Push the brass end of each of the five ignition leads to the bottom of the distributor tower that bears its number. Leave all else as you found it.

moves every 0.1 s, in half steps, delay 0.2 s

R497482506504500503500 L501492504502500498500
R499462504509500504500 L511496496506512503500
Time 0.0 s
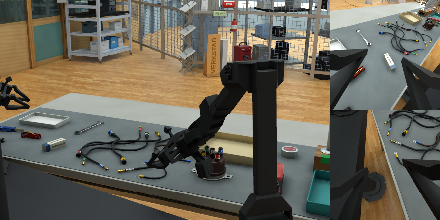C518 R489635548436566539542488590066 L384618630583553516514507401066

R504430503517502505500 L528500481512532513500
R508380500529502510500 L557506460520560520500
R515334497538504512500 L580508444529588528500
R534312490544508513500 L594510435535606531500
R556308484546512513500 L601512434539616530500
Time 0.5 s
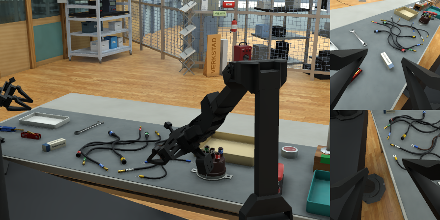C518 R489629547435563542542484589066 L387619626582556507501511401066

R576332474542518512500 L600514436542618527500
R590370467535520511500 L599512440544618523494
R582410465525520507500 L603510443547618519500
R565442472516516503500 L610506446550618514500
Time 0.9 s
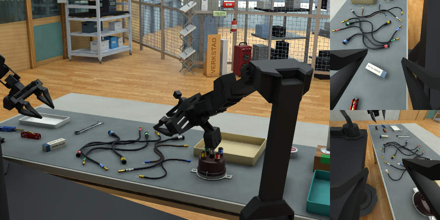C518 R495602545434547558548468581066 L402622615564571472441523422066

R540462481510512502500 L621506442551618510500
L628506438552618506500
L635508433555616501500
L642510432556616497500
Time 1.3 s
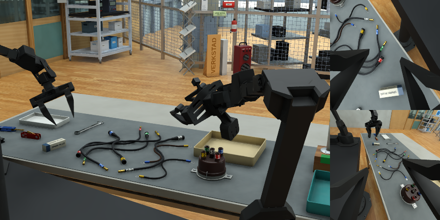C518 R506592541439540568556461573066 L418625605532585459405527482060

L648512431556612493500
L655512428555608490500
L655524428555604490500
L652542434552598494500
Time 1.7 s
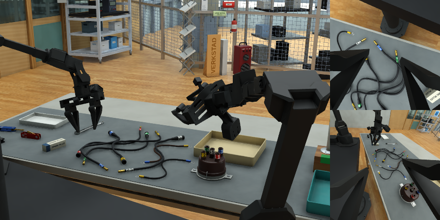C518 R507592540439540569556461573066 L438629593507596473416521550060

L629558446545582499500
L598566460532558504500
L563556478520536504500
L540536492
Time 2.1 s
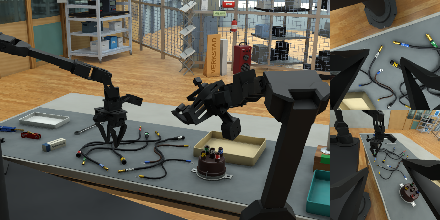C518 R507592540439540569556461573066 L460637582500600498456502590060

L525514499506508499500
L518496500503504496500
hold
L515484495
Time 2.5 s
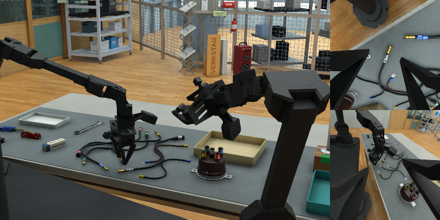C518 R507592540439540569556461573066 L466646580496600507470492595060

hold
L513484494501502494462
L524490503501506494500
L542500516501510496500
L559510530500514498500
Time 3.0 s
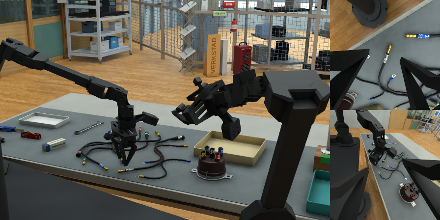C518 R507592540439540569556461573066 L467647580495600507470492595036

L567518542500514498500
L561522543500512498500
L546522534
L531520518499504494500
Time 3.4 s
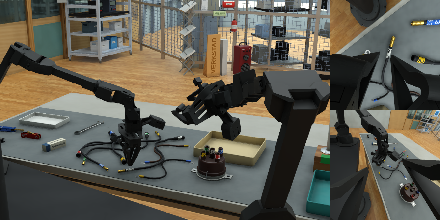C518 R507592540439540569556461573066 L473650582495600508478491597022

L521514508
L517508505
L513504507501500494478
L513506507501500494500
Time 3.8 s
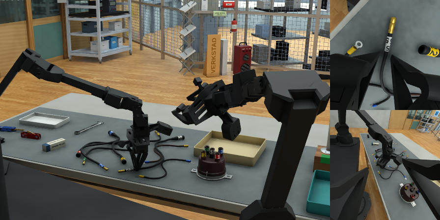C518 R507592540439540569556461573066 L477656585495600507481492598022

hold
hold
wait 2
R505486515514490489500 L512476513502498490500
R506486534528476473500 L515444515507498483500
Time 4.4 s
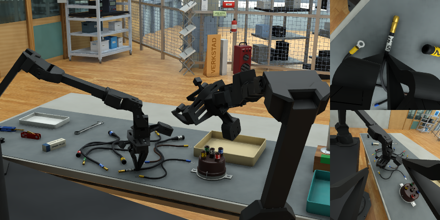C518 R507592540439540569556461573066 L478656585496600507481492598005

R504488562546458454500 L521394518522494470500
R504484582559444440500 L526340521539488455500
R504484593570434436500 L536298515551486439500
R506482595574430435484 L540286506557486430500
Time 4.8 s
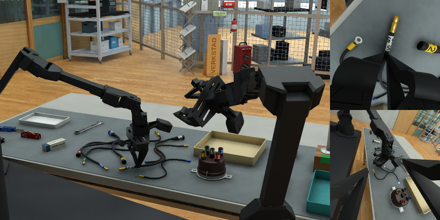C518 R507593545436541565535441573066 L478652587501599513478487597005

R506484595579428438500 L543290508553486425500
R506484593583428443500 L548296516548486420500
R502484592584426445500 L558302528543486417500
R500484592587428450500 L567310533539488416500
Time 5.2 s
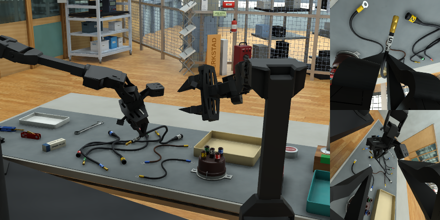C518 R507594559428544553481413545050 L484624589530586542461471587006

R501484590591428453500 L569326534532490421500
R502486586592428455500 L568340530526494428500
R504484582596430458500 L564356525520496439500
R507482581595432462500 L557378521516498452500
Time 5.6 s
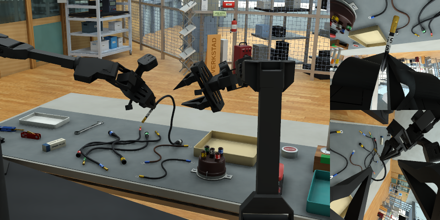C518 R507595573420544541447416486050 L494602595556558560442475578006

R507480577586442468500 L545410519510498467500
R507478569570456477500 L531436518507498477500
R508476553547474487500 L520450514
R508474534530486494500
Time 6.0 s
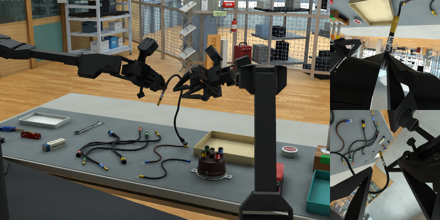C518 R507596585416544531448449431050 L503588597566540564436483575006

R508474520 L507464507
hold
R507474507 L503468507502500492500
hold
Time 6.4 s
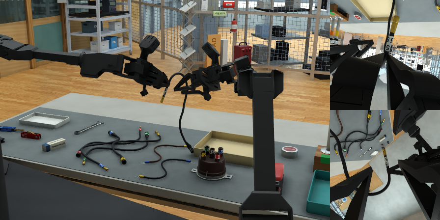C518 R507596590415543530453462421050 L504587598567537565436485575006

hold
hold
hold
hold
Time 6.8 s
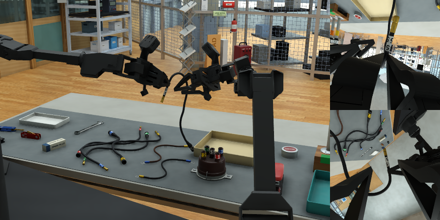C518 R507596590415543530453462420050 L504586598567537565436485575006

hold
hold
hold
hold
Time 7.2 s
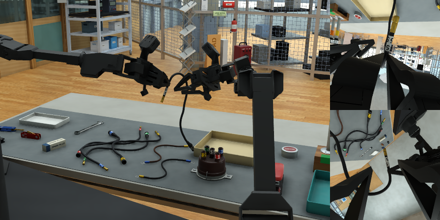C518 R507596590415543530453462420050 L504586598567537565436485575006

hold
hold
hold
hold
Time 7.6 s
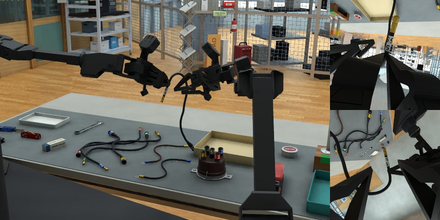C518 R507596590415543530453462420050 L504586598567537565436485575006

hold
hold
hold
R491480504507502504478
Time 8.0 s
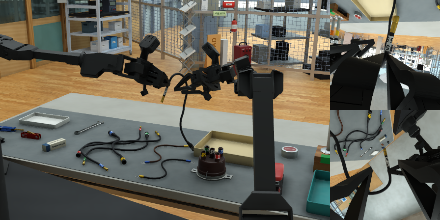C518 R507596590415543530453462420050 L504586598567537565436485575006

R475486505507504507500
R451492509506506509500
R431496509504504509500
R424494512
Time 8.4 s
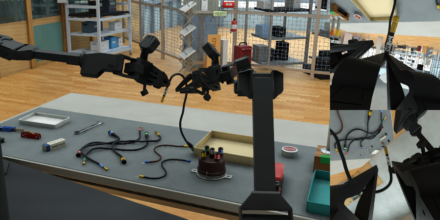C518 R507596592415542532452462421028 L504586598567537565436485575006

R434496514505500505500
R455490514
R473480513
hold
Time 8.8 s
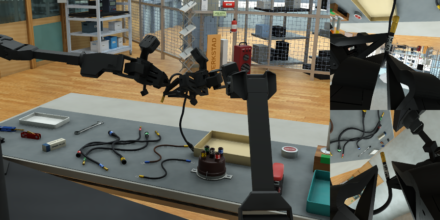C518 R496600593414540533452461422028 L504586598567537565436485575006

hold
hold
R491470502506500503472
hold
hold
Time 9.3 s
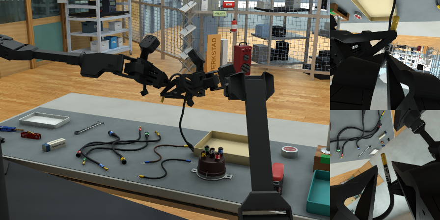C518 R495600594415540533451461422028 L504586598567537565436485575006

L501470504
hold
hold
L501470504502500492518
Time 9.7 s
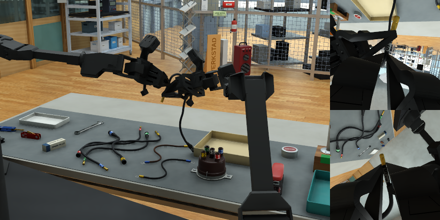C518 R495600594414540533451461422007 L504586598567537565436485575006

hold
hold
hold
hold
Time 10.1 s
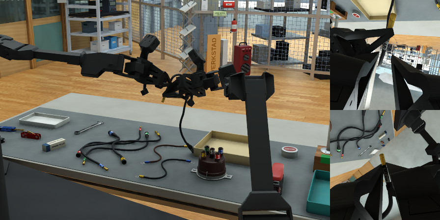C518 R495600595415540533451461422007 L504586599566536565435485574024

hold
R505468495508502502500 L488470489499500496500
R527466485512508502500 L465466483498496498500
R563458470523520498500 L448482504493484503500
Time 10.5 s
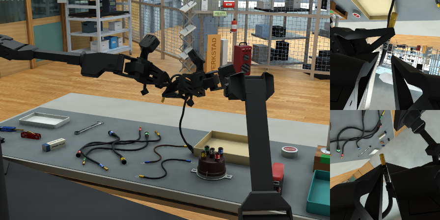C518 R495600595415540533451461422007 L504586599566536565435485574024

R604438459544536492500 L443506550486470508500
R647430457561550479500 L449540602477456512536
R669438458570562465500 L458572651471446515500
R671478458555562458500 L465592689468438518500
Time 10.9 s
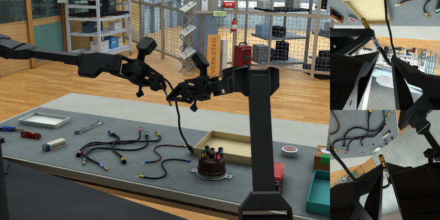C518 R500601589419538544444472422007 L499590599559543568430485570025

R657524457532554463500 L468600704464436515500
R613570455505538474500 L476604675464442509500
R564576464492522488500 L487582620469458502500
R533542478493510496500 L495546568
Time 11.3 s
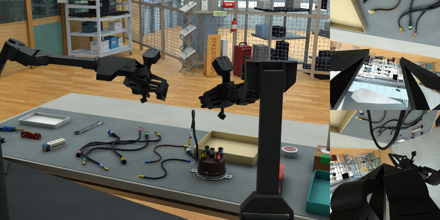C518 R525603582445538575421507439000 L494607626530561573413486547060

L500506531491490496500
R507490497502502500500
hold
hold
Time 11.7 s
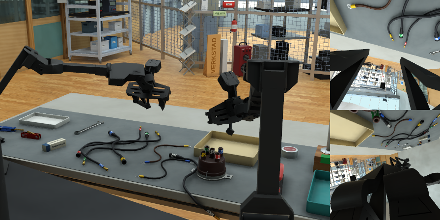C518 R530612579451544576418506443000 L492619638517570569407488535060

hold
R499478504506500501500 L504468503
hold
hold
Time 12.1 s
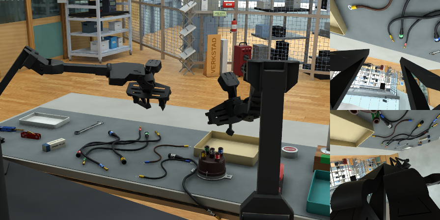C518 R530613579451544575418506443000 L492619637517570569407488535060

hold
hold
R510480492506490481540 L501486525497492493500
R520482480508478457540 L501510547489484492500
R538476465512462427540 L498552575481474494500
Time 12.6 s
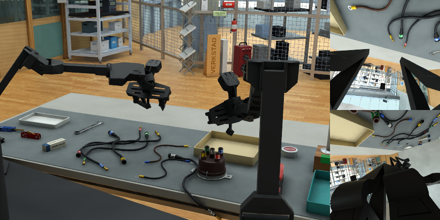C518 R530612579451544576418506443000 L492619637517571569407488535060

R554462455516452405529 L492586594473468495500
R561458451517444391500 L491592588472470497500
R565460448517442383500 L497578569476478495500
R565460450513440380500 L504544544487488493500
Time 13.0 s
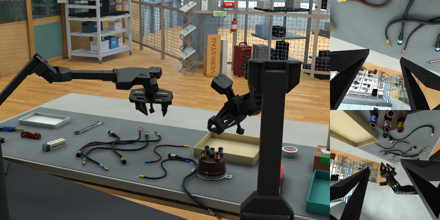C518 R534615572456561566441535427060 L492631647508578562403491524060

R561456451510440378500 L510512520495494493500
R554454452506440375500 L512488511
R554454452506440375500 L511476506502500492500
R552454451504440376500
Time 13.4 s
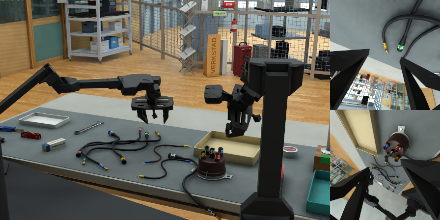C518 R545615562483581555499556417060 L490643653503583555402492517060

R549462448500442378500
R541466457499450392500
R531468467501458413500
R522470480502470439500
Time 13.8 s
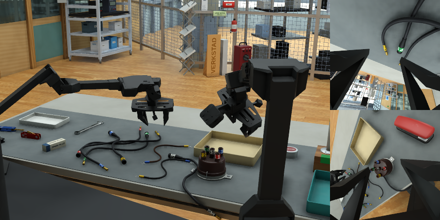C518 R553612554521581554559534426060 L492641654505583555402495517060

R514474489503482464500
hold
R501478496506496491500
hold
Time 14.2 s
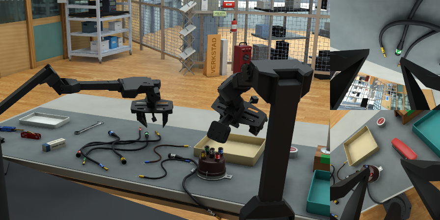C518 R557610551538573557577509437060 L491642653504583555402494517060

hold
R480490500507514516500
R462502499510532534500
R435516499512554555500
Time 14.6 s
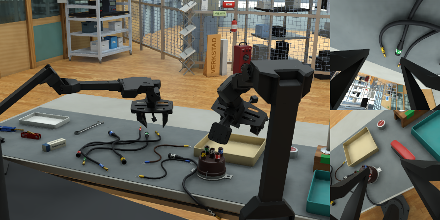C518 R557610550540572557577508437060 L491642653504583555402494517060

R416528504513572568500
R403534505510586573500
R397538506506594573500
R395540506501598569500
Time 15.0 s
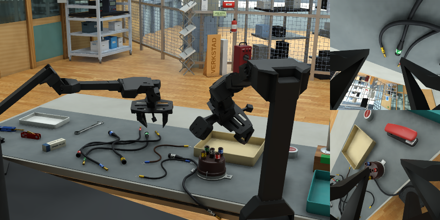C518 R547616549533582547539533414060 L491642653504583555402494517060

R397540506498604565500
R402546503493606558500
R408552500488610551500
R416562500483612544500
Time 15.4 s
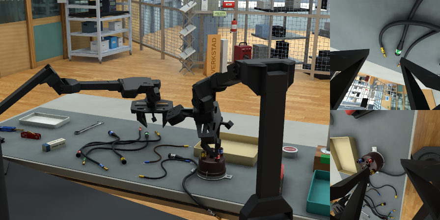C518 R532625548523593528471535411060 L491642653504583555402494517060

R426568502479610537500
R439566500479596526500
R449558500480574519500
R463540503487548512500
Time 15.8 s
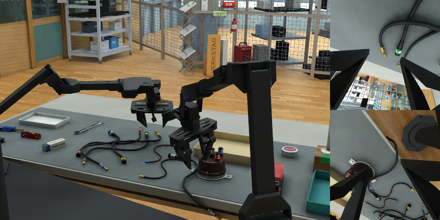C518 R522636547515599507422516439060 L491642653504583555402494517060

R474520507493526507500
R484502511
hold
R491488513
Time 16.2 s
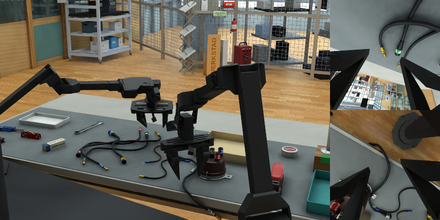C518 R517645546510599494408507462060 L491642653504583555402494517060

hold
R491490513506502501462
R486508520506510501500
R480530529508518502500
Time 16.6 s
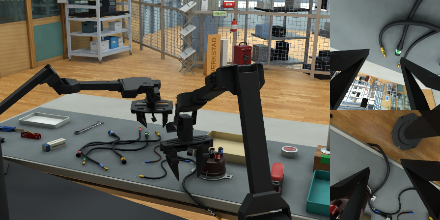C518 R517645546510599493408507463055 L491642653504584555402494517060

R478542528507516504500
R477544522
R478534516
R482528511
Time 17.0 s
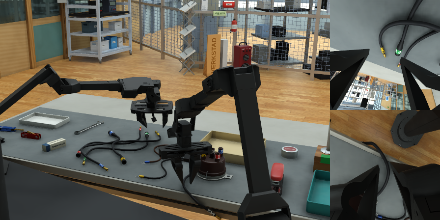C518 R516652548509599493405507470022 L491642653504584555402494517060

R484520507504500503500
R487514506
R489512504502500502478
hold
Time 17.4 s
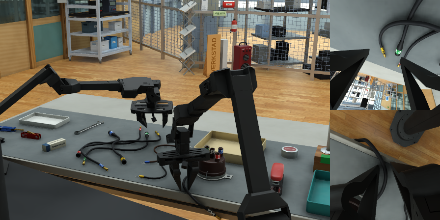C518 R514656550509599495404507471022 L491642653504584555402494517060

hold
hold
hold
hold
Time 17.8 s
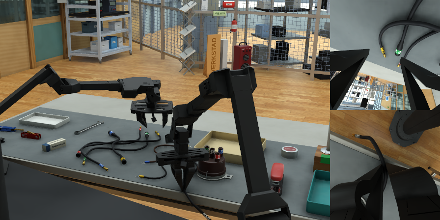C518 R513656549508600495405506471006 L491642653504584555402494517060

hold
hold
R499488504506502503500
R501462504511502504500
R503422505519502508500
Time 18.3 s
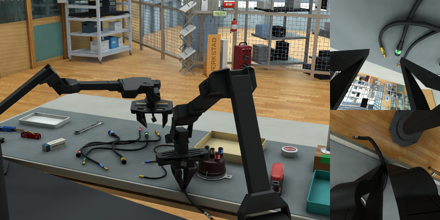C518 R513656549508600495405506471006 L491642653504584555402494517060

R506378503527500509500
R511346506531490510500
R524340505527476507500
R555358499515456499500
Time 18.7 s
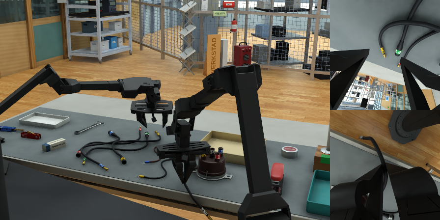C518 R513645549505600504405506470006 L491642653504584555402494517060

R589386493502440490500
R616426490487434485500
R624462492477438483500
R596508496478452488500
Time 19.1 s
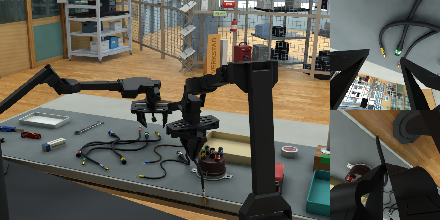C518 R522630547506600506416508446006 L491642653504584555402494517060

R557554499481470492500
R507594497
R473614493496492499500
R460606494
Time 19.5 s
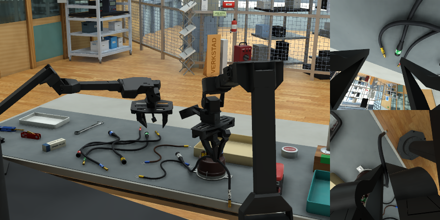C518 R536636546512599494434504425006 L491642653504584555402494517060

R455588499504496501500
R463564503
R473544505506498501500
R481526504
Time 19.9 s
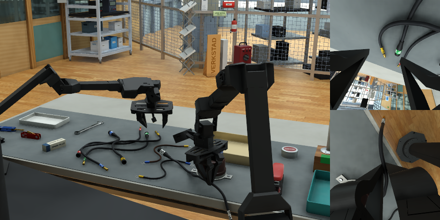C518 R531651545512599494435503424006 L491643653504584555402494517060

R487514504504498501519
hold
R493500503
hold
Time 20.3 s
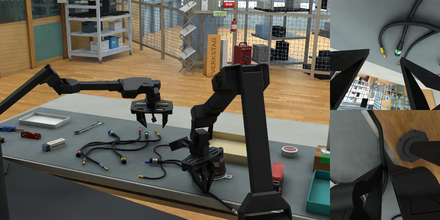C518 R529656545512599496436505424022 L491643653504584555402494517060

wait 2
R492494500502500500500
R496472499508502502500
R502444498512498502536
R520416500518472491500
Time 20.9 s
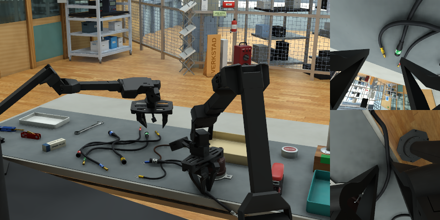C518 R529656545512599496436505424025 L491643653504584555402494517060

R540398506520442480500
R564408504513418464500
R577424501503406452500
R586442498492402446500
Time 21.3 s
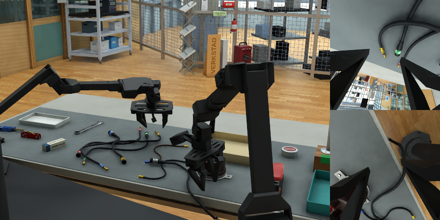C518 R532649545516599503446511417061 L491643653504584555402494517060

R587452501485404442500
R579462501482418448500
R569468503484436456500
R550474504490458469500
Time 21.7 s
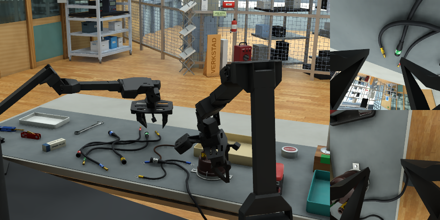C518 R545641544538591513500514401061 L491643653504584555402494517060

R536476505496474481500
hold
hold
hold
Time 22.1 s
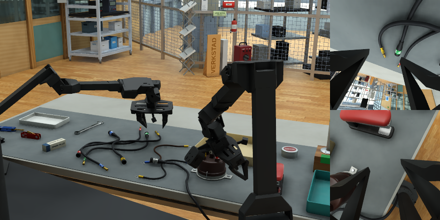C518 R554640544551584517531500405061 L491643653504584555402494517060

hold
hold
R487484504514514513500
R465488503523532527500
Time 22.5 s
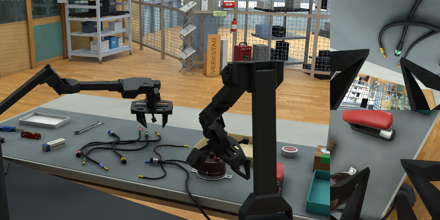C518 R554640544552583518534499406061 L491643653504584555402494517060

R434492503534558545500
R410494503539576559500
R389494507540586567500
R380494511535592570500
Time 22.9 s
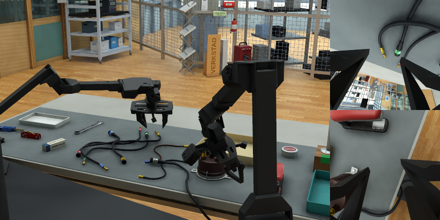C518 R549642543544589516512512401061 L491643653504584555402494517060

R375498512527598569500
R377504513518598567500
R392510511509588557500
R413514509503570545500
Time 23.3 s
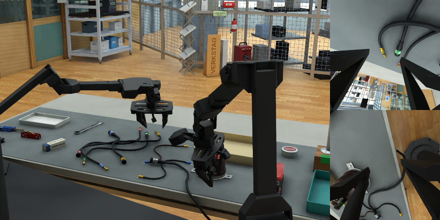C518 R532644542518597515453521414061 L491643653504584555402494517060

R439506508502548531500
R459500510504530519500
R475492511504514511500
hold
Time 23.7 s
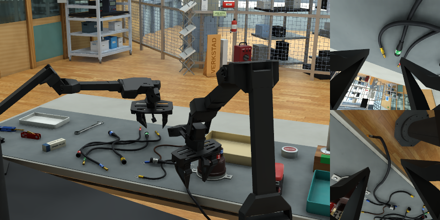C518 R520648542500599511421507440061 L491643653504584555402494517060

R488488510
hold
R489488512506502503462
R488490518506514501500
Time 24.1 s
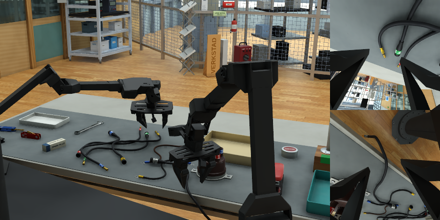C518 R519649542498599511418505443061 L491643653504584555402494517060

R487492524506528501500
R484496529508542502500
R479502533508548502500
R475510532508540502500
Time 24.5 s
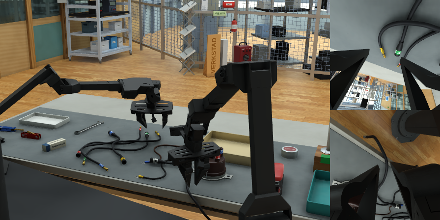C518 R519649543499599512413505452023 L491643653504584555402494517060

R472518527508524502500
R475520522
R478518518
R484510517506500503500
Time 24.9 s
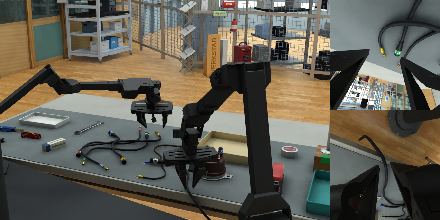C518 R516654545502599513404506472023 L491643653504584555402494517060

R486504518506500503478
R489498516
hold
hold
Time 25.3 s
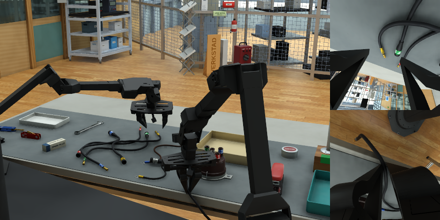C518 R516656546503599513404506473006 L491643653504584555402494517060

hold
hold
hold
R480472510511498506500
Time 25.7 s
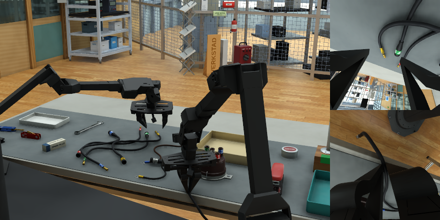C518 R516656546503599513404506473006 L491643653504584555402494517060

R476444508517496507500 L501474504503500496500
R467402502526494513500 L486454499506500499500
R467360493531490516500 L469428494512500500500
R466338495532488523500 L448380486520502500500
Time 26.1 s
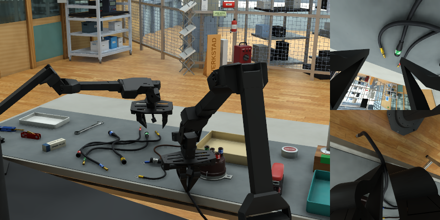C518 R514653546500598517404505472006 L490644653503584555402493517060

R467330500531486530500 L436334473529504496500
R468330508530484536500 L427320447534510494500
R472328519529484540500 L424328422534516494500
R478326539531484541500 L423354395533526496500
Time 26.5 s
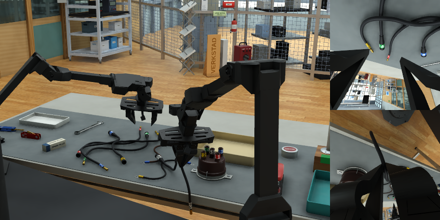C518 R510633545488595529406499466006 L482632652501578562402488516060

R477324553535482541500 L425380375533534496500
R472334572535480539500 L430402360531542496500
R466346589535478538500 L435410351530548492500
R462370609534476535500 L445420344529554487500
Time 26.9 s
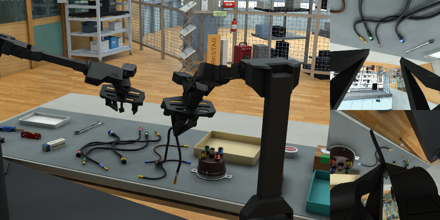C518 R506612550466586538412486454006 L469614636509567574405484526060

R462402623528474534500 L458428339528560483500
R465426628526476532500 L492436335525562478500
R470442622527478528500 L530444335521564474500
R471448606526482523500 L577450348518558471500
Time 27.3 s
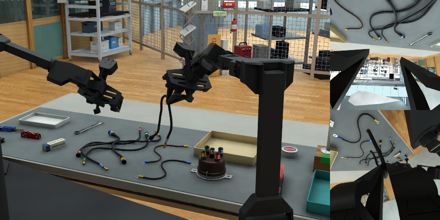C518 R499595566446572544424479439006 L460605611534555576416482550060

R472452590525486519500 L614456363514550468500
R478454571522490514500 L639462383510540469500
R483458554518492512500 L651466397508532469500
R490462539515496509500 L637468415503524472500
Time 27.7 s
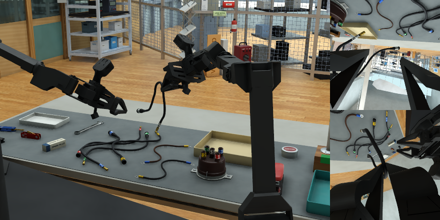C518 R495591582434561544433479429006 L471601587562543566432486572060

R497466526 L612470430500516478500
R501468516509500504500 L576472454499510484500
L547472470
L526474483
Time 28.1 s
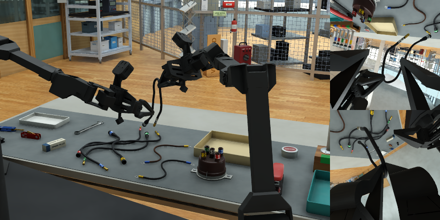C518 R492590587431557545436479426006 L491600575574534558441492580060

hold
hold
hold
hold
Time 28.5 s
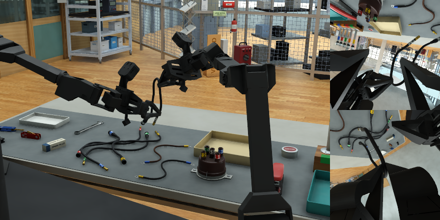C518 R492590588431556545436480426006 L494600573575533557441493581060

hold
hold
hold
L504476501516498499470
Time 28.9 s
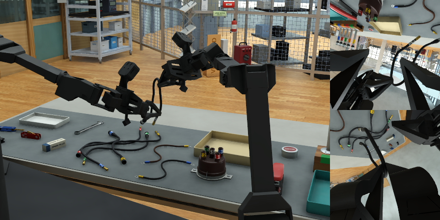C518 R492590588431556545436480426006 L494600573575533557441493581060

L500480510535496507500
L496488520556492517500
L493492527569488524500
L494492531574484527500
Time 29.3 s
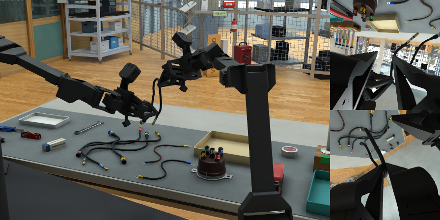C518 R492590588431556545436480426006 L494601574573529562441482578030

L497492534574482529500
L512492545560484524500
L524496556546488517500
L532494563527490507500
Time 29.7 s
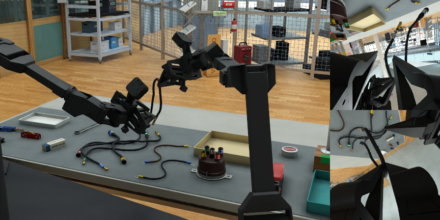C518 R492590588431556545436480426006 L493604580563512577443439555030

L532492563
L529486549507496497500
L523482529503500496470
hold
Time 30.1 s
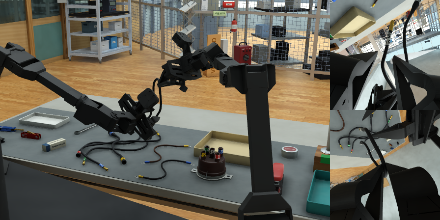C518 R492590588431556545436480426006 L496607588559506581445430546030

L511476506
hold
hold
hold
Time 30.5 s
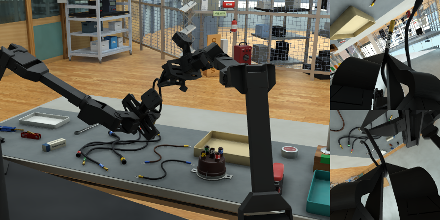C518 R492590588431556545436480426006 L498607591559507581446430546005

hold
hold
hold
hold
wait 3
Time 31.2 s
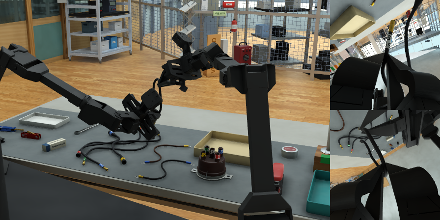C518 R492590588431556545436480426006 L498607591559507581446430546005

R503470505507500504518
hold
hold
hold
hold
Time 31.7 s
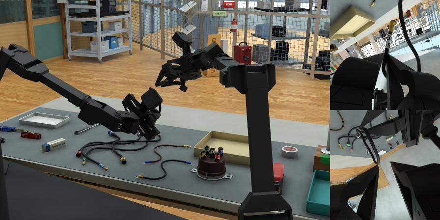C518 R492590588430556545436480426024 L498607591559507581446430546005

hold
R507470504508502502500 L505474505499500494500
R521464496 L506462509489500492500
R539456487513500498526 L508448514476502489500
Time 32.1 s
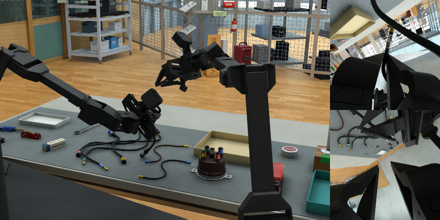C518 R492590588430556545436480426024 L498607591559507581446430546005

R564458486520490494500 L510424522458504486500
R584462490529478487500 L511392529441506478500
R580480506531472486500 L512370531432510470500
R564496517529472489500 L513364527431514466500
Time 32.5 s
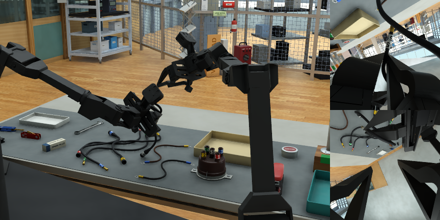C518 R497590587430556544439485423050 L499607592560518578447436556005

R539502522522478494500 L511366518438516463500
R519498518515486497500 L508374510446516463500
R508484512 L505384505460514466500
L506394501471510470500
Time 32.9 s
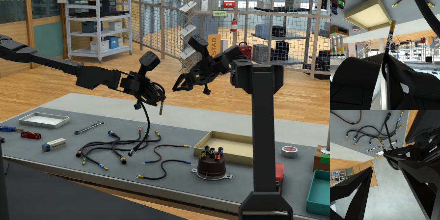C518 R507593589428556541450499413050 L502595595568537564446467577005

L504406503484506477500
L502418502492504480500
L497426504
hold
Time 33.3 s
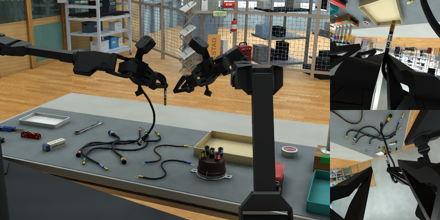C518 R507594589428556540452500412050 L503587595574540553447486584005

L495436507
hold
hold
hold
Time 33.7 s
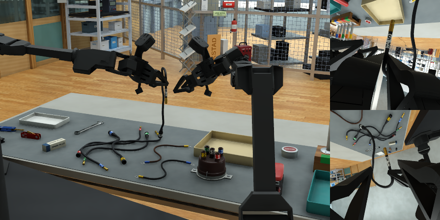C518 R507594589428556540452500412050 L503586595575540553448487584005

hold
hold
hold
hold
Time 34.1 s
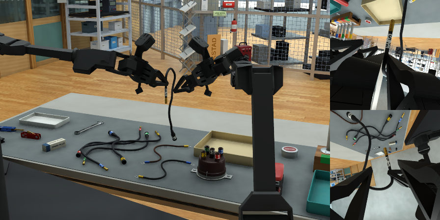C518 R507594589428556540452500412050 L503586595575540553448487584005

R503474505
hold
hold
hold
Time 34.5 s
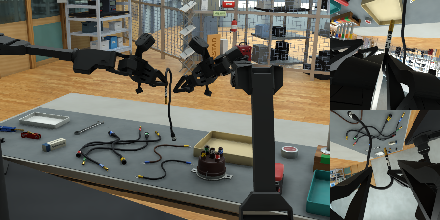C518 R507594589428556540452500412050 L503586595575540553448487584005

hold
hold
L495440507
hold
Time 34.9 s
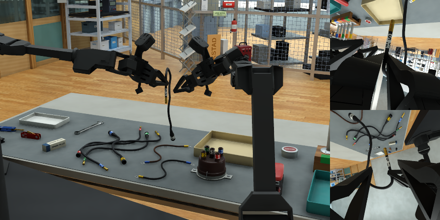C518 R507594589428556540452500412050 L503586595575540553448487584005

hold
hold
hold
hold
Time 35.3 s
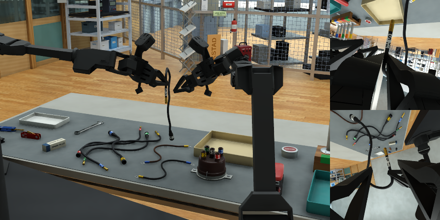C518 R507594589428556540452500412050 L503586595575540553448487584005

hold
hold
hold
hold
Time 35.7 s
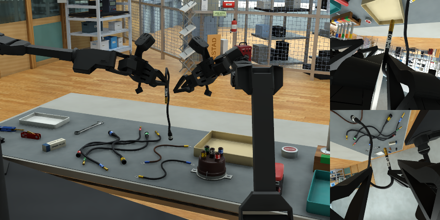C518 R507594589428556540452500412050 L503586595575540553448487584005

hold
hold
hold
hold
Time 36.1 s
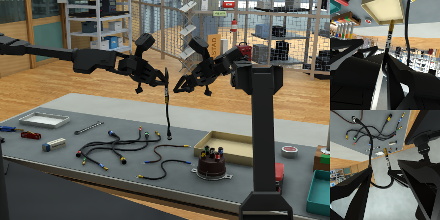C518 R507594589428556540452500412050 L503586595575540553448487584005

hold
hold
hold
hold
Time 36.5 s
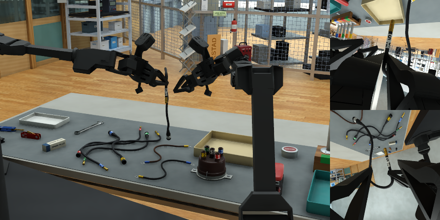C518 R507594589428556540452500412050 L503586595575540553448487584005

hold
hold
hold
hold
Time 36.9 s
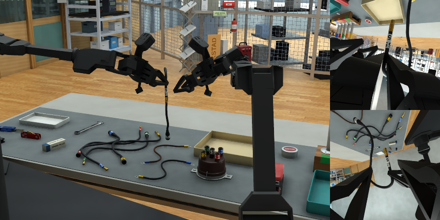C518 R507594589428556540452500412050 L503586595575540553448487584005

hold
hold
hold
hold
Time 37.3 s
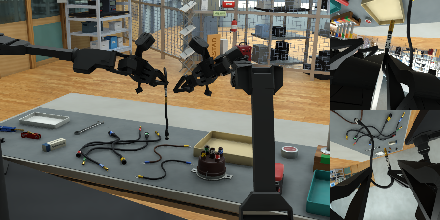C518 R507594589428556540452500412050 L503586595575540553448487584005

hold
hold
hold
hold
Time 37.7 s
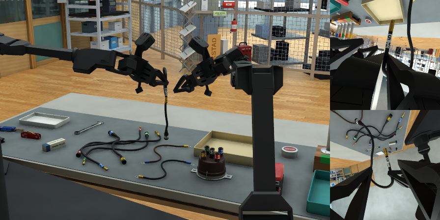C518 R507594589428556540452500412050 L503586595575540553448487584005

hold
R491482506506500499478
R476490508507498497500
R459500512
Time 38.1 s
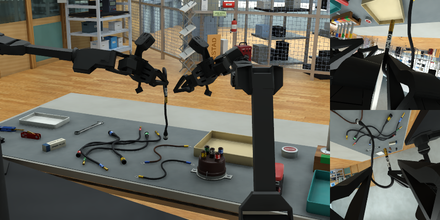C518 R507594589428556540452500412049 L503586595575540553448487584005

R440502515507498497500
R440500517
R448494518
R464488517
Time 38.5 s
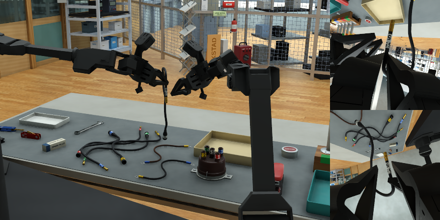C518 R502598591429558540452501412028 L503586595575540553448487584005

R479482514
R488478510
hold
hold
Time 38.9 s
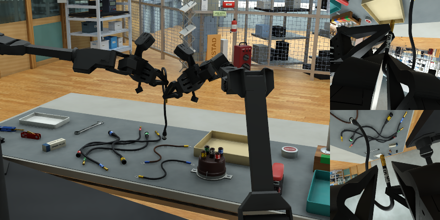C518 R498601593429558539453502412028 L503586595575540553448487584005

R491472502506498503472
hold
hold
hold
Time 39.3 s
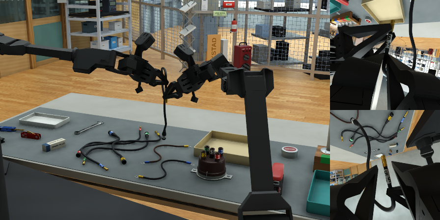C518 R497601593429558539452502412013 L503586595575540553448487584005

R493470503508500502500
hold
hold
hold
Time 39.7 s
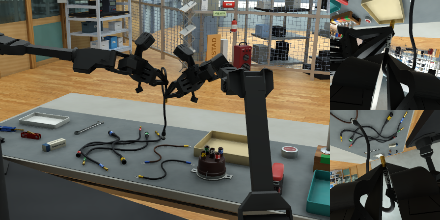C518 R497601593429558539453501412007 L503586595575540553448487584005

L495444503500500488519
hold
hold
hold
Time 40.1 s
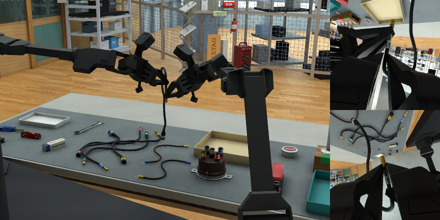C518 R497601594429558539453502412007 L503586595575539553448487584022

hold
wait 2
R509470494507502505500 L484440497
R531470486509508508500 L470432486
R565464472517520516500 L458432486500498490500
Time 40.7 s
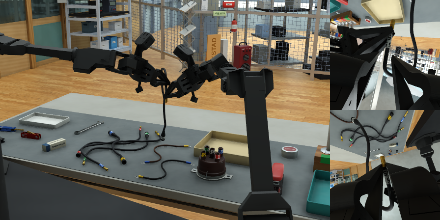C518 R497601594429558540453502412007 L503585595575539553447487584024

R601446463530534522500 L451448490499494494500
R630440458540550522500 L451484529494482501500
R644448453544562517500 L455524583486464509536
R638482452531564508500 L465560628477448516500
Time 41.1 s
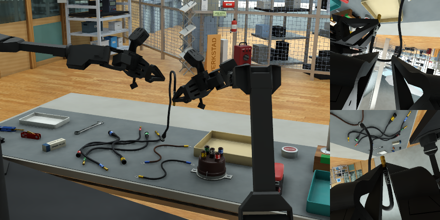C518 R506602589429550550445505417007 L498582594574539554446488583024

R617528452512554502500 L475590660472438519500
R586572458493538503500 L486602664468436518500
R558598466481524502500 L492602655466438516500
R536594474479514504500 L495602650465440512500
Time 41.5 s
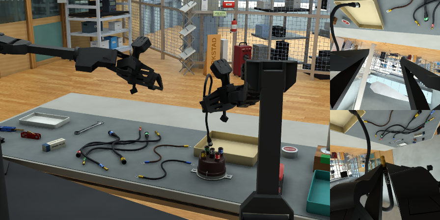C518 R526605582447540575422512438007 L494595612553553566426490567060

R520586481479508502500 L491602649466442510500
R513568486484504501500 L488610644464444505500
R510544492489502502500 L484618633465448503500
R509526494494502501500 L487614608467456500500
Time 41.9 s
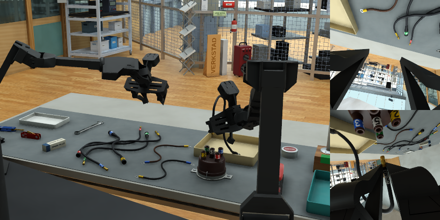C518 R531623577452550573417503444007 L492618638521572566408492537060

R509512496 L493598576476468499500
L501564545484480497500
L508530524
L512500511
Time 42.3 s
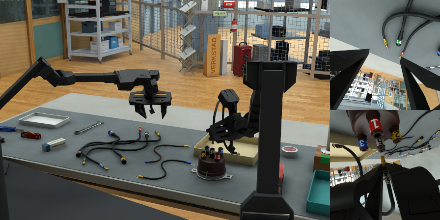C518 R532627576452552571417501444007 L489639653504583556402492518060

L509488508
hold
hold
hold
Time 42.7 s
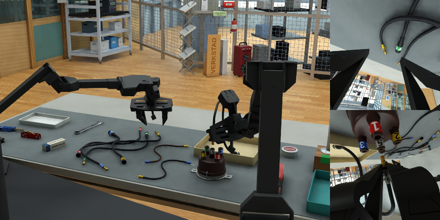C518 R532627576452552571417501444007 L490642654504583555402494517060

R506494501502500500500
R504498499502498500500
R502502498
R502504500
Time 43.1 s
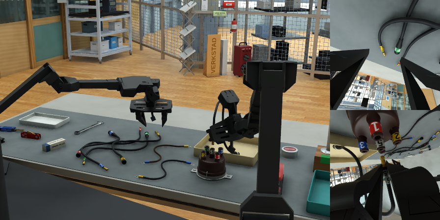C518 R532628576452552571418501443007 L491641654505583555402494517060

hold
R502498500
hold
hold
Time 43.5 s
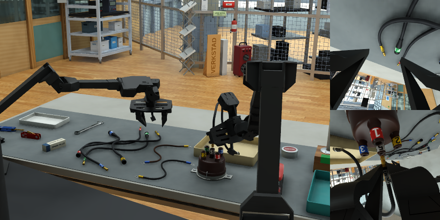C518 R531629576452552570418501443007 L491641654505583555402494517060

hold
R502496502504500503500
R501498504504498501500
R502502502
R502502502
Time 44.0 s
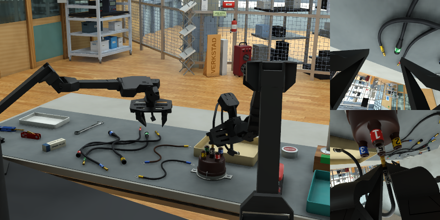C518 R531630576452552570418501443007 L491642654505583555402494517060

R497502504
R492506500
R491520496498500500500
R491534492496498499500
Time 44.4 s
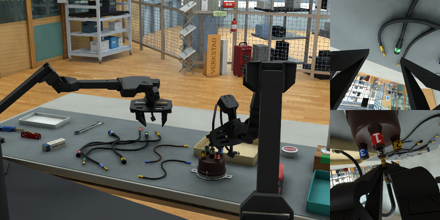C518 R531631576451552570419502442007 L491642654504583555402494517060

R492530490496498499500
hold
hold
R494498499500498500500 L513490498513504494462
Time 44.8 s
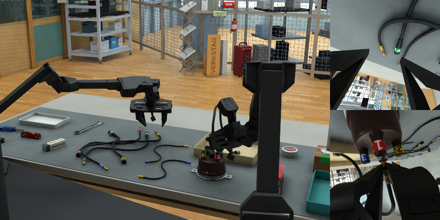C518 R531633576451551571418502442007 L491642654504583555402494517060

R497482506504500501510 L526498493526510493500
R498478508506500501509 L540508483536516491500
L553514470539522489500
L546518472530520492500
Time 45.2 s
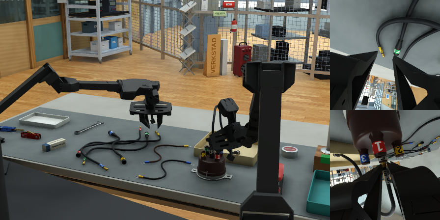C518 R531633576451551571418502442017 L491643655505581559402494517022

R498472508 L534522484
R494440509 L518518500
R488406510506500499500 L510508510
R487384514 L512494511
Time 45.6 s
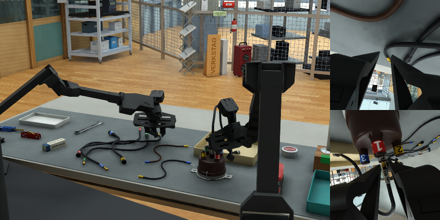C518 R531633576451551571418501443016 L497651650514570570404493527022

R485384515513498496500 L510490510
R489412514
L508492510
hold
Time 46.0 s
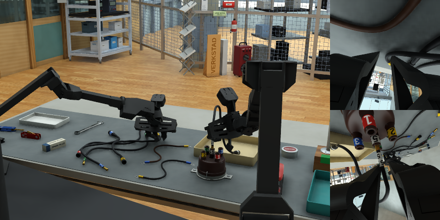C518 R530624576452552570417500443016 L497653650514570570404492527023

R494454509511498498484 L506492509501500494477
hold
hold
hold
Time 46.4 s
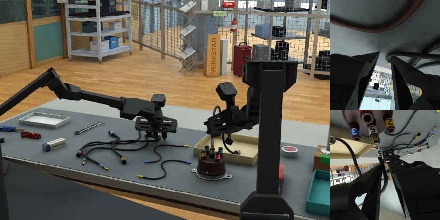C518 R530622577452552570418501443005 L498653650515569571404493527007

hold
hold
R492500498502498500500
R494542487494498499500
R497580475486498497500
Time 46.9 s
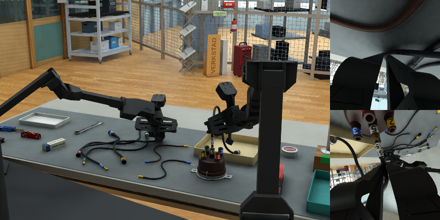C518 R530622577452552570418502443005 L498653651515569571404493527005

R499608463478498496500
R499624453473496495500
R499646443467496493500
R499644443465496493500
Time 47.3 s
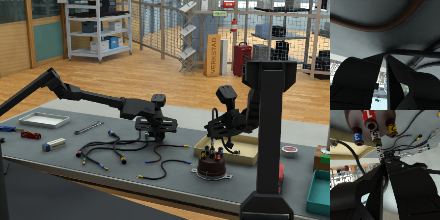C518 R530625576452552571418502443005 L498653651515569571404493527005

hold
hold
R499634445467494491500
R495598462477496493500
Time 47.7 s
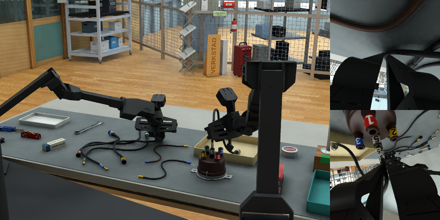C518 R530626576452552571417501444005 L498653651515569571404493528005

R492562478485496495500
R491554482489496496500
R491552482
hold
hold
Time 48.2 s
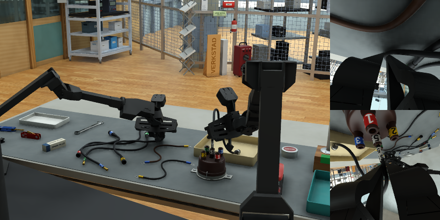C518 R530625577452552571417501444005 L498653651515569571404493528005

R497504493498498498500
R501458506508500502500
R502444511510500502500
R502442513512500502500
R502442513
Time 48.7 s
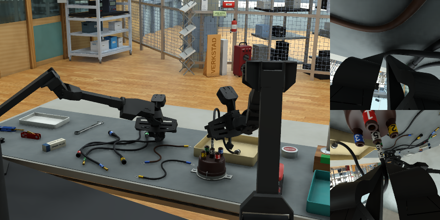C518 R530624577452551572417501444005 L498653651515569571404493528005

hold
hold
R502444513512502500512 L496464501
L489434496497500493500
L475394483480496490500
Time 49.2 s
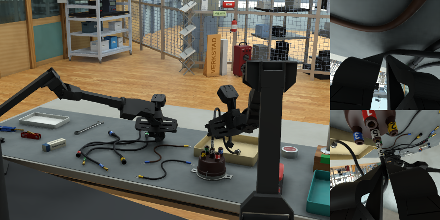C518 R530624577452551571417501444005 L498653651515569571404493528005

R502448509 L469350473462492484500
R510434492508500502500 L461324458443490479500
R517410475 L450326443429492478500
R510374471512498500500 L436348422416502481500
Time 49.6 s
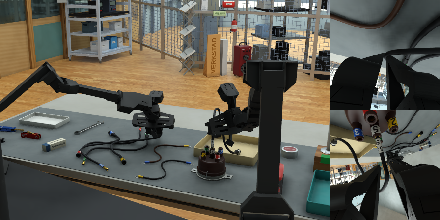C518 R531622577453551572417501444017 L494648647514576564404495527005

R486358479517492497500 L427368404409510484500
R429378500515480495500 L420384390403518485500
R373410526513468494533 L414394379401524485500
R329452542507460495500 L405408371397528484500
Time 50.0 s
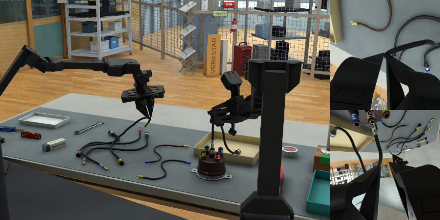C518 R532611573451549572417501444017 L485629636518595526404511524005

R313494549501458496500 L403420369398528482500
R317522550496460497500 L410428376402524481500
R326534547494464497500 L424434389412518481500
R326538543497468495500 L438438410430514482500
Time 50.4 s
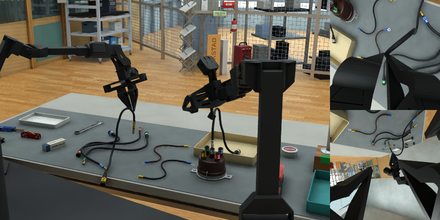C518 R510604578441549563429504430050 L470619616521593469408529526005

R328540538499470496500 L449442427448510486500
R343534532503474496500 L464450446466506487500
R368524527504478499500 L477456463480502490500
R408506521 L486464479
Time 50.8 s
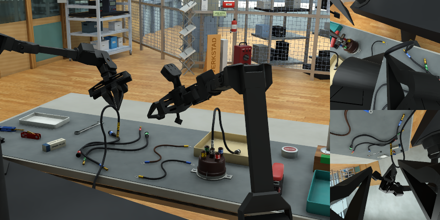C518 R484613585432554549442501418050 L459614601520569431412544518005

R446490518 L492468488496500491500
R471478513507498504500 L495470495500500492500
hold
hold
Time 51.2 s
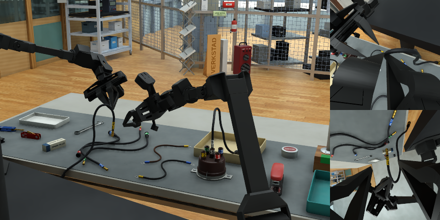C518 R467621588428556542451501413050 L456613596520562424413547515005

hold
R477480512502504509478
R462490519497508514500
R442500527494510519500
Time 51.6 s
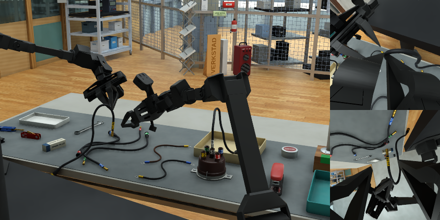C518 R466621589428556542451501413050 L456612596520561424413547515005

R427502529494510521500
R427496529
R434488526504504513500
R451480521
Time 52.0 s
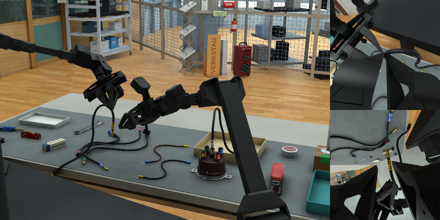C518 R461625592427553543446494416028 L456612596520561424413547515005

R466476516
R480472510
hold
hold
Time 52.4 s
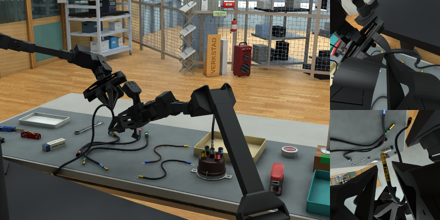C518 R453628595425551543445491417028 L456612596520561424413547515005

R489466504506500503472
hold
hold
hold
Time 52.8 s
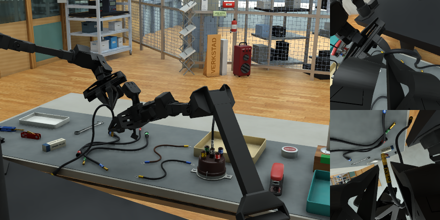C518 R453629595426550544445491417008 L456612596520561424413547515005

R489466504
hold
hold
L500472500502500492519
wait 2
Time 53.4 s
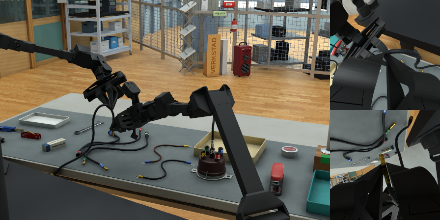C518 R453629595426551544445491417007 L456612596520561424413547514007

hold
hold
hold
R494454501507500505500 L494470511501500494500
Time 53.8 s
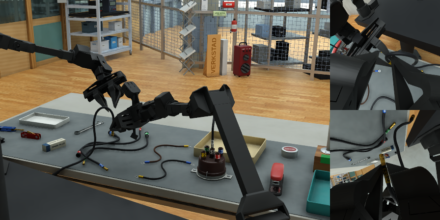C518 R453629595426551544445491417007 L456612596520561423413547514024

R505426497511500506500 L482464529498500500500
R520386494517500507500 L473460546498498502500
R540334494529498510500 L471466553
R562292496537500511500 L475486544501492504500
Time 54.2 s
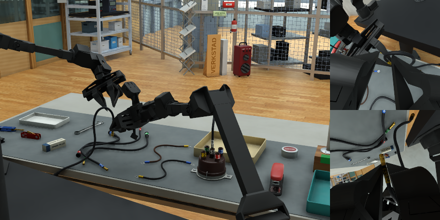C518 R453628595426551544445491417007 L454611597519560422412546515024

R585284490540502512500 L483506525502480511500
R606298478539504510500 L489524506502468521500
R621324463535508507500 L487540491505456527500
R638354452530512504500 L489548482508450530536
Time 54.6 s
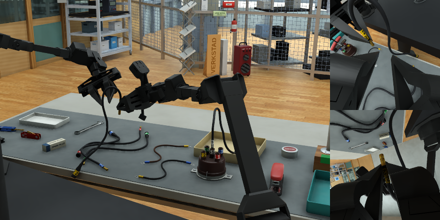C518 R461606593424541549447503415007 L450611603520561423409541508024

R656388445524516503500 L493558472510446531500
R668418445520520500500 L497566463512444533500
R676440447518522500500 L496570460516444532500
R677456449516526499500 L491568464517448530500
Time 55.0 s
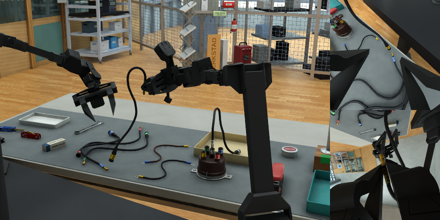C518 R482590586426534558443514419007 L448623601528567432404521482060

R674466446516526499500 L490568469517450526500
R659490446511526498500 L489564475516456523500
R632530450498524500500 L492554480515464517500
R596572460485518501500 L493540484512474513500
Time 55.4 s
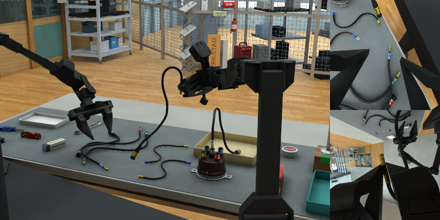C518 R509588578436532570433521429007 L446637595532578446411505455060

R554602472477510504500 L496522491509484506500
R526616483473506505500 L497508495506490503500
R510626492469502504500 L498498498
R502618498471502502500 L501494496
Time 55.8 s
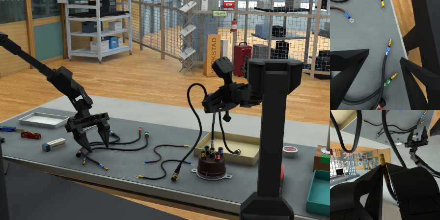C518 R524601572443539572427515434007 L444646593531584455418499443060

R497594506477500502500
R494570511483500503500
R487546512489498502500
R485524513
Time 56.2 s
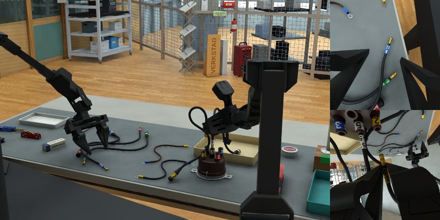C518 R525623572442550565426502433007 L444647593531584456419499441060

R485504513
R487494512504498501500
R491486513
hold
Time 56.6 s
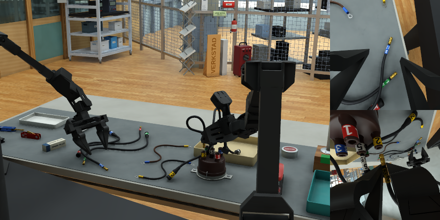C518 R524628572442552562426499432007 L444647593531584456419499441060

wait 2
R496484511506500499500
R497486514
R497490514
R498492512
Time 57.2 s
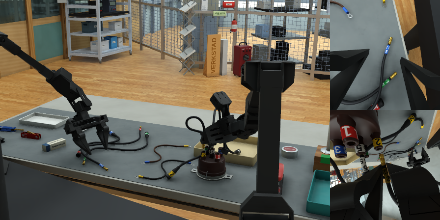C518 R524629573442552562426499432007 L444647593531584456419499441060

hold
hold
hold
hold
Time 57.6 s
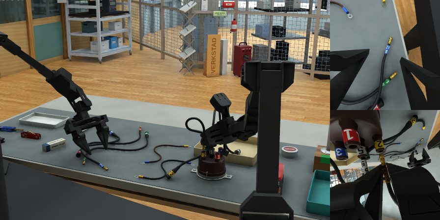C518 R524630573442552562426499432007 L444647593531584456419499441060

hold
R496488507504500499500
R497492506502500498500
R496496507
R496500507502498500500
R495504503
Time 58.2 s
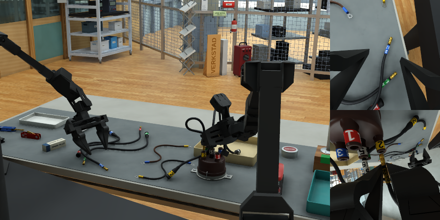C518 R524631573443553563426499433007 L444647593531584456419499441060

R496510499502498502500
R497526493
R498540489496500501500
R500544488
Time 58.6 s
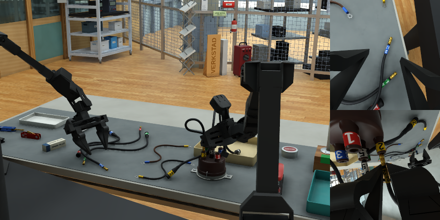C518 R523631574442551563427500432007 L444647593531584456419499441060

hold
R501534486493498496500
hold
hold
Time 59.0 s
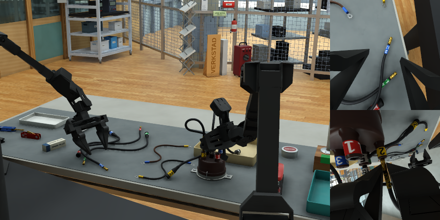C518 R523633574441551563426499433007 L444647593531584456419499441060

hold
hold
R505500497498500498500
R509476506502502498500
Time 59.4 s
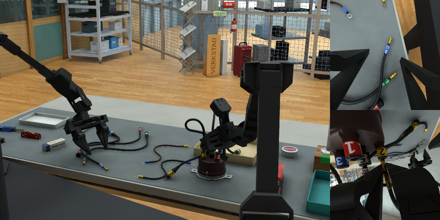C518 R523633574441551563426499432007 L444647593531584456419499441060

R510466510506502499500
R510458512
R509456514
R509456516510504500500
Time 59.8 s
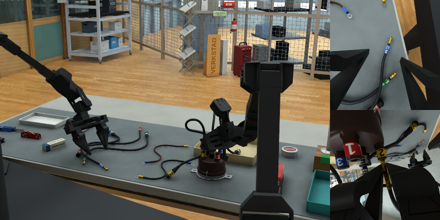C518 R523633573441552562426498432007 L444647593531584456419499441060

R509456516
hold
hold
hold
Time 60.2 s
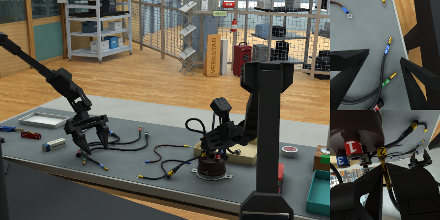C518 R524633573442552563426498433007 L444647593531584456419499441060

R504460511510500502500
R502460509510498500500
R502466509
R504472509508498500500
R506474511
hold
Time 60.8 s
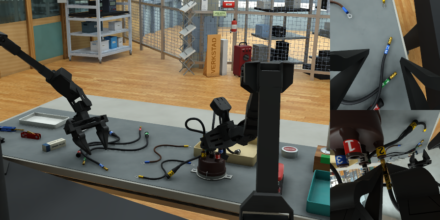C518 R523633573441552562427499432007 L444647593531584456419499441060

hold
R508476514
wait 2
R508482512
R508488512504502499500
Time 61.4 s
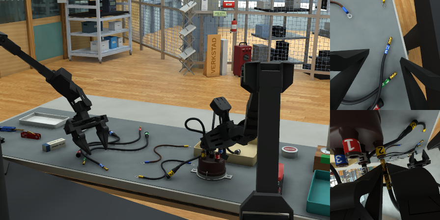C518 R523632573441551562427499431007 L444647593531584456419499441060

R506494511
R506496511502502500500
R504496509
R504498509502500500500
R505508505498500500500
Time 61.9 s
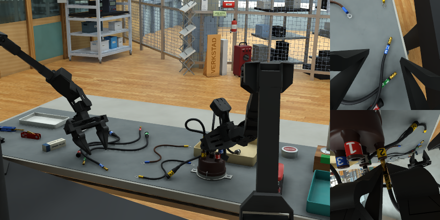C518 R523633573441552562427499432007 L444647593531584456419499441060

R508516502496500497500
R508518502
R507510504
hold
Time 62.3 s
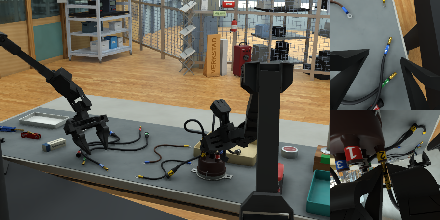C518 R523635573441552561427498431007 L444647593531584456419499441060

hold
R508514500498502498500
R511518498496502499500
R511524494494502499500
R512528490
R512528490493502496500
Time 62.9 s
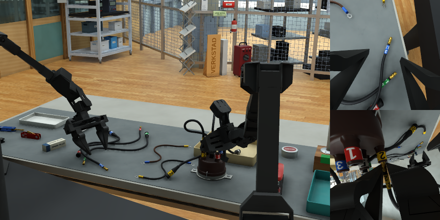C518 R523635573440552561427498431007 L444647593531584456419499441060

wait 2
R508522491498502502500
R504516493501500504500
R502514492506500509500
R502514492510500512500
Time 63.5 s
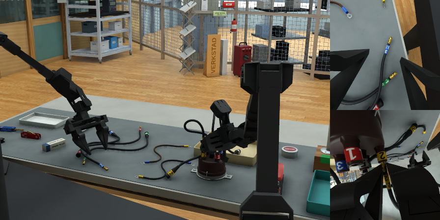C518 R523635573440552561427497431007 L444647593531584456419499441060

R504512493511502516500
R504514493513502517500
R504514493511502516500
R503516494509502514500
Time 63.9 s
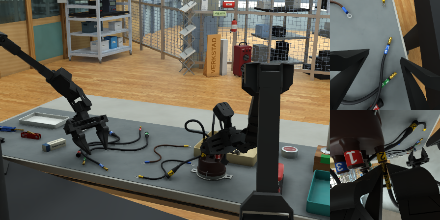C518 R523634573437543564428498431007 L444647593531584456419499441060

hold
hold
hold
hold
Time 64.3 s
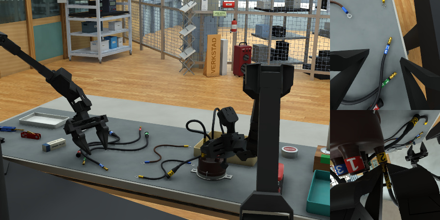C518 R523634573434532568428497431007 L444647593531584456419499441060

R504498503500502498500
R502484511505500497510 L506488501501500496462
R502480513505500497509 L500502510501494494500
L495516517502490492500
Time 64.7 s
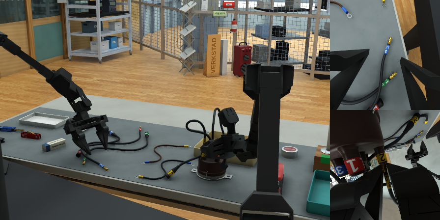C518 R523634573434531568428497431010 L444647593531584456419499441060

R502476513 L491532517499490494500
R502468513 L492542511
R497434514 L495540503496494499500
R495396513508500500500 L500532498
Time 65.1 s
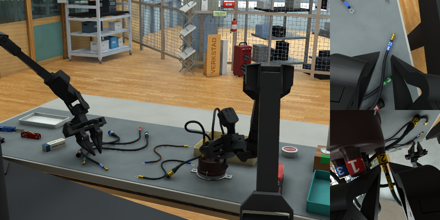C518 R523635573434533567428497431016 L443651594534584457421501439022

R493374515513500498500 L502522498
R491378513 L504514499
R492410511 L502506498500500498500
hold
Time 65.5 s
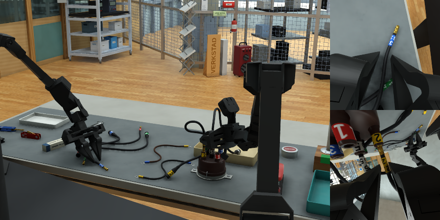C518 R523626574434533568427496431016 L442656594535583456422500437022

R494450509511500498500 L502500498
R495458507510500500484 L502500498500500498477
hold
L507500504
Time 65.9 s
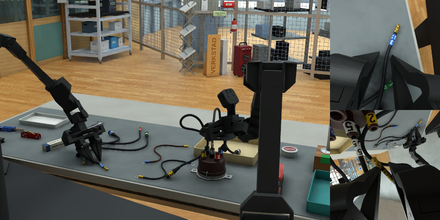C518 R523621574435533568427497431016 L442657594535583456422500438018

hold
hold
hold
R489480504511500504500
R485496501515502509500
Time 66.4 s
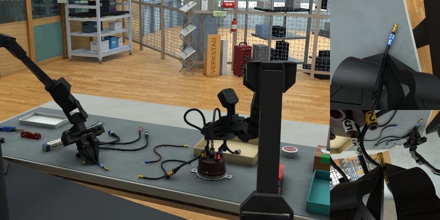C518 R523621574435533568427497432004 L442657593534583455422499438006

R480510498518504514500
R480518498519508516500
R486512499524512515500
R494508501524516513500
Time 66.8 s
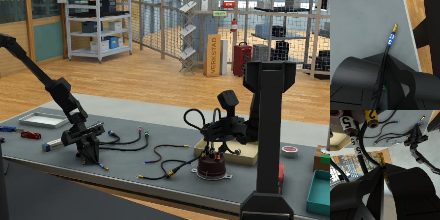C518 R522621574435527571426500432004 L442657593535583455422499438006

R500508502518514510500
R502510502513510509500
R500508502
R498506502
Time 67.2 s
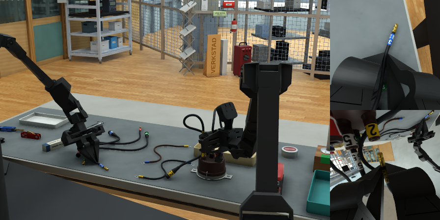C518 R521625574439515578422503438004 L442657593535583455422499438006

R496502501
hold
hold
hold
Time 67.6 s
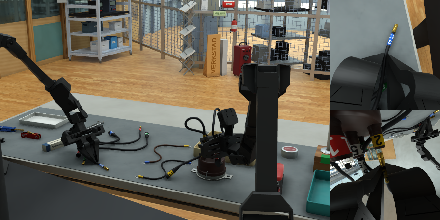C518 R522627575441512580420503440004 L442657593535583455422499438006

hold
R492492498
R491492496502498500500
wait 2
R493492496
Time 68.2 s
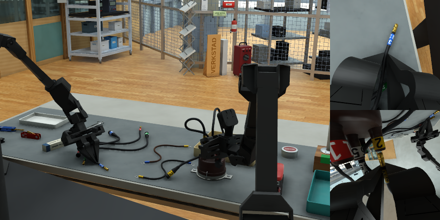C518 R522628575441512580420503440004 L442657593535583455422499438006

hold
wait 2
R494492499
R494496499502498500500
R494498499
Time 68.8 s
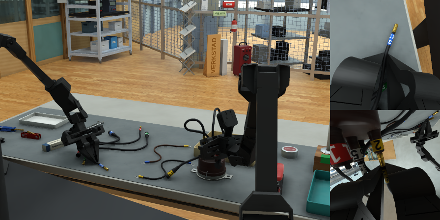C518 R521628574441513579420502440004 L442657593535583455422499438006

R494502497500498500500
R494504497
R494512497498498500500
R495524495494498499500
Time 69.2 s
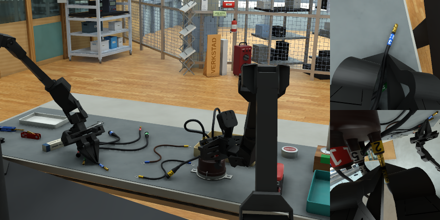C518 R521629574440513579420502440004 L442657593535583455422499438006

R494530491492498498500
R494528491
hold
hold
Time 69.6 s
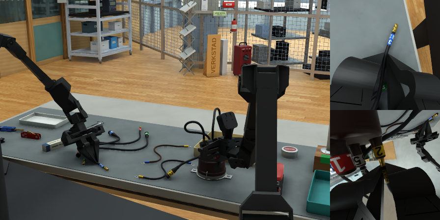C518 R521630574441513579420501440004 L442657593535583455422499438006

hold
R492528486493498496500
R493536482489496496500
R493538482
R495530485491496496500
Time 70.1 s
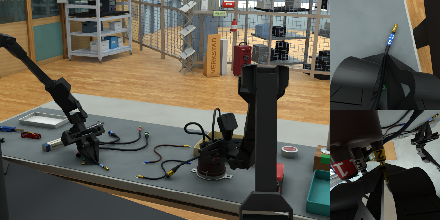C518 R521631574441514579420501440004 L442657593535583455422499438006

R496506497496498497500
R498480508504500499515
R500472510506500501500
hold
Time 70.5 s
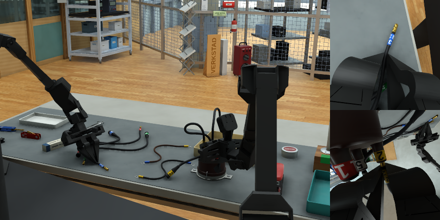C518 R521632574441514579420501440004 L442657593535583455422499438006

hold
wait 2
R500466510506500499500
R498448512501500494500
R498428512496500489500
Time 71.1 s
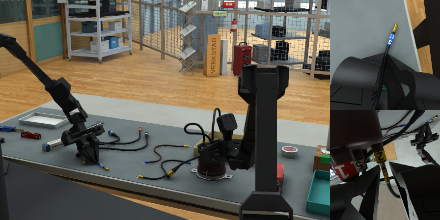C518 R521632574441515579420500440019 L442657593535583455422499438006

R498412510495500485500
R497410506495500485500
R497422504493500484500
R498430502495500485500
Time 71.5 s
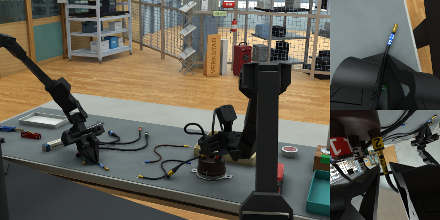C518 R522627575442523578420500441019 L442657593535583455422499438006

hold
R495450505505498493500
hold
R495458507508498500481
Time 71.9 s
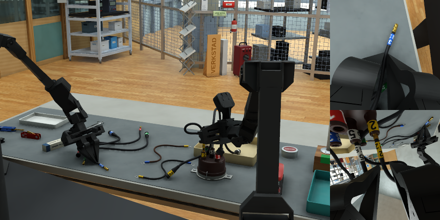C518 R523623574445533576419501441019 L442657593535583455422499438006

hold
R494458509
hold
hold
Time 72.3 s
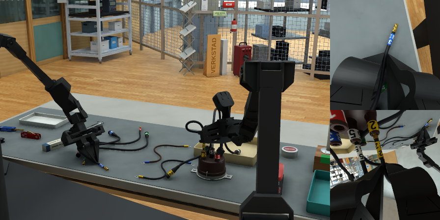C518 R523623574445535576420501441005 L442657593535583455422499438006

hold
R498502500502500500500
R502544492493500496500
R504580480485498495500
R505608466477498493500
R505628454471498492500
R504644446465498491500
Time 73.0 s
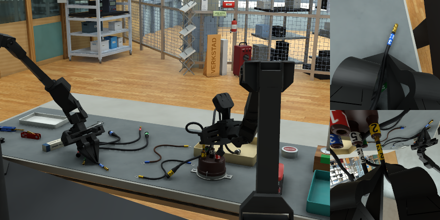C518 R522625574444535576420502440005 L442657593535583456422499438006

R505644444
R504644446463498489500
hold
R504636450463498489500
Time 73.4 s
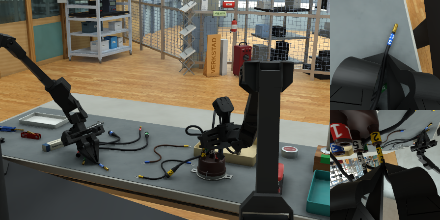C518 R523626574444534576420501440005 L442657593535583456422499437006

R503602466473498491500
R501566482483500495500
R501558486487500495500
R503556486
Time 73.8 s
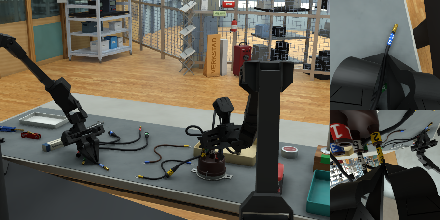C518 R523626574444534576420501440005 L442657593535583456422499437006

hold
hold
R502514500496500497500
R502472513506500499500
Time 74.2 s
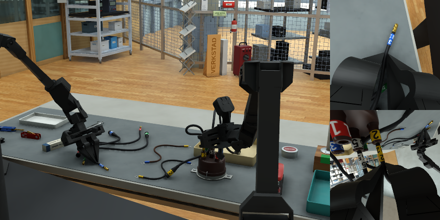C518 R523626574444533576420501441005 L442657593535583456422499437006

R501456516510500500500
R501450515510500502500
R501450515
R502452513512502502500
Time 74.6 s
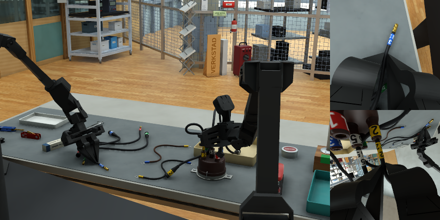C518 R522625574444532576420502440005 L442657593535583456422499437006

hold
hold
R502454513
hold
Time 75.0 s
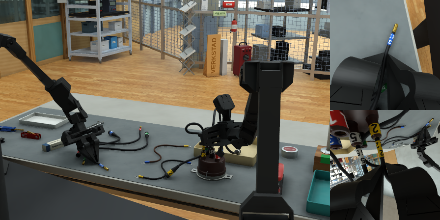C518 R523624575444532576420501440005 L442657593535583456422499437006

R502454513512500502512 L509484504505500495500
L513456505509502487500
L519414508523510478500
L522368511541526467500
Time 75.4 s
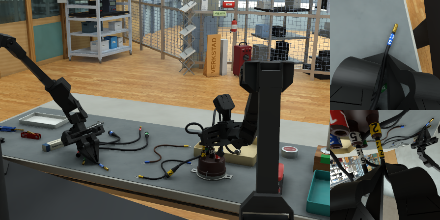C518 R523624575444532576420502440011 L442657593535583456422499438006

R510446500508502502500 L524340511560544465500
R524424480 L528330512578558466500
R528388473506498501500 L540324514588564468500
R520356480506488501500 L552322514596566470500
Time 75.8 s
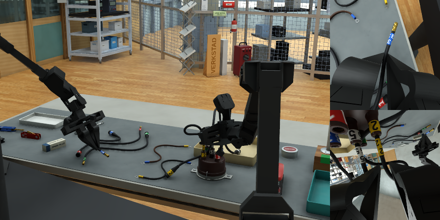C518 R522622575443531576420501440017 L444640595540586468415522453006

R492344509502470498533 L573320514597564472500
R458350547497452493500 L597320517599562475500
R433384572487446481500 L617326517596556476500
R420424584480448468500 L632338514596550480500
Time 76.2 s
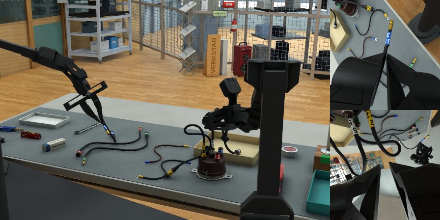C518 R524609572438532572423497436023 L450620597544589492410544496006

R418448584483458462500 L642362512595542484500
R426454575493470464500 L651380507594536486500
R443460560501482474500 L650394503588530487500
R463464542507492483500 L638406501580524487500
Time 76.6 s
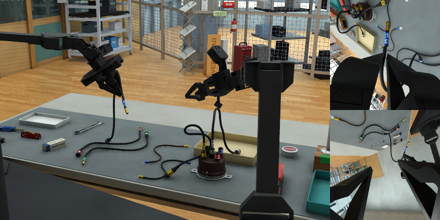C518 R514596584426547549443495418050 L468597600554581523420541545006

R479468526 L618416501566516486500
R487470514509498498500 L594428500550510485500
L569436501533506486500
L547446501521502486500
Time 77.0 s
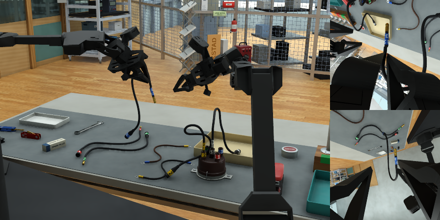C518 R507594592429556542449500414050 L490586600562563546431517570006

L530454502
L519462498
hold
hold
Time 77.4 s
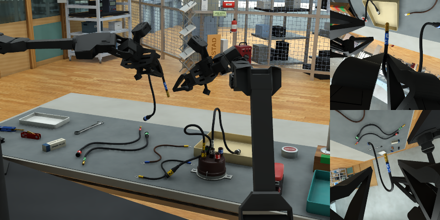C518 R507594592429556542449500414050 L500581601566553554433509573006

hold
hold
hold
hold
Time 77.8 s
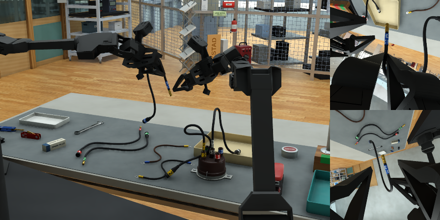C518 R507594593429556542449500414050 L500581601566552554432510573006

hold
hold
hold
hold
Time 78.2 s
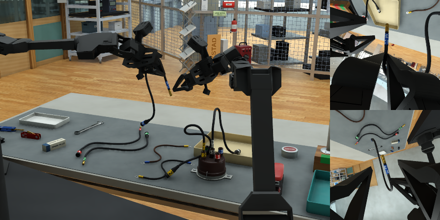C518 R507594593429556542449500414050 L500581601566552554432510573006

hold
hold
hold
hold
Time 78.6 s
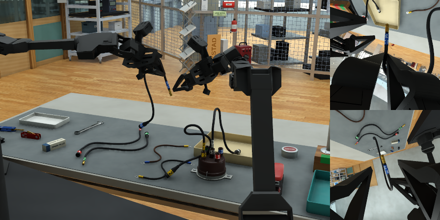C518 R507594593429556542449500414050 L500581601566552554432510573006

hold
hold
hold
hold
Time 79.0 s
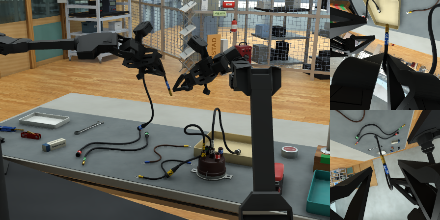C518 R507594593429556542449500414050 L500581601566552554432510573006

L503470494
hold
hold
hold
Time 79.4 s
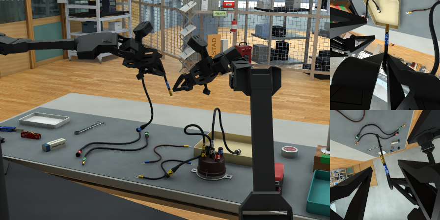C518 R507594593429556542449500414050 L500581601566552554432510573006

hold
hold
hold
hold
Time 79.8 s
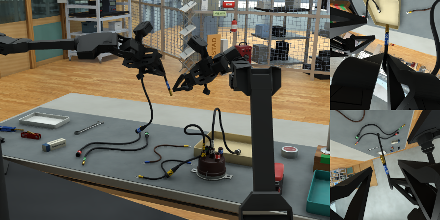C518 R507594593429556542449500414050 L500581601566552554432510573006

hold
hold
hold
hold
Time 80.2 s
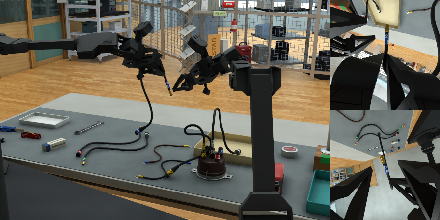C518 R507594593429556542449500414050 L500581601566552554432510573006

hold
hold
hold
hold
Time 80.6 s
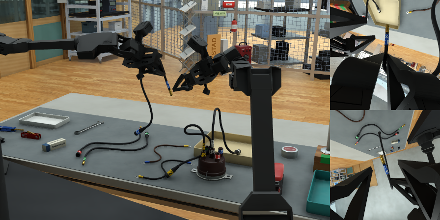C518 R507594593429556542449500414050 L500581601566552554432510573006

hold
hold
hold
hold
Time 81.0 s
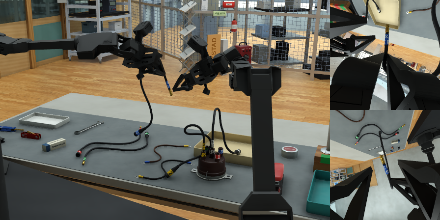C518 R507594593429556542449500414050 L500581601566552554432510573006

hold
hold
hold
hold
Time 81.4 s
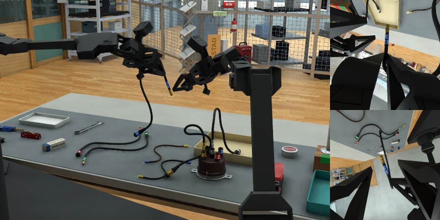C518 R507594593429556542449500414050 L500581601566552554432510573006

hold
hold
hold
hold
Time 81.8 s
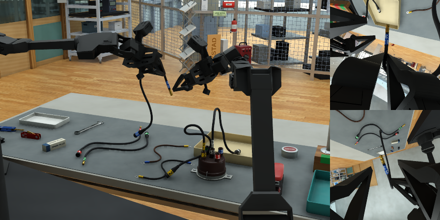C518 R507594593429556542449500414050 L500581601566552554432510573006

hold
hold
hold
hold
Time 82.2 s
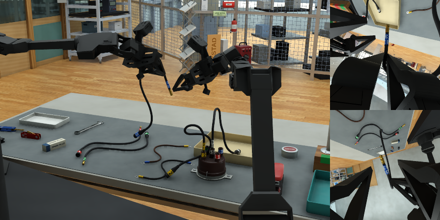C518 R507594593429556542449500414050 L500581601566552554432510573006

hold
hold
hold
R489472506501502486478
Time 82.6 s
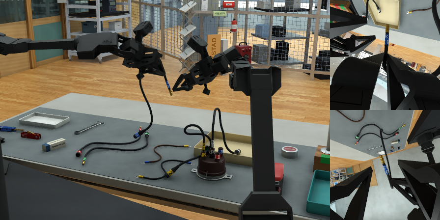C518 R507594593429556542449500414050 L500581601566552554433510573006

R483470513498508469500
R472466519497516451500
R461464523501522443500
R456466526505522452500
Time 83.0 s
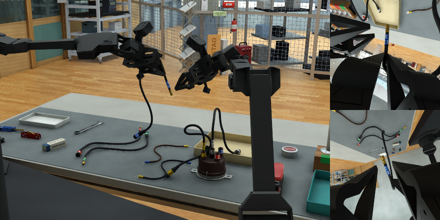C518 R507594594434562542447501415028 L500581601566552554433510573006

R460474529508518469500
R475480526509512483500
R488484520509506494472
R495480513
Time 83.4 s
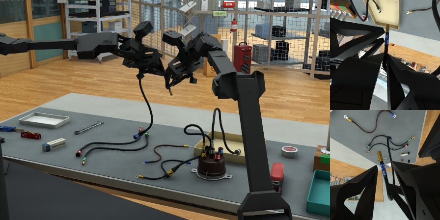C518 R501593597457578546440514421028 L500581601566552554433510573006

hold
hold
hold
hold
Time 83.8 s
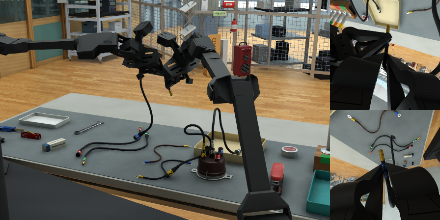C518 R500594600462579548438517423006 L500581601566552554432510573006

hold
L503470494502502492512
hold
hold
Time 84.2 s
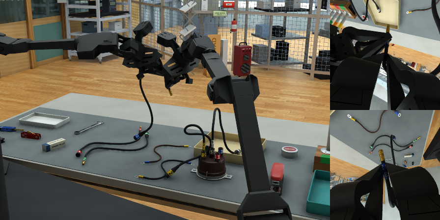C518 R500594600462579549438517423006 L500581601566552554432510573006

L501472494501502494500
hold
hold
L496470491
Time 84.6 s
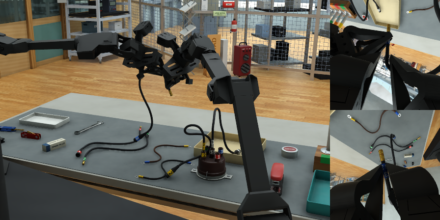C518 R500594600462579548438517423006 L500581601566552554433510573018

L474460479
R500472500506502503500 L445460469496498499500
R524472503502508509500 L403480475482494509500
R558474507497516516500 L374512490468488518500
R604476512490526531500 L361552513454482528500
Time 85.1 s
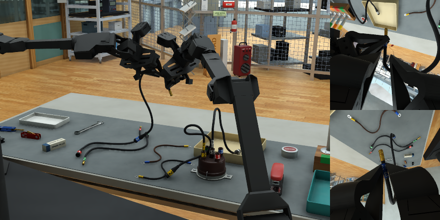C518 R500594600462579548438517423006 L496581599564554554432508573018

R644474512485538544500 L359580532444476534540
R664472504483542554500 L361592542438470537540
R664464487488540553500 L363596544433466538533
R644466463500530543500 L360598540430464535500
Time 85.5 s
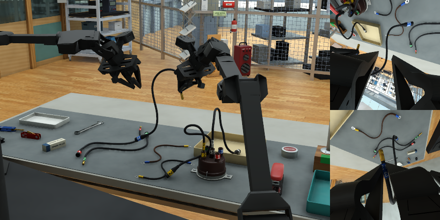C518 R517599602454576546425495434006 L473596601544580541422512561056

R618478438513518529500 L361602536426462534500
R591496420521510518500 L362604528422458532500
R566516415526506513500 L370606519419454531500
R532534419535504509500 L387612502414452532500
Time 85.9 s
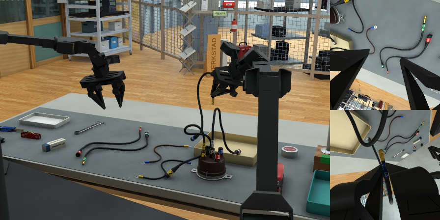C518 R537601596448569550420480444006 L454613606520597515410512541059

R502550429542502504500 L407622488412454534500
R479556443544502496500 L431614476425462530500
R468558455538504491500 L454596475442474523500
R471550472529504489500 L474566479464486515500
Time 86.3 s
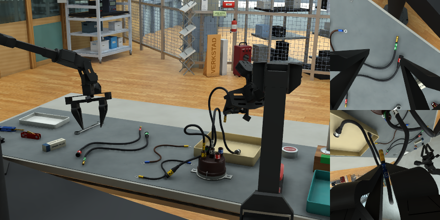C518 R542613584445558560421488440006 L436633607502596472401505512059

R472540486520502494500 L487540485480494510500
R482524499
R489518504 L498504498
R493514505
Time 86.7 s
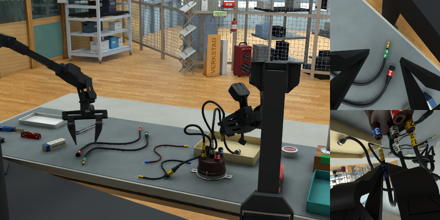C518 R539624579449552568420501440007 L431644604495588454400496503059

R491506502 L500496502498498498500
R491498502502500500500 L500496502
hold
hold
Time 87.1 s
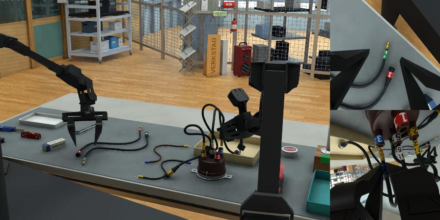C518 R538627580450551569420501441007 L431645604495588453400496503059

hold
R489494502
R487496502500498500500
hold
R487494502
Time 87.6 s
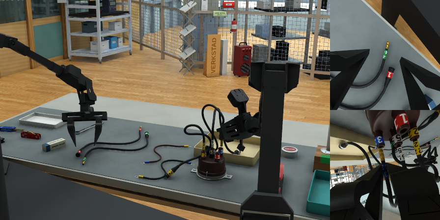C518 R538628580450551570419501441007 L431645604495588452400496503059

hold
hold
R493488503
hold
hold
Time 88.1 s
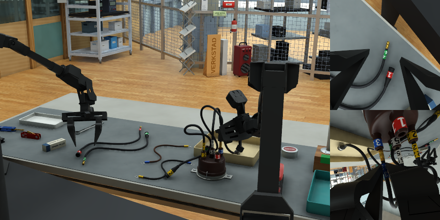C518 R537629580450552569420501440007 L431645604495588452400496503059

R495488503
R497488506
R499488506502502500500
R499490506
R497490506
R495494505502500500500
R495498505
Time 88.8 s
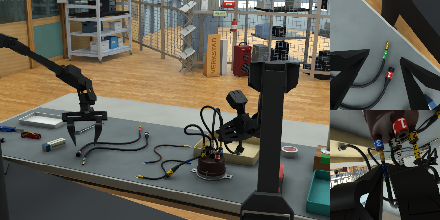C518 R538629580450553569419501441007 L431645604495588452400496503059

R495502503500498500500
R496512499498498500500
R496518497496498499500
R496518497
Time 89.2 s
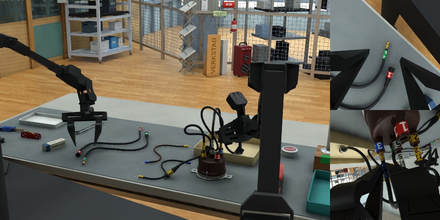C518 R538630580450553569419500441007 L431645604495588452400496503059

R496516497496498499500
hold
hold
R498516491496498497500
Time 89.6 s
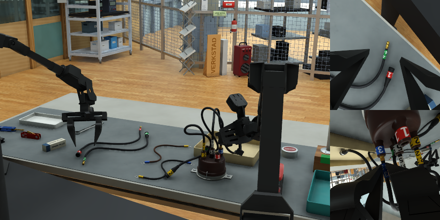C518 R538632580450554568419499441007 L431645604495588452400496503059

R496526487493496496500
R496528487
R498524489494498499500
R501500496500500500500
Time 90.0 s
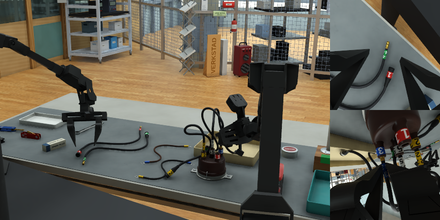C518 R538632580450554568419499441007 L431645604495588452400496503059

R504478503504500501513
R505474505506500501500
R505470505
hold
L502498502500500498462
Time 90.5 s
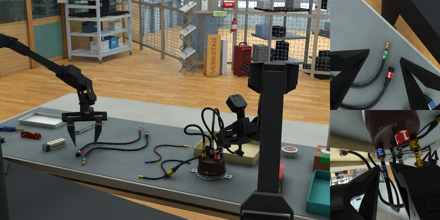C518 R538633579450554567420499441020 L431645604495588452400496503059

L501516494501502496500
R507468507 L499536484501504496500
R502450513 L500550478498506498500
R499428516510502500500 L501552474
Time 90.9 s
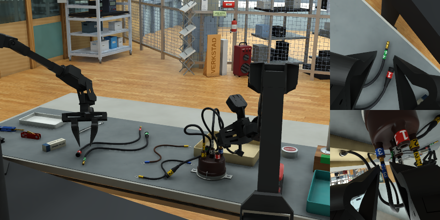C518 R538633579450554567420499441020 L431645604495588452400496503021

R496414520 L505544476
R494408521 L505534483500504500500
R491418517 L507524487
R489424514 L508516489
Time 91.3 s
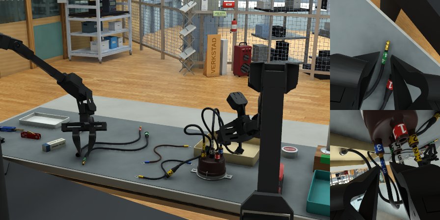C518 R538630580450555567419498442020 L430654601494587452400496505021

L506510491
hold
R494450509
R494452509508498500481 L506510491500502498478
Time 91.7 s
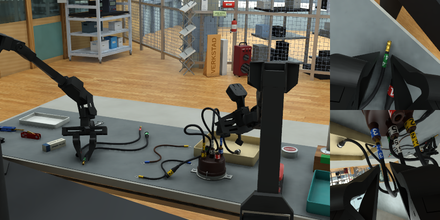C518 R537625581450554568419499442020 L431656600494588452400496505022

hold
hold
L510510492500502498500
L508510491
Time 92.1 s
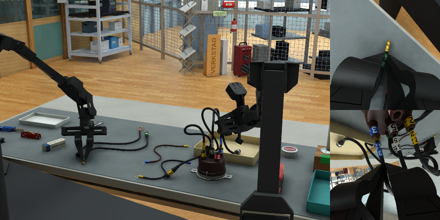C518 R537624581450555567419498441005 L430656600494587452400496505006

R494454509512500500500
hold
hold
hold
R499536485494498499500
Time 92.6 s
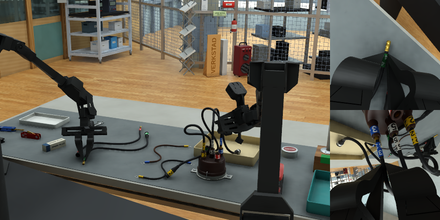C518 R537624581450555568419499441005 L430656600494587451400496505006

R503608464480496496500
R504644450472496497500
R504656440468496496500
R502652437466496495500
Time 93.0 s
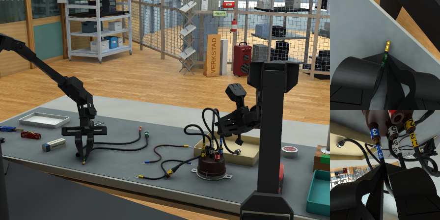C518 R537626580450555567419499441005 L430656600494587451400496505006

hold
hold
R501642441465494493500
R501478506506500501500 L507488504503500496500
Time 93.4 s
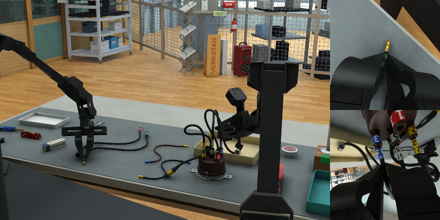C518 R537628580450554568419499441005 L430656600494587451400496505006

hold
R501478504
R502490502502500498500
hold
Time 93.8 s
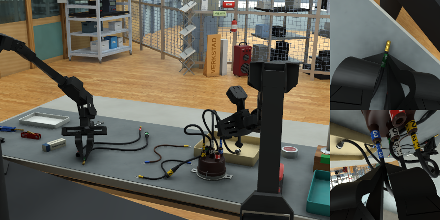C518 R537626581449552569419499441005 L430656600494587451400496505006

R501484504
R502468509506500499500
R502454513510500500500
R502450513
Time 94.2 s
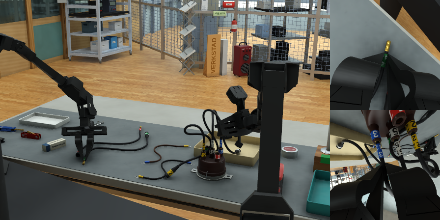C518 R537626581449552569419499441005 L430656600494587451400496505006

R502450513
hold
hold
R502450511512500500513 L513466509507502487500
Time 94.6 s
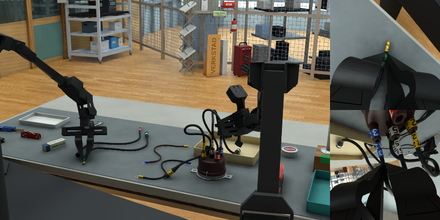C518 R537626581449552568419499441005 L430656600494587451400496505006

L515442515511506478500
L524410523516514460500
R504450509 L529390530521524445500
R513440496511502498500 L532378537527534434500
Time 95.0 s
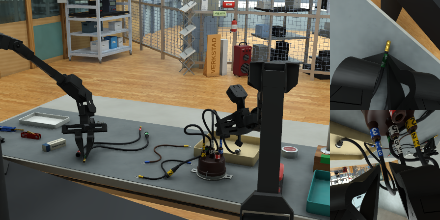C518 R537625581449552569419499441018 L431653601497588453400501508006

R527426479 L531374541535544427500
R544416454500492490500 L531374541541550425500
R558420432487480483522 L531374539547554426500
R569428420475474473500 L536376534550554430500
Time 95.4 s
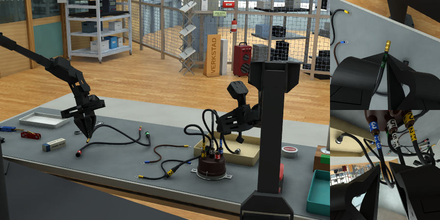C518 R538621579449551569419500441018 L436637606519591464410532531006

R572430422472474464500 L545378529554556433500
R566436433475480462500 L557378523557556436500
R553444449478486465500 L571374520559558438500
R539450465485492471500 L594370518563558439500
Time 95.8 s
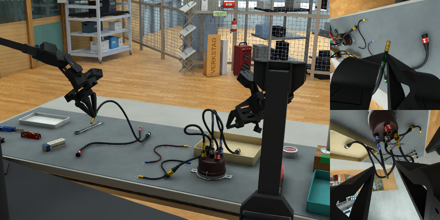C518 R547615567448568552428497431040 L441621610543587477443546568006

R529456479494496478500 L615370508564560441500
R520460492501498486500 L633376496564562445500
L647392486561560451500
L657412478556556456500
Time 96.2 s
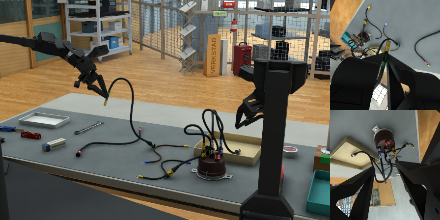C518 R553613560456581539431498427040 L455605613562577486483530594006

L663426471548548461500
L665446457535534468500
L662462444523522476500
L656478433514512480500
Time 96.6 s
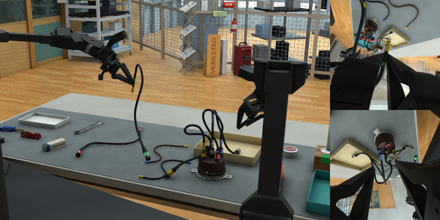C518 R553613559457582538432498427040 L478594610573567486517501599006

L649488425507508483500
L644500422503506482500
L639514423501508482500
L626532427500514480500
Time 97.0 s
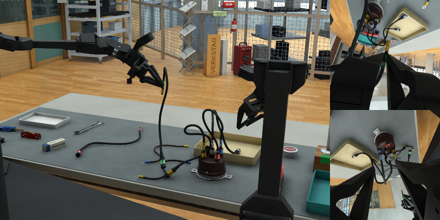C518 R553613559457582538432498427040 L505596599577562485525493597006

L611550432498520479500
L592560436496522479500
R503464507 L574562443496520479500
L556552454495514483500
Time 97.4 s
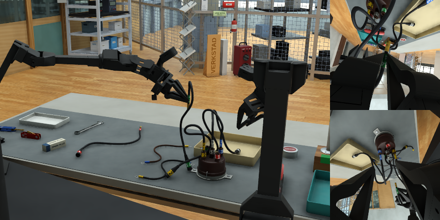C518 R554613559457582538432498427040 L521606589579557478532492594006

L542538463495510485500
L528518473
L520502481
L515486487
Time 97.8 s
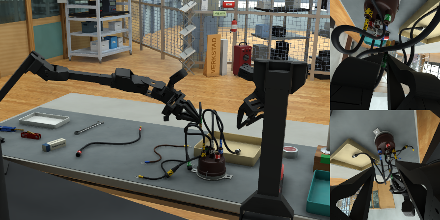C518 R554613559457582538432498427040 L529620582580552470539492592006

L511478486
hold
hold
hold
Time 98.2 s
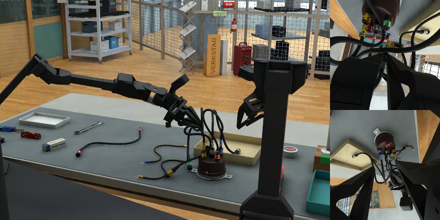C518 R554613559457582538432498427040 L530623582581551470539492592006

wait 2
L513476486
L520484483502504492500
L522490480
L523492474
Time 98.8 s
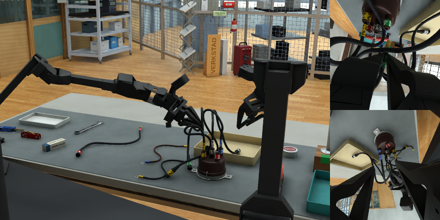C518 R554612559457582538432498427040 L531624582581551470539492592006

L520490471501504494500
L518488469501506494500
L514484470
L511480474
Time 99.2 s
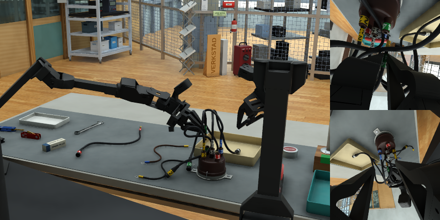C518 R554612559457582538432498427040 L533627581581551470540492591006

L511476478
hold
L509468485499502494500
hold
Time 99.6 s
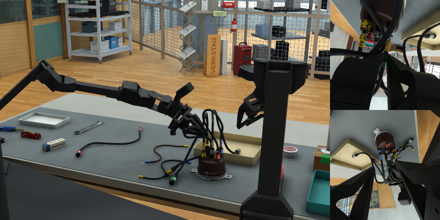C518 R554612559457582538432499427040 L534629578580551468541492591006

hold
L505470485
L503472482499504496500
hold
hold
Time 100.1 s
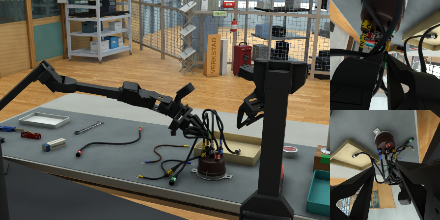C518 R554612559457582538432499427040 L534629578580551468541492591006

hold
hold
L505470487
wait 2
L504474489503502494500
L504476491505502495500
L502480490
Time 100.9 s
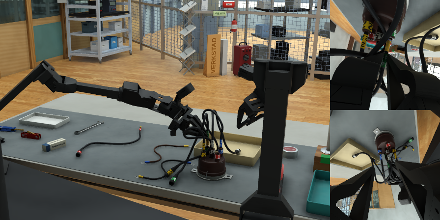C518 R554612559457582538432499427040 L534630578579552467542493590006

L502482488505502497500
L500484488
L500486488
L501490486500502498500
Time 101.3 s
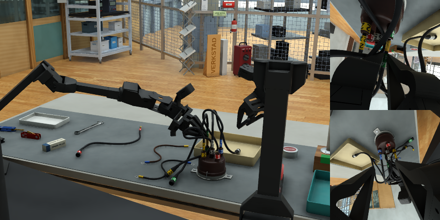C518 R554612559457582538432499427040 L534630578579552468542491590006

L503494486
L498510487500504502500
L494524487499504504500
L494524489
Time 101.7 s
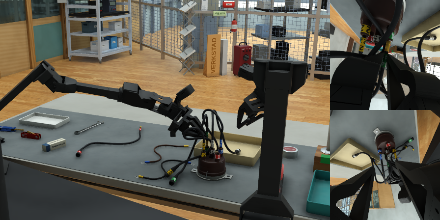C518 R554612559457582538432499427040 L534631578579553468542491590006

L494518489501502504500
hold
hold
L494522489501504506500
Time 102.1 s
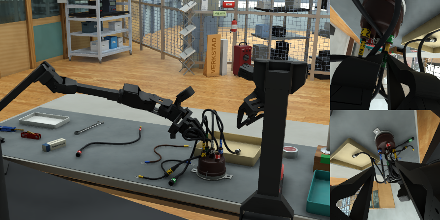C518 R554612559457582538432499427040 L533632578579553468542491590006

L492528488
L490538490500504508500
L490546490500504510500
L490550490
L488550489502504511500
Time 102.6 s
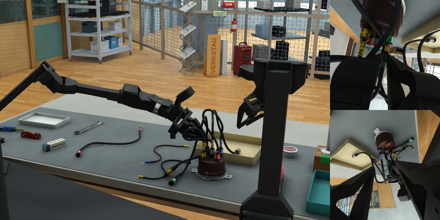C518 R554612559457582538432499427040 L533633578579553468542492590006

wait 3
L486558487502504513500
L484568487501504515500
L484570487
L486560487
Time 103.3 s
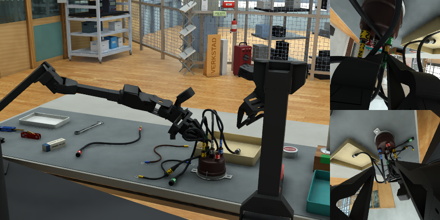C518 R554612560457582538432499427040 L533633578578553468542492590006

L495508493502504502500
L504464501501502494512
L506454501502502492500
L506450501502500492500
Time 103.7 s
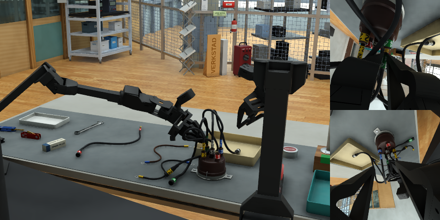C518 R554612560457582538432499427040 L533635578578554468542492590015

hold
hold
hold
L508446502
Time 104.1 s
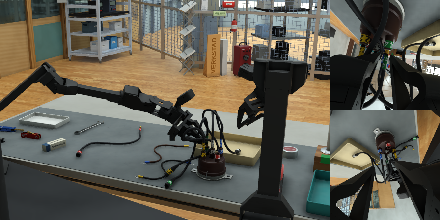C518 R554612560457582538432499427040 L533635578577555468543492590018

L515438497
L522426492
L526418491502498492500
L523424488
L519432487
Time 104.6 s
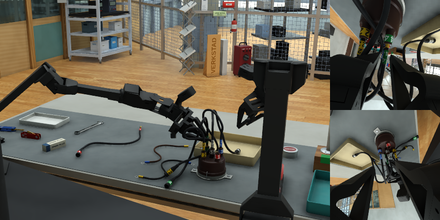C518 R554612560457582538432499427040 L534631578578554469542492591018

L514438491503500494481
L511446494
hold
hold
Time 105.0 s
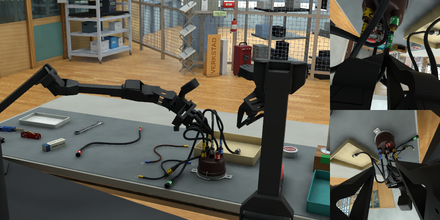C518 R554612560457582538432499427040 L537626578578555470541492591005

hold
L506454491500500490500
hold
hold
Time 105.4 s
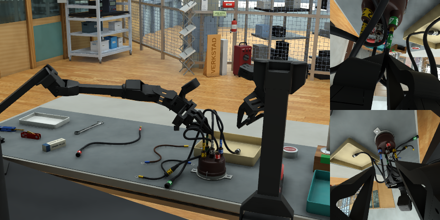C518 R554612560457582538432499427040 L537626578577556470541492591005

hold
L501504494500502500500
L494554497502502511500
L484606499502502521500
L469656500502504529500
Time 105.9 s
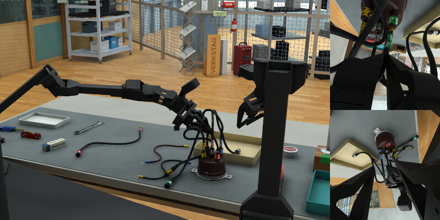C518 R554612560457582539432499427040 L537626578578556470541492591005

L457694500503504539500
L445732499503506545500
L443730499503506547500
L445732499
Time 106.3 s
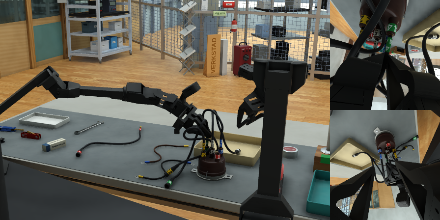C518 R554612560457582539432499427040 L536629578577557470541492591005

hold
L449720500504506544500
L467660500502504531500
L487600502502502519500
L492586500501502515500
L491582502
hold
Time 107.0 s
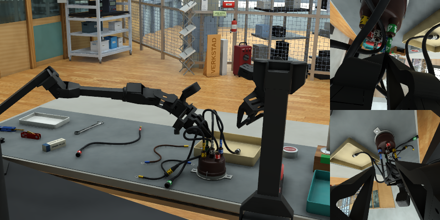C518 R554612560457582539432499427040 L537630578577557470541492591005

L487584502
L489574502501502515500
L502516502502500502500
L514454503502500492500
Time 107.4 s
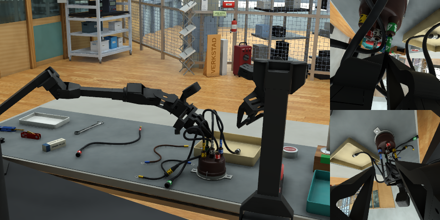C518 R554612560457582539432499427040 L537629578577556470541492591005

L516432501500498488500
L514420501501498486500
L514412501
hold
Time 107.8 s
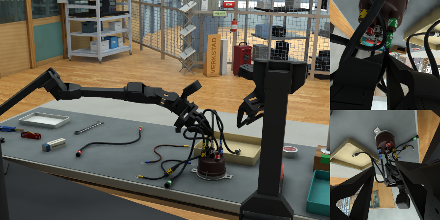C518 R554612560457582539432499427040 L538630578576557470542493591005

L513412498
hold
R504464503508502500500 L509424498501498484512
R507436497515504497500
R513404486524506494500
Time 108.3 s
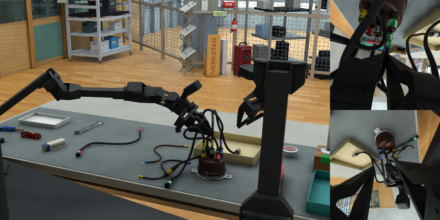C518 R554612560457582539432499427040 L538628578577557470541492591005

R527384469528510493500
R536388450528514493500 L503428496
R537416446522514494500 L485418501500502490500
R530442453515512497500 L462406509500502492500
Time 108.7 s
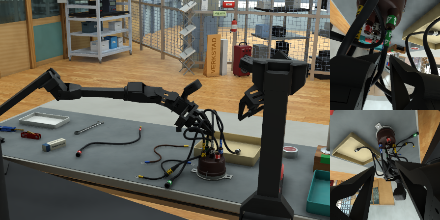C518 R555604558460580545431505428040 L539628579578556471540492591017

R516464471509508498500 L428386525499502494500
L401372548502502492500
L387382588518504493500
L384408622535506499500
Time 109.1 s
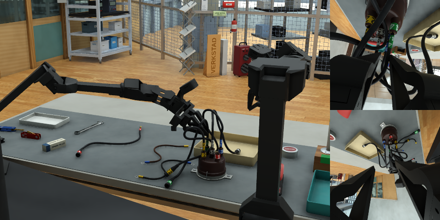C518 R560595551465577553426512433040 L534623578577556469542492590017

L393450650560514508500
L403474664579522515540
L412482668590528522540
L419484663592532528522
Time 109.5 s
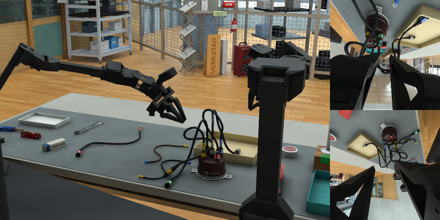C518 R560595550465577553426512433040 L517615594574562474547479586017

L425478665593532533500
L428476667591532536500
L426484671587530544500
L421502672583526553500
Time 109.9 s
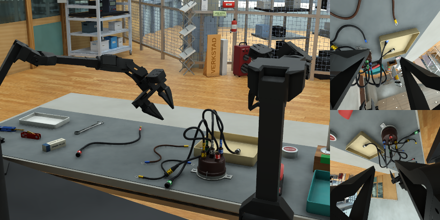C518 R560595550465577553426512433040 L502622619557582497568455558059

L420510670580524560500
L425512665577522566500
L431522654570520571500
L436538640561516573500
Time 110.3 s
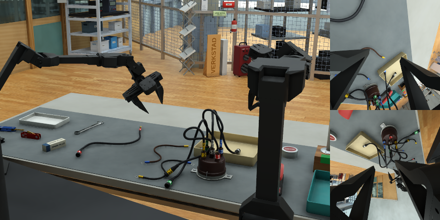C518 R560595550465577553426512433040 L490625645534590529588459523059

L447550612547512562500
L462552580532506545500
L478534551519502526500
L490512529
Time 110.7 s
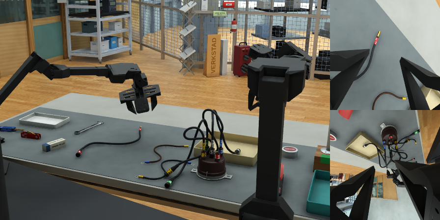C518 R560595550465577553426512433040 L480634666503583556600494503059

L499490518
hold
hold
hold
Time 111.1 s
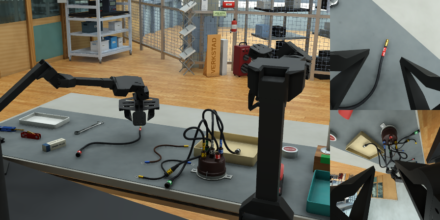C518 R560595550465577553426512433040 L476643671493579561600508502059

L507494497505508495462
L509516483505512495500
L508532479503514494500
L513522484505512493500
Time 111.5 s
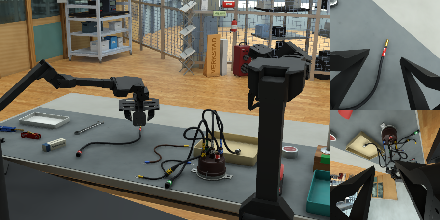C518 R560595550465577553426512433040 L476643671493578562600507501054

L517502495
L517490507
L515492509
L510496510504502493478
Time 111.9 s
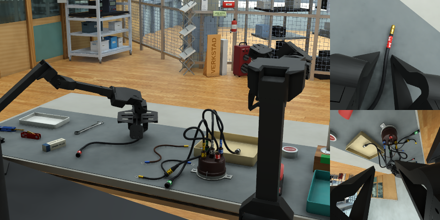C518 R560595550465577553426512433040 L476654669496578562600509495022

hold
hold
hold
hold
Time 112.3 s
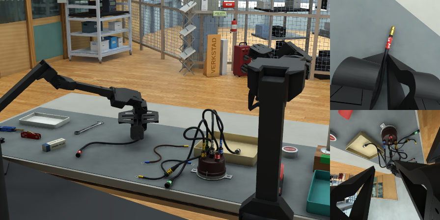C518 R560595550465577553426512433040 L477654669499577563600506495006

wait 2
R471484511507496504500 L502470500501502494500
R437486528507490507500 L502438492500500490500
R390492554508480514500 L500392480492490476500
R353500575507474518500 L502342468481478462500
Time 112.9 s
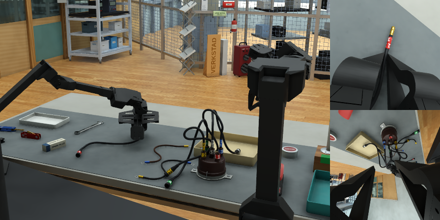C518 R560595550465577553426512434040 L477654669499577564600506494006

R334500590510472520500 L508308457466466444500
R329502595510472520511 L507306444452458435500
R328502597512476523500 L508314426439458435500
R330502597512478523500 L512320409433464438500
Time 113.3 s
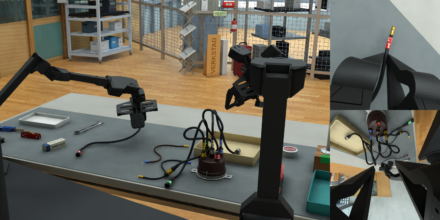C518 R541597560453573549434507425040 L477642664503583555600494503006

R329500595512480523500 L516334385426474443500
R332500589512482523500 L520350365422482450500
R350496577512486521500 L523370350418490460500
R378490562513490519500 L526386338415498467500
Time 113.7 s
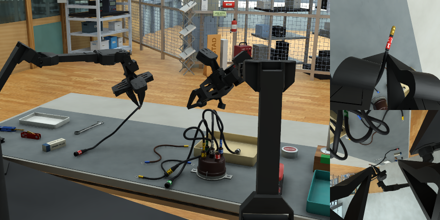C518 R515602575439566544444503418051 L477623649520595523591473531006

R416482543511494514500 L528400328411506474500
R450476529 L526408326410510480500
R474474519 L524412334415516485500
L526422348427518490500
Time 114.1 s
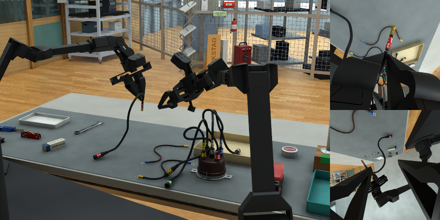C518 R494605585430558541449500414051 L481612625533592477586481548006

L523438372442520493500
L518450400458518494500
L512456429475514493500
L507462453485508493500
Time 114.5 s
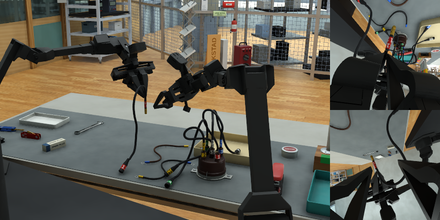C518 R492605586429557542450500414051 L484603599532570436589500545006

L503468472
L501472482
hold
hold
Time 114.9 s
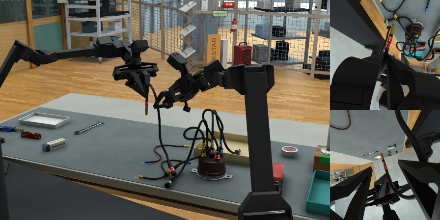C518 R492605586429557542450500414051 L485601592529564429591503541006

hold
hold
hold
hold
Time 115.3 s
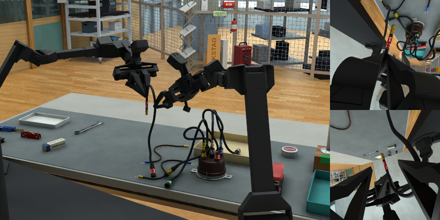C518 R492605586429557542450500414051 L485601592529564429591503541006

hold
hold
hold
hold
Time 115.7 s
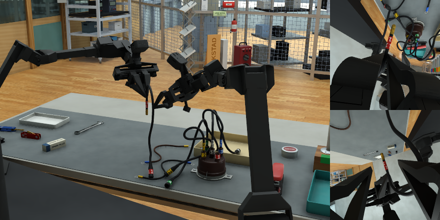C518 R492605586429557542450500414051 L485601592529564429591503541006

hold
hold
hold
hold
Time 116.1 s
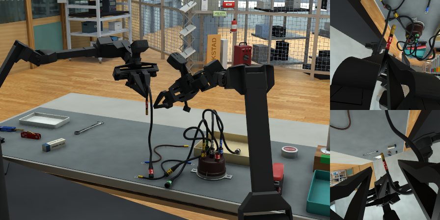C518 R492605586429557542450500414051 L485601592529564429591503541006

hold
hold
hold
hold
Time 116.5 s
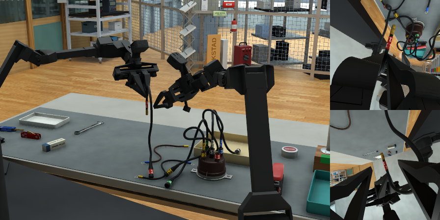C518 R492605586429557542450500414051 L485601592529564429591503541006

hold
R481480513514494503477 L500476490499502494500
R471488523520490502500
R453492532524488503500
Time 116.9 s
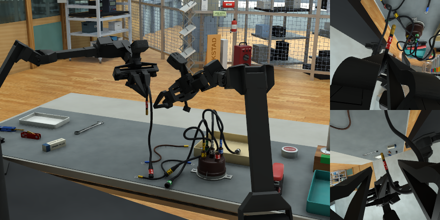C518 R492605586429557542450500414051 L485601592529564429591503541006

R440490535524488505500
R439484533519492506500
R444480528515494507500
R459476521
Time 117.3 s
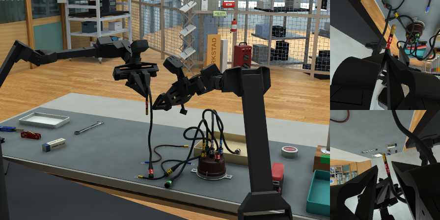C518 R488608590427554542454507411028 L485601592529564429591503541006

R471474515
R482472511509500504500
hold
hold
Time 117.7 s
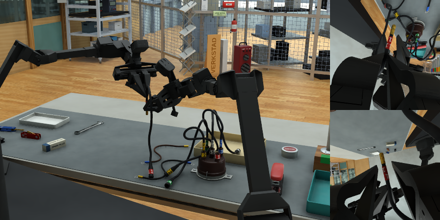C518 R481610593425551542456510411028 L485601592529564429591503541006

R491470504507500504472
R491470502
hold
hold
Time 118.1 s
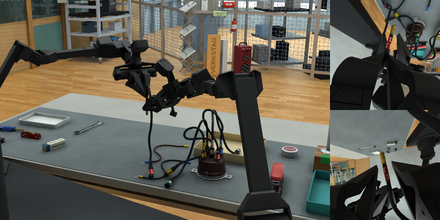C518 R481610594425550543455510411010 L485601592529564429591503541006

hold
R494472501506498501500
hold
hold
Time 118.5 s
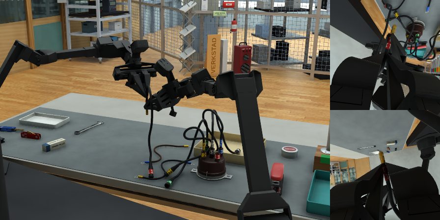C518 R481610594425550543455510411006 L485601592529564429591503541006

hold
R493470503 L502476492501502494512
hold
R493470503
hold
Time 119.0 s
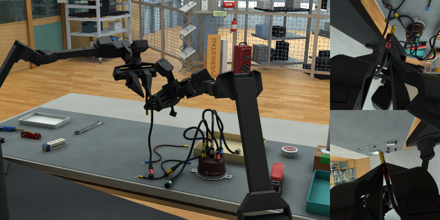C518 R481610594425551543456511411006 L485601592529564429591504541018

hold
L502476492
L495468503
L483454523499502496500
R502458500504504501500 L460438537498498500500
R515436495499508496500 L428428545495490505500
R540404485494518491500 L398426531495482507506
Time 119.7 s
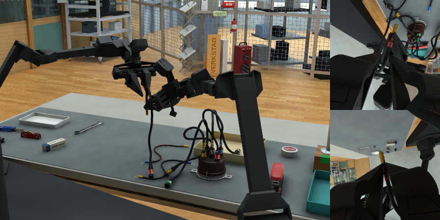C518 R481610594425551543456511411006 L484599592527563428592504539018

R568364477491528484500 L374422500493480507500
R599346464497532483500 L370434475495480505500
R626366451503528486500 L383448465496482501500
R645406437506522491500 L404458469498484498500
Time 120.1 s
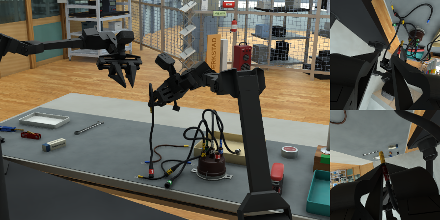C518 R486605591433561543447503415006 L468593597529562427588513546024

R653450426505518495500 L429466480
R652474422505516497500 L451472488503492494500
R646484423506516499500
R636498429507516504500
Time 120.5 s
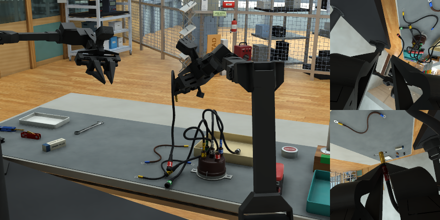C518 R507595581443565550439507421006 L454590593533562429583517553024

R626522437507516507500 L492478498
R601550451506514513500
R567574470506512520500
R533588486510510524500 L494478499
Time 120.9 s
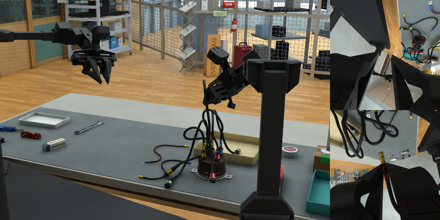C518 R529601570446565554433507426006 L452589592533562429583517554024

R512598500510510524500
R505600507506510520500
R502586509
R500562508502508509500
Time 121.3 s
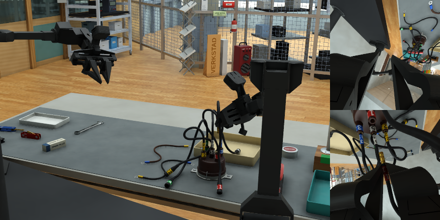C518 R534616568442556559430503428006 L452589592533562429583516554024

R498542508
R497524506
R495512505
R493504503
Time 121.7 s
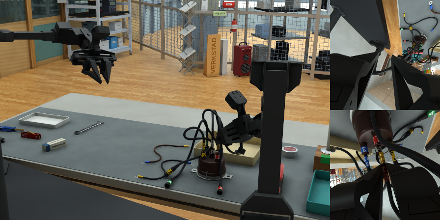C518 R534628569442553561428500431007 L452589592533562429583516554024

R494500501
R494496501502498500500
hold
hold
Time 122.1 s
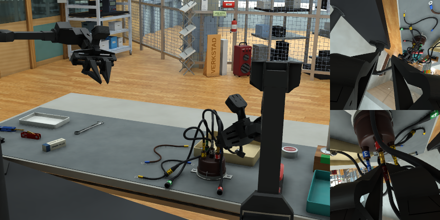C518 R535630569442553562427500431007 L452589592533562429583516554024

hold
R494488501
R494488501502498502500
R494494501
R494498501499500504500
R496504501
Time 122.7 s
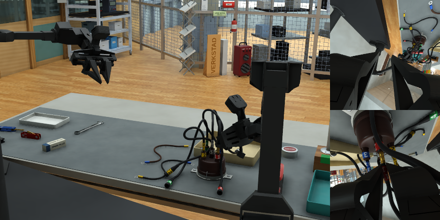C518 R534630569441553561428499431007 L452589592533562429583517554024

R496506501
R496510499498498502500
R494512499496498501500
R493520495494498501500
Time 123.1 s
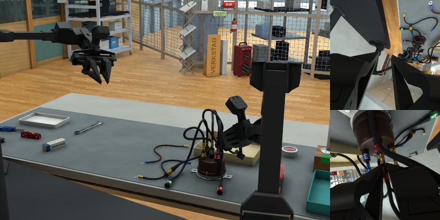C518 R534631569441553561427498432007 L452589592533562429583517554024

R494528491492498498500
hold
R494522491
hold
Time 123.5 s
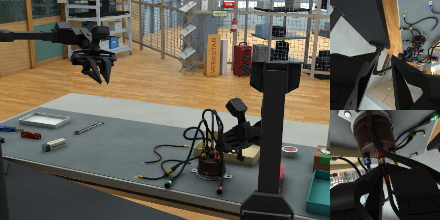C518 R534633569441554560427496432007 L452589592534562429583517554024

hold
R492526488494496499500
R492530486492496498500
R492532486
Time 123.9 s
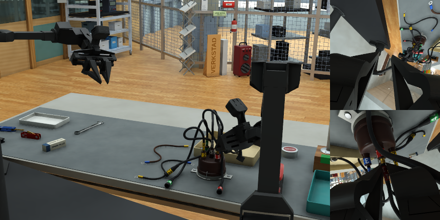C518 R534633569441554560427496432007 L452589592534562429583517554024

R494526489
R496508497498498498500
R499490506503500496512
R500486508
R500482508504500499500
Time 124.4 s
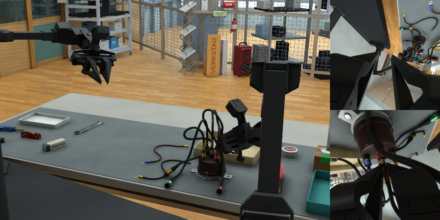C518 R534634569441554560427496432007 L452589592534562429583517554024

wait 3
R496474509
R492456511
R487436512508498500500
R485420513
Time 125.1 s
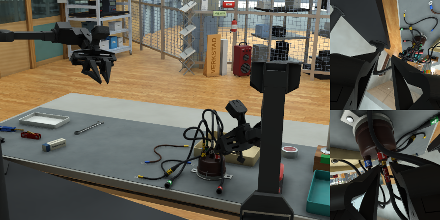C518 R535634569442555560427496432019 L452589592534562429583517554024

R487414514
R489420512
R494426511
R494436511
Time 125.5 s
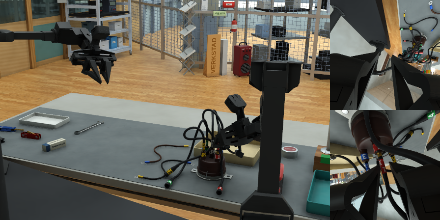C518 R533629569441555559427495432019 L452589592534562429583517554024

hold
hold
R494456509510500500482
hold
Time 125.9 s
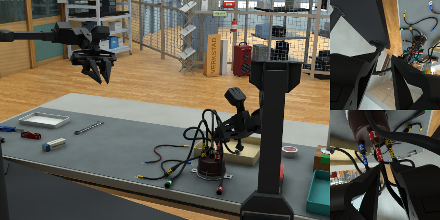C518 R534626569441555559427495432019 L452589592534562429583517554024

hold
hold
hold
hold
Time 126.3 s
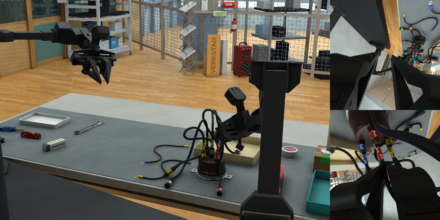C518 R534626570442556559427496432005 L452589592534562429583517554024

hold
hold
hold
R492458509
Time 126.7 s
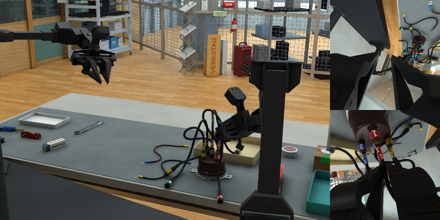C518 R534626570442556559427496432005 L452589592534562429583517554024

hold
hold
R496496501500498498500
R498534491493498496500
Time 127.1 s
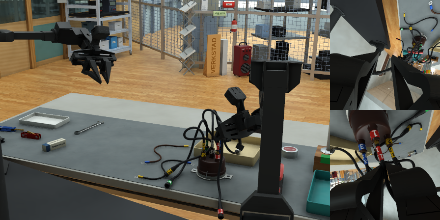C518 R534625570442556559427496432005 L452589592534562429583517554024

R498568479485498495500
R498594467479496494500
R495620454475494493500
R493638444469492492500
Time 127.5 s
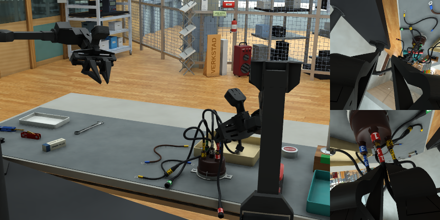C518 R534627570442556559426495432005 L452589592534562429583517554024

R493636442
R493636440
hold
R501480506504500501500 L500484498501500494500
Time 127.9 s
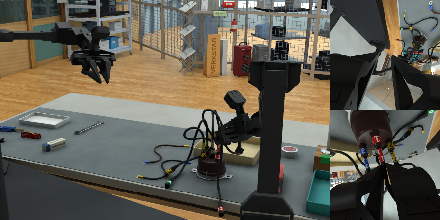C518 R534628570442556560427496432005 L452589592534562429583517554024

hold
hold
R501484504504500499500
hold
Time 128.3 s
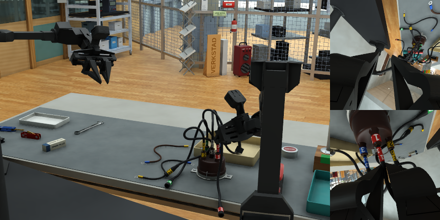C518 R534627570442555560427496432005 L452589592534562429583516554024

R501478506506500499500
R500462512508500500500
R499452516510500500500
R499448516512500500500
R499448516
R499448516
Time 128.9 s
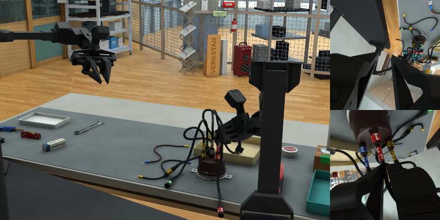C518 R534627570442555560427496432005 L452589592534562429583516554024

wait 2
R499466514508500500500
R498480512506500499511
R498484512
hold
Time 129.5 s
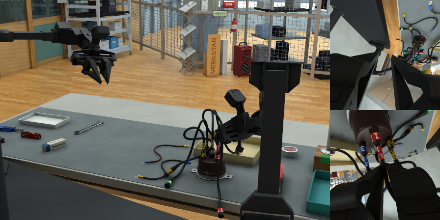C518 R534627570442555559427496432005 L452589592534562429583516554024

hold
hold
hold
R499482506
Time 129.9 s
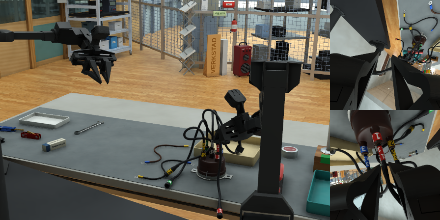C518 R534627570442555560427496432016 L452589592534562429583516554024

R507480493
R519480475504498501500
R542480451
R566476433504500499500
R578472426506500499500
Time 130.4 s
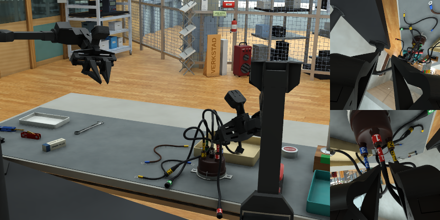C518 R534628569441555559427496431016 L452589592534562429583516554024

R576468423505500497524
R569448428498496489500
R561428437491494482500
R550418453487494475500
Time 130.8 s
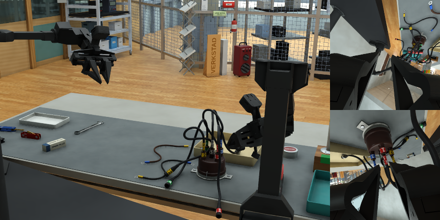C518 R546627556441556558428496431040 L452589592534562429583516554024

R542414474488494469500
R531424490492496470500
R521440496499498475500
R508454500503498484500
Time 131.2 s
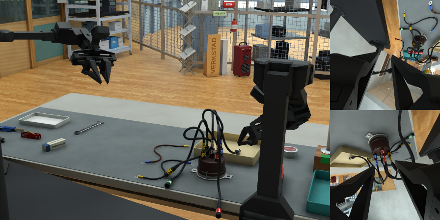C518 R552620548445567551429495430040 L452589592534562429583516554024

hold
hold
R498470508
hold
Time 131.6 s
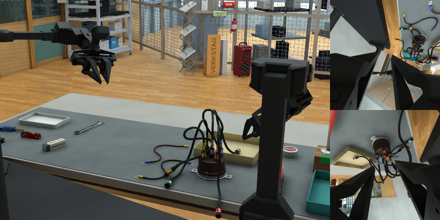C518 R555616547451574547429499429040 L452589592534562429583516554024

hold
hold
hold
hold
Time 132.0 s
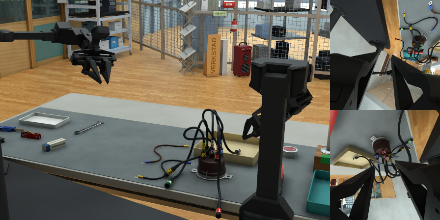C518 R555616547452574547429499429040 L452589592534562429583516554024

hold
hold
hold
hold
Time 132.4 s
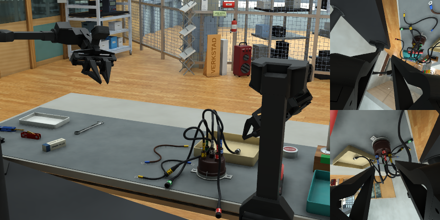C518 R555616547452574547429499429040 L452589592534562429583516554024

done
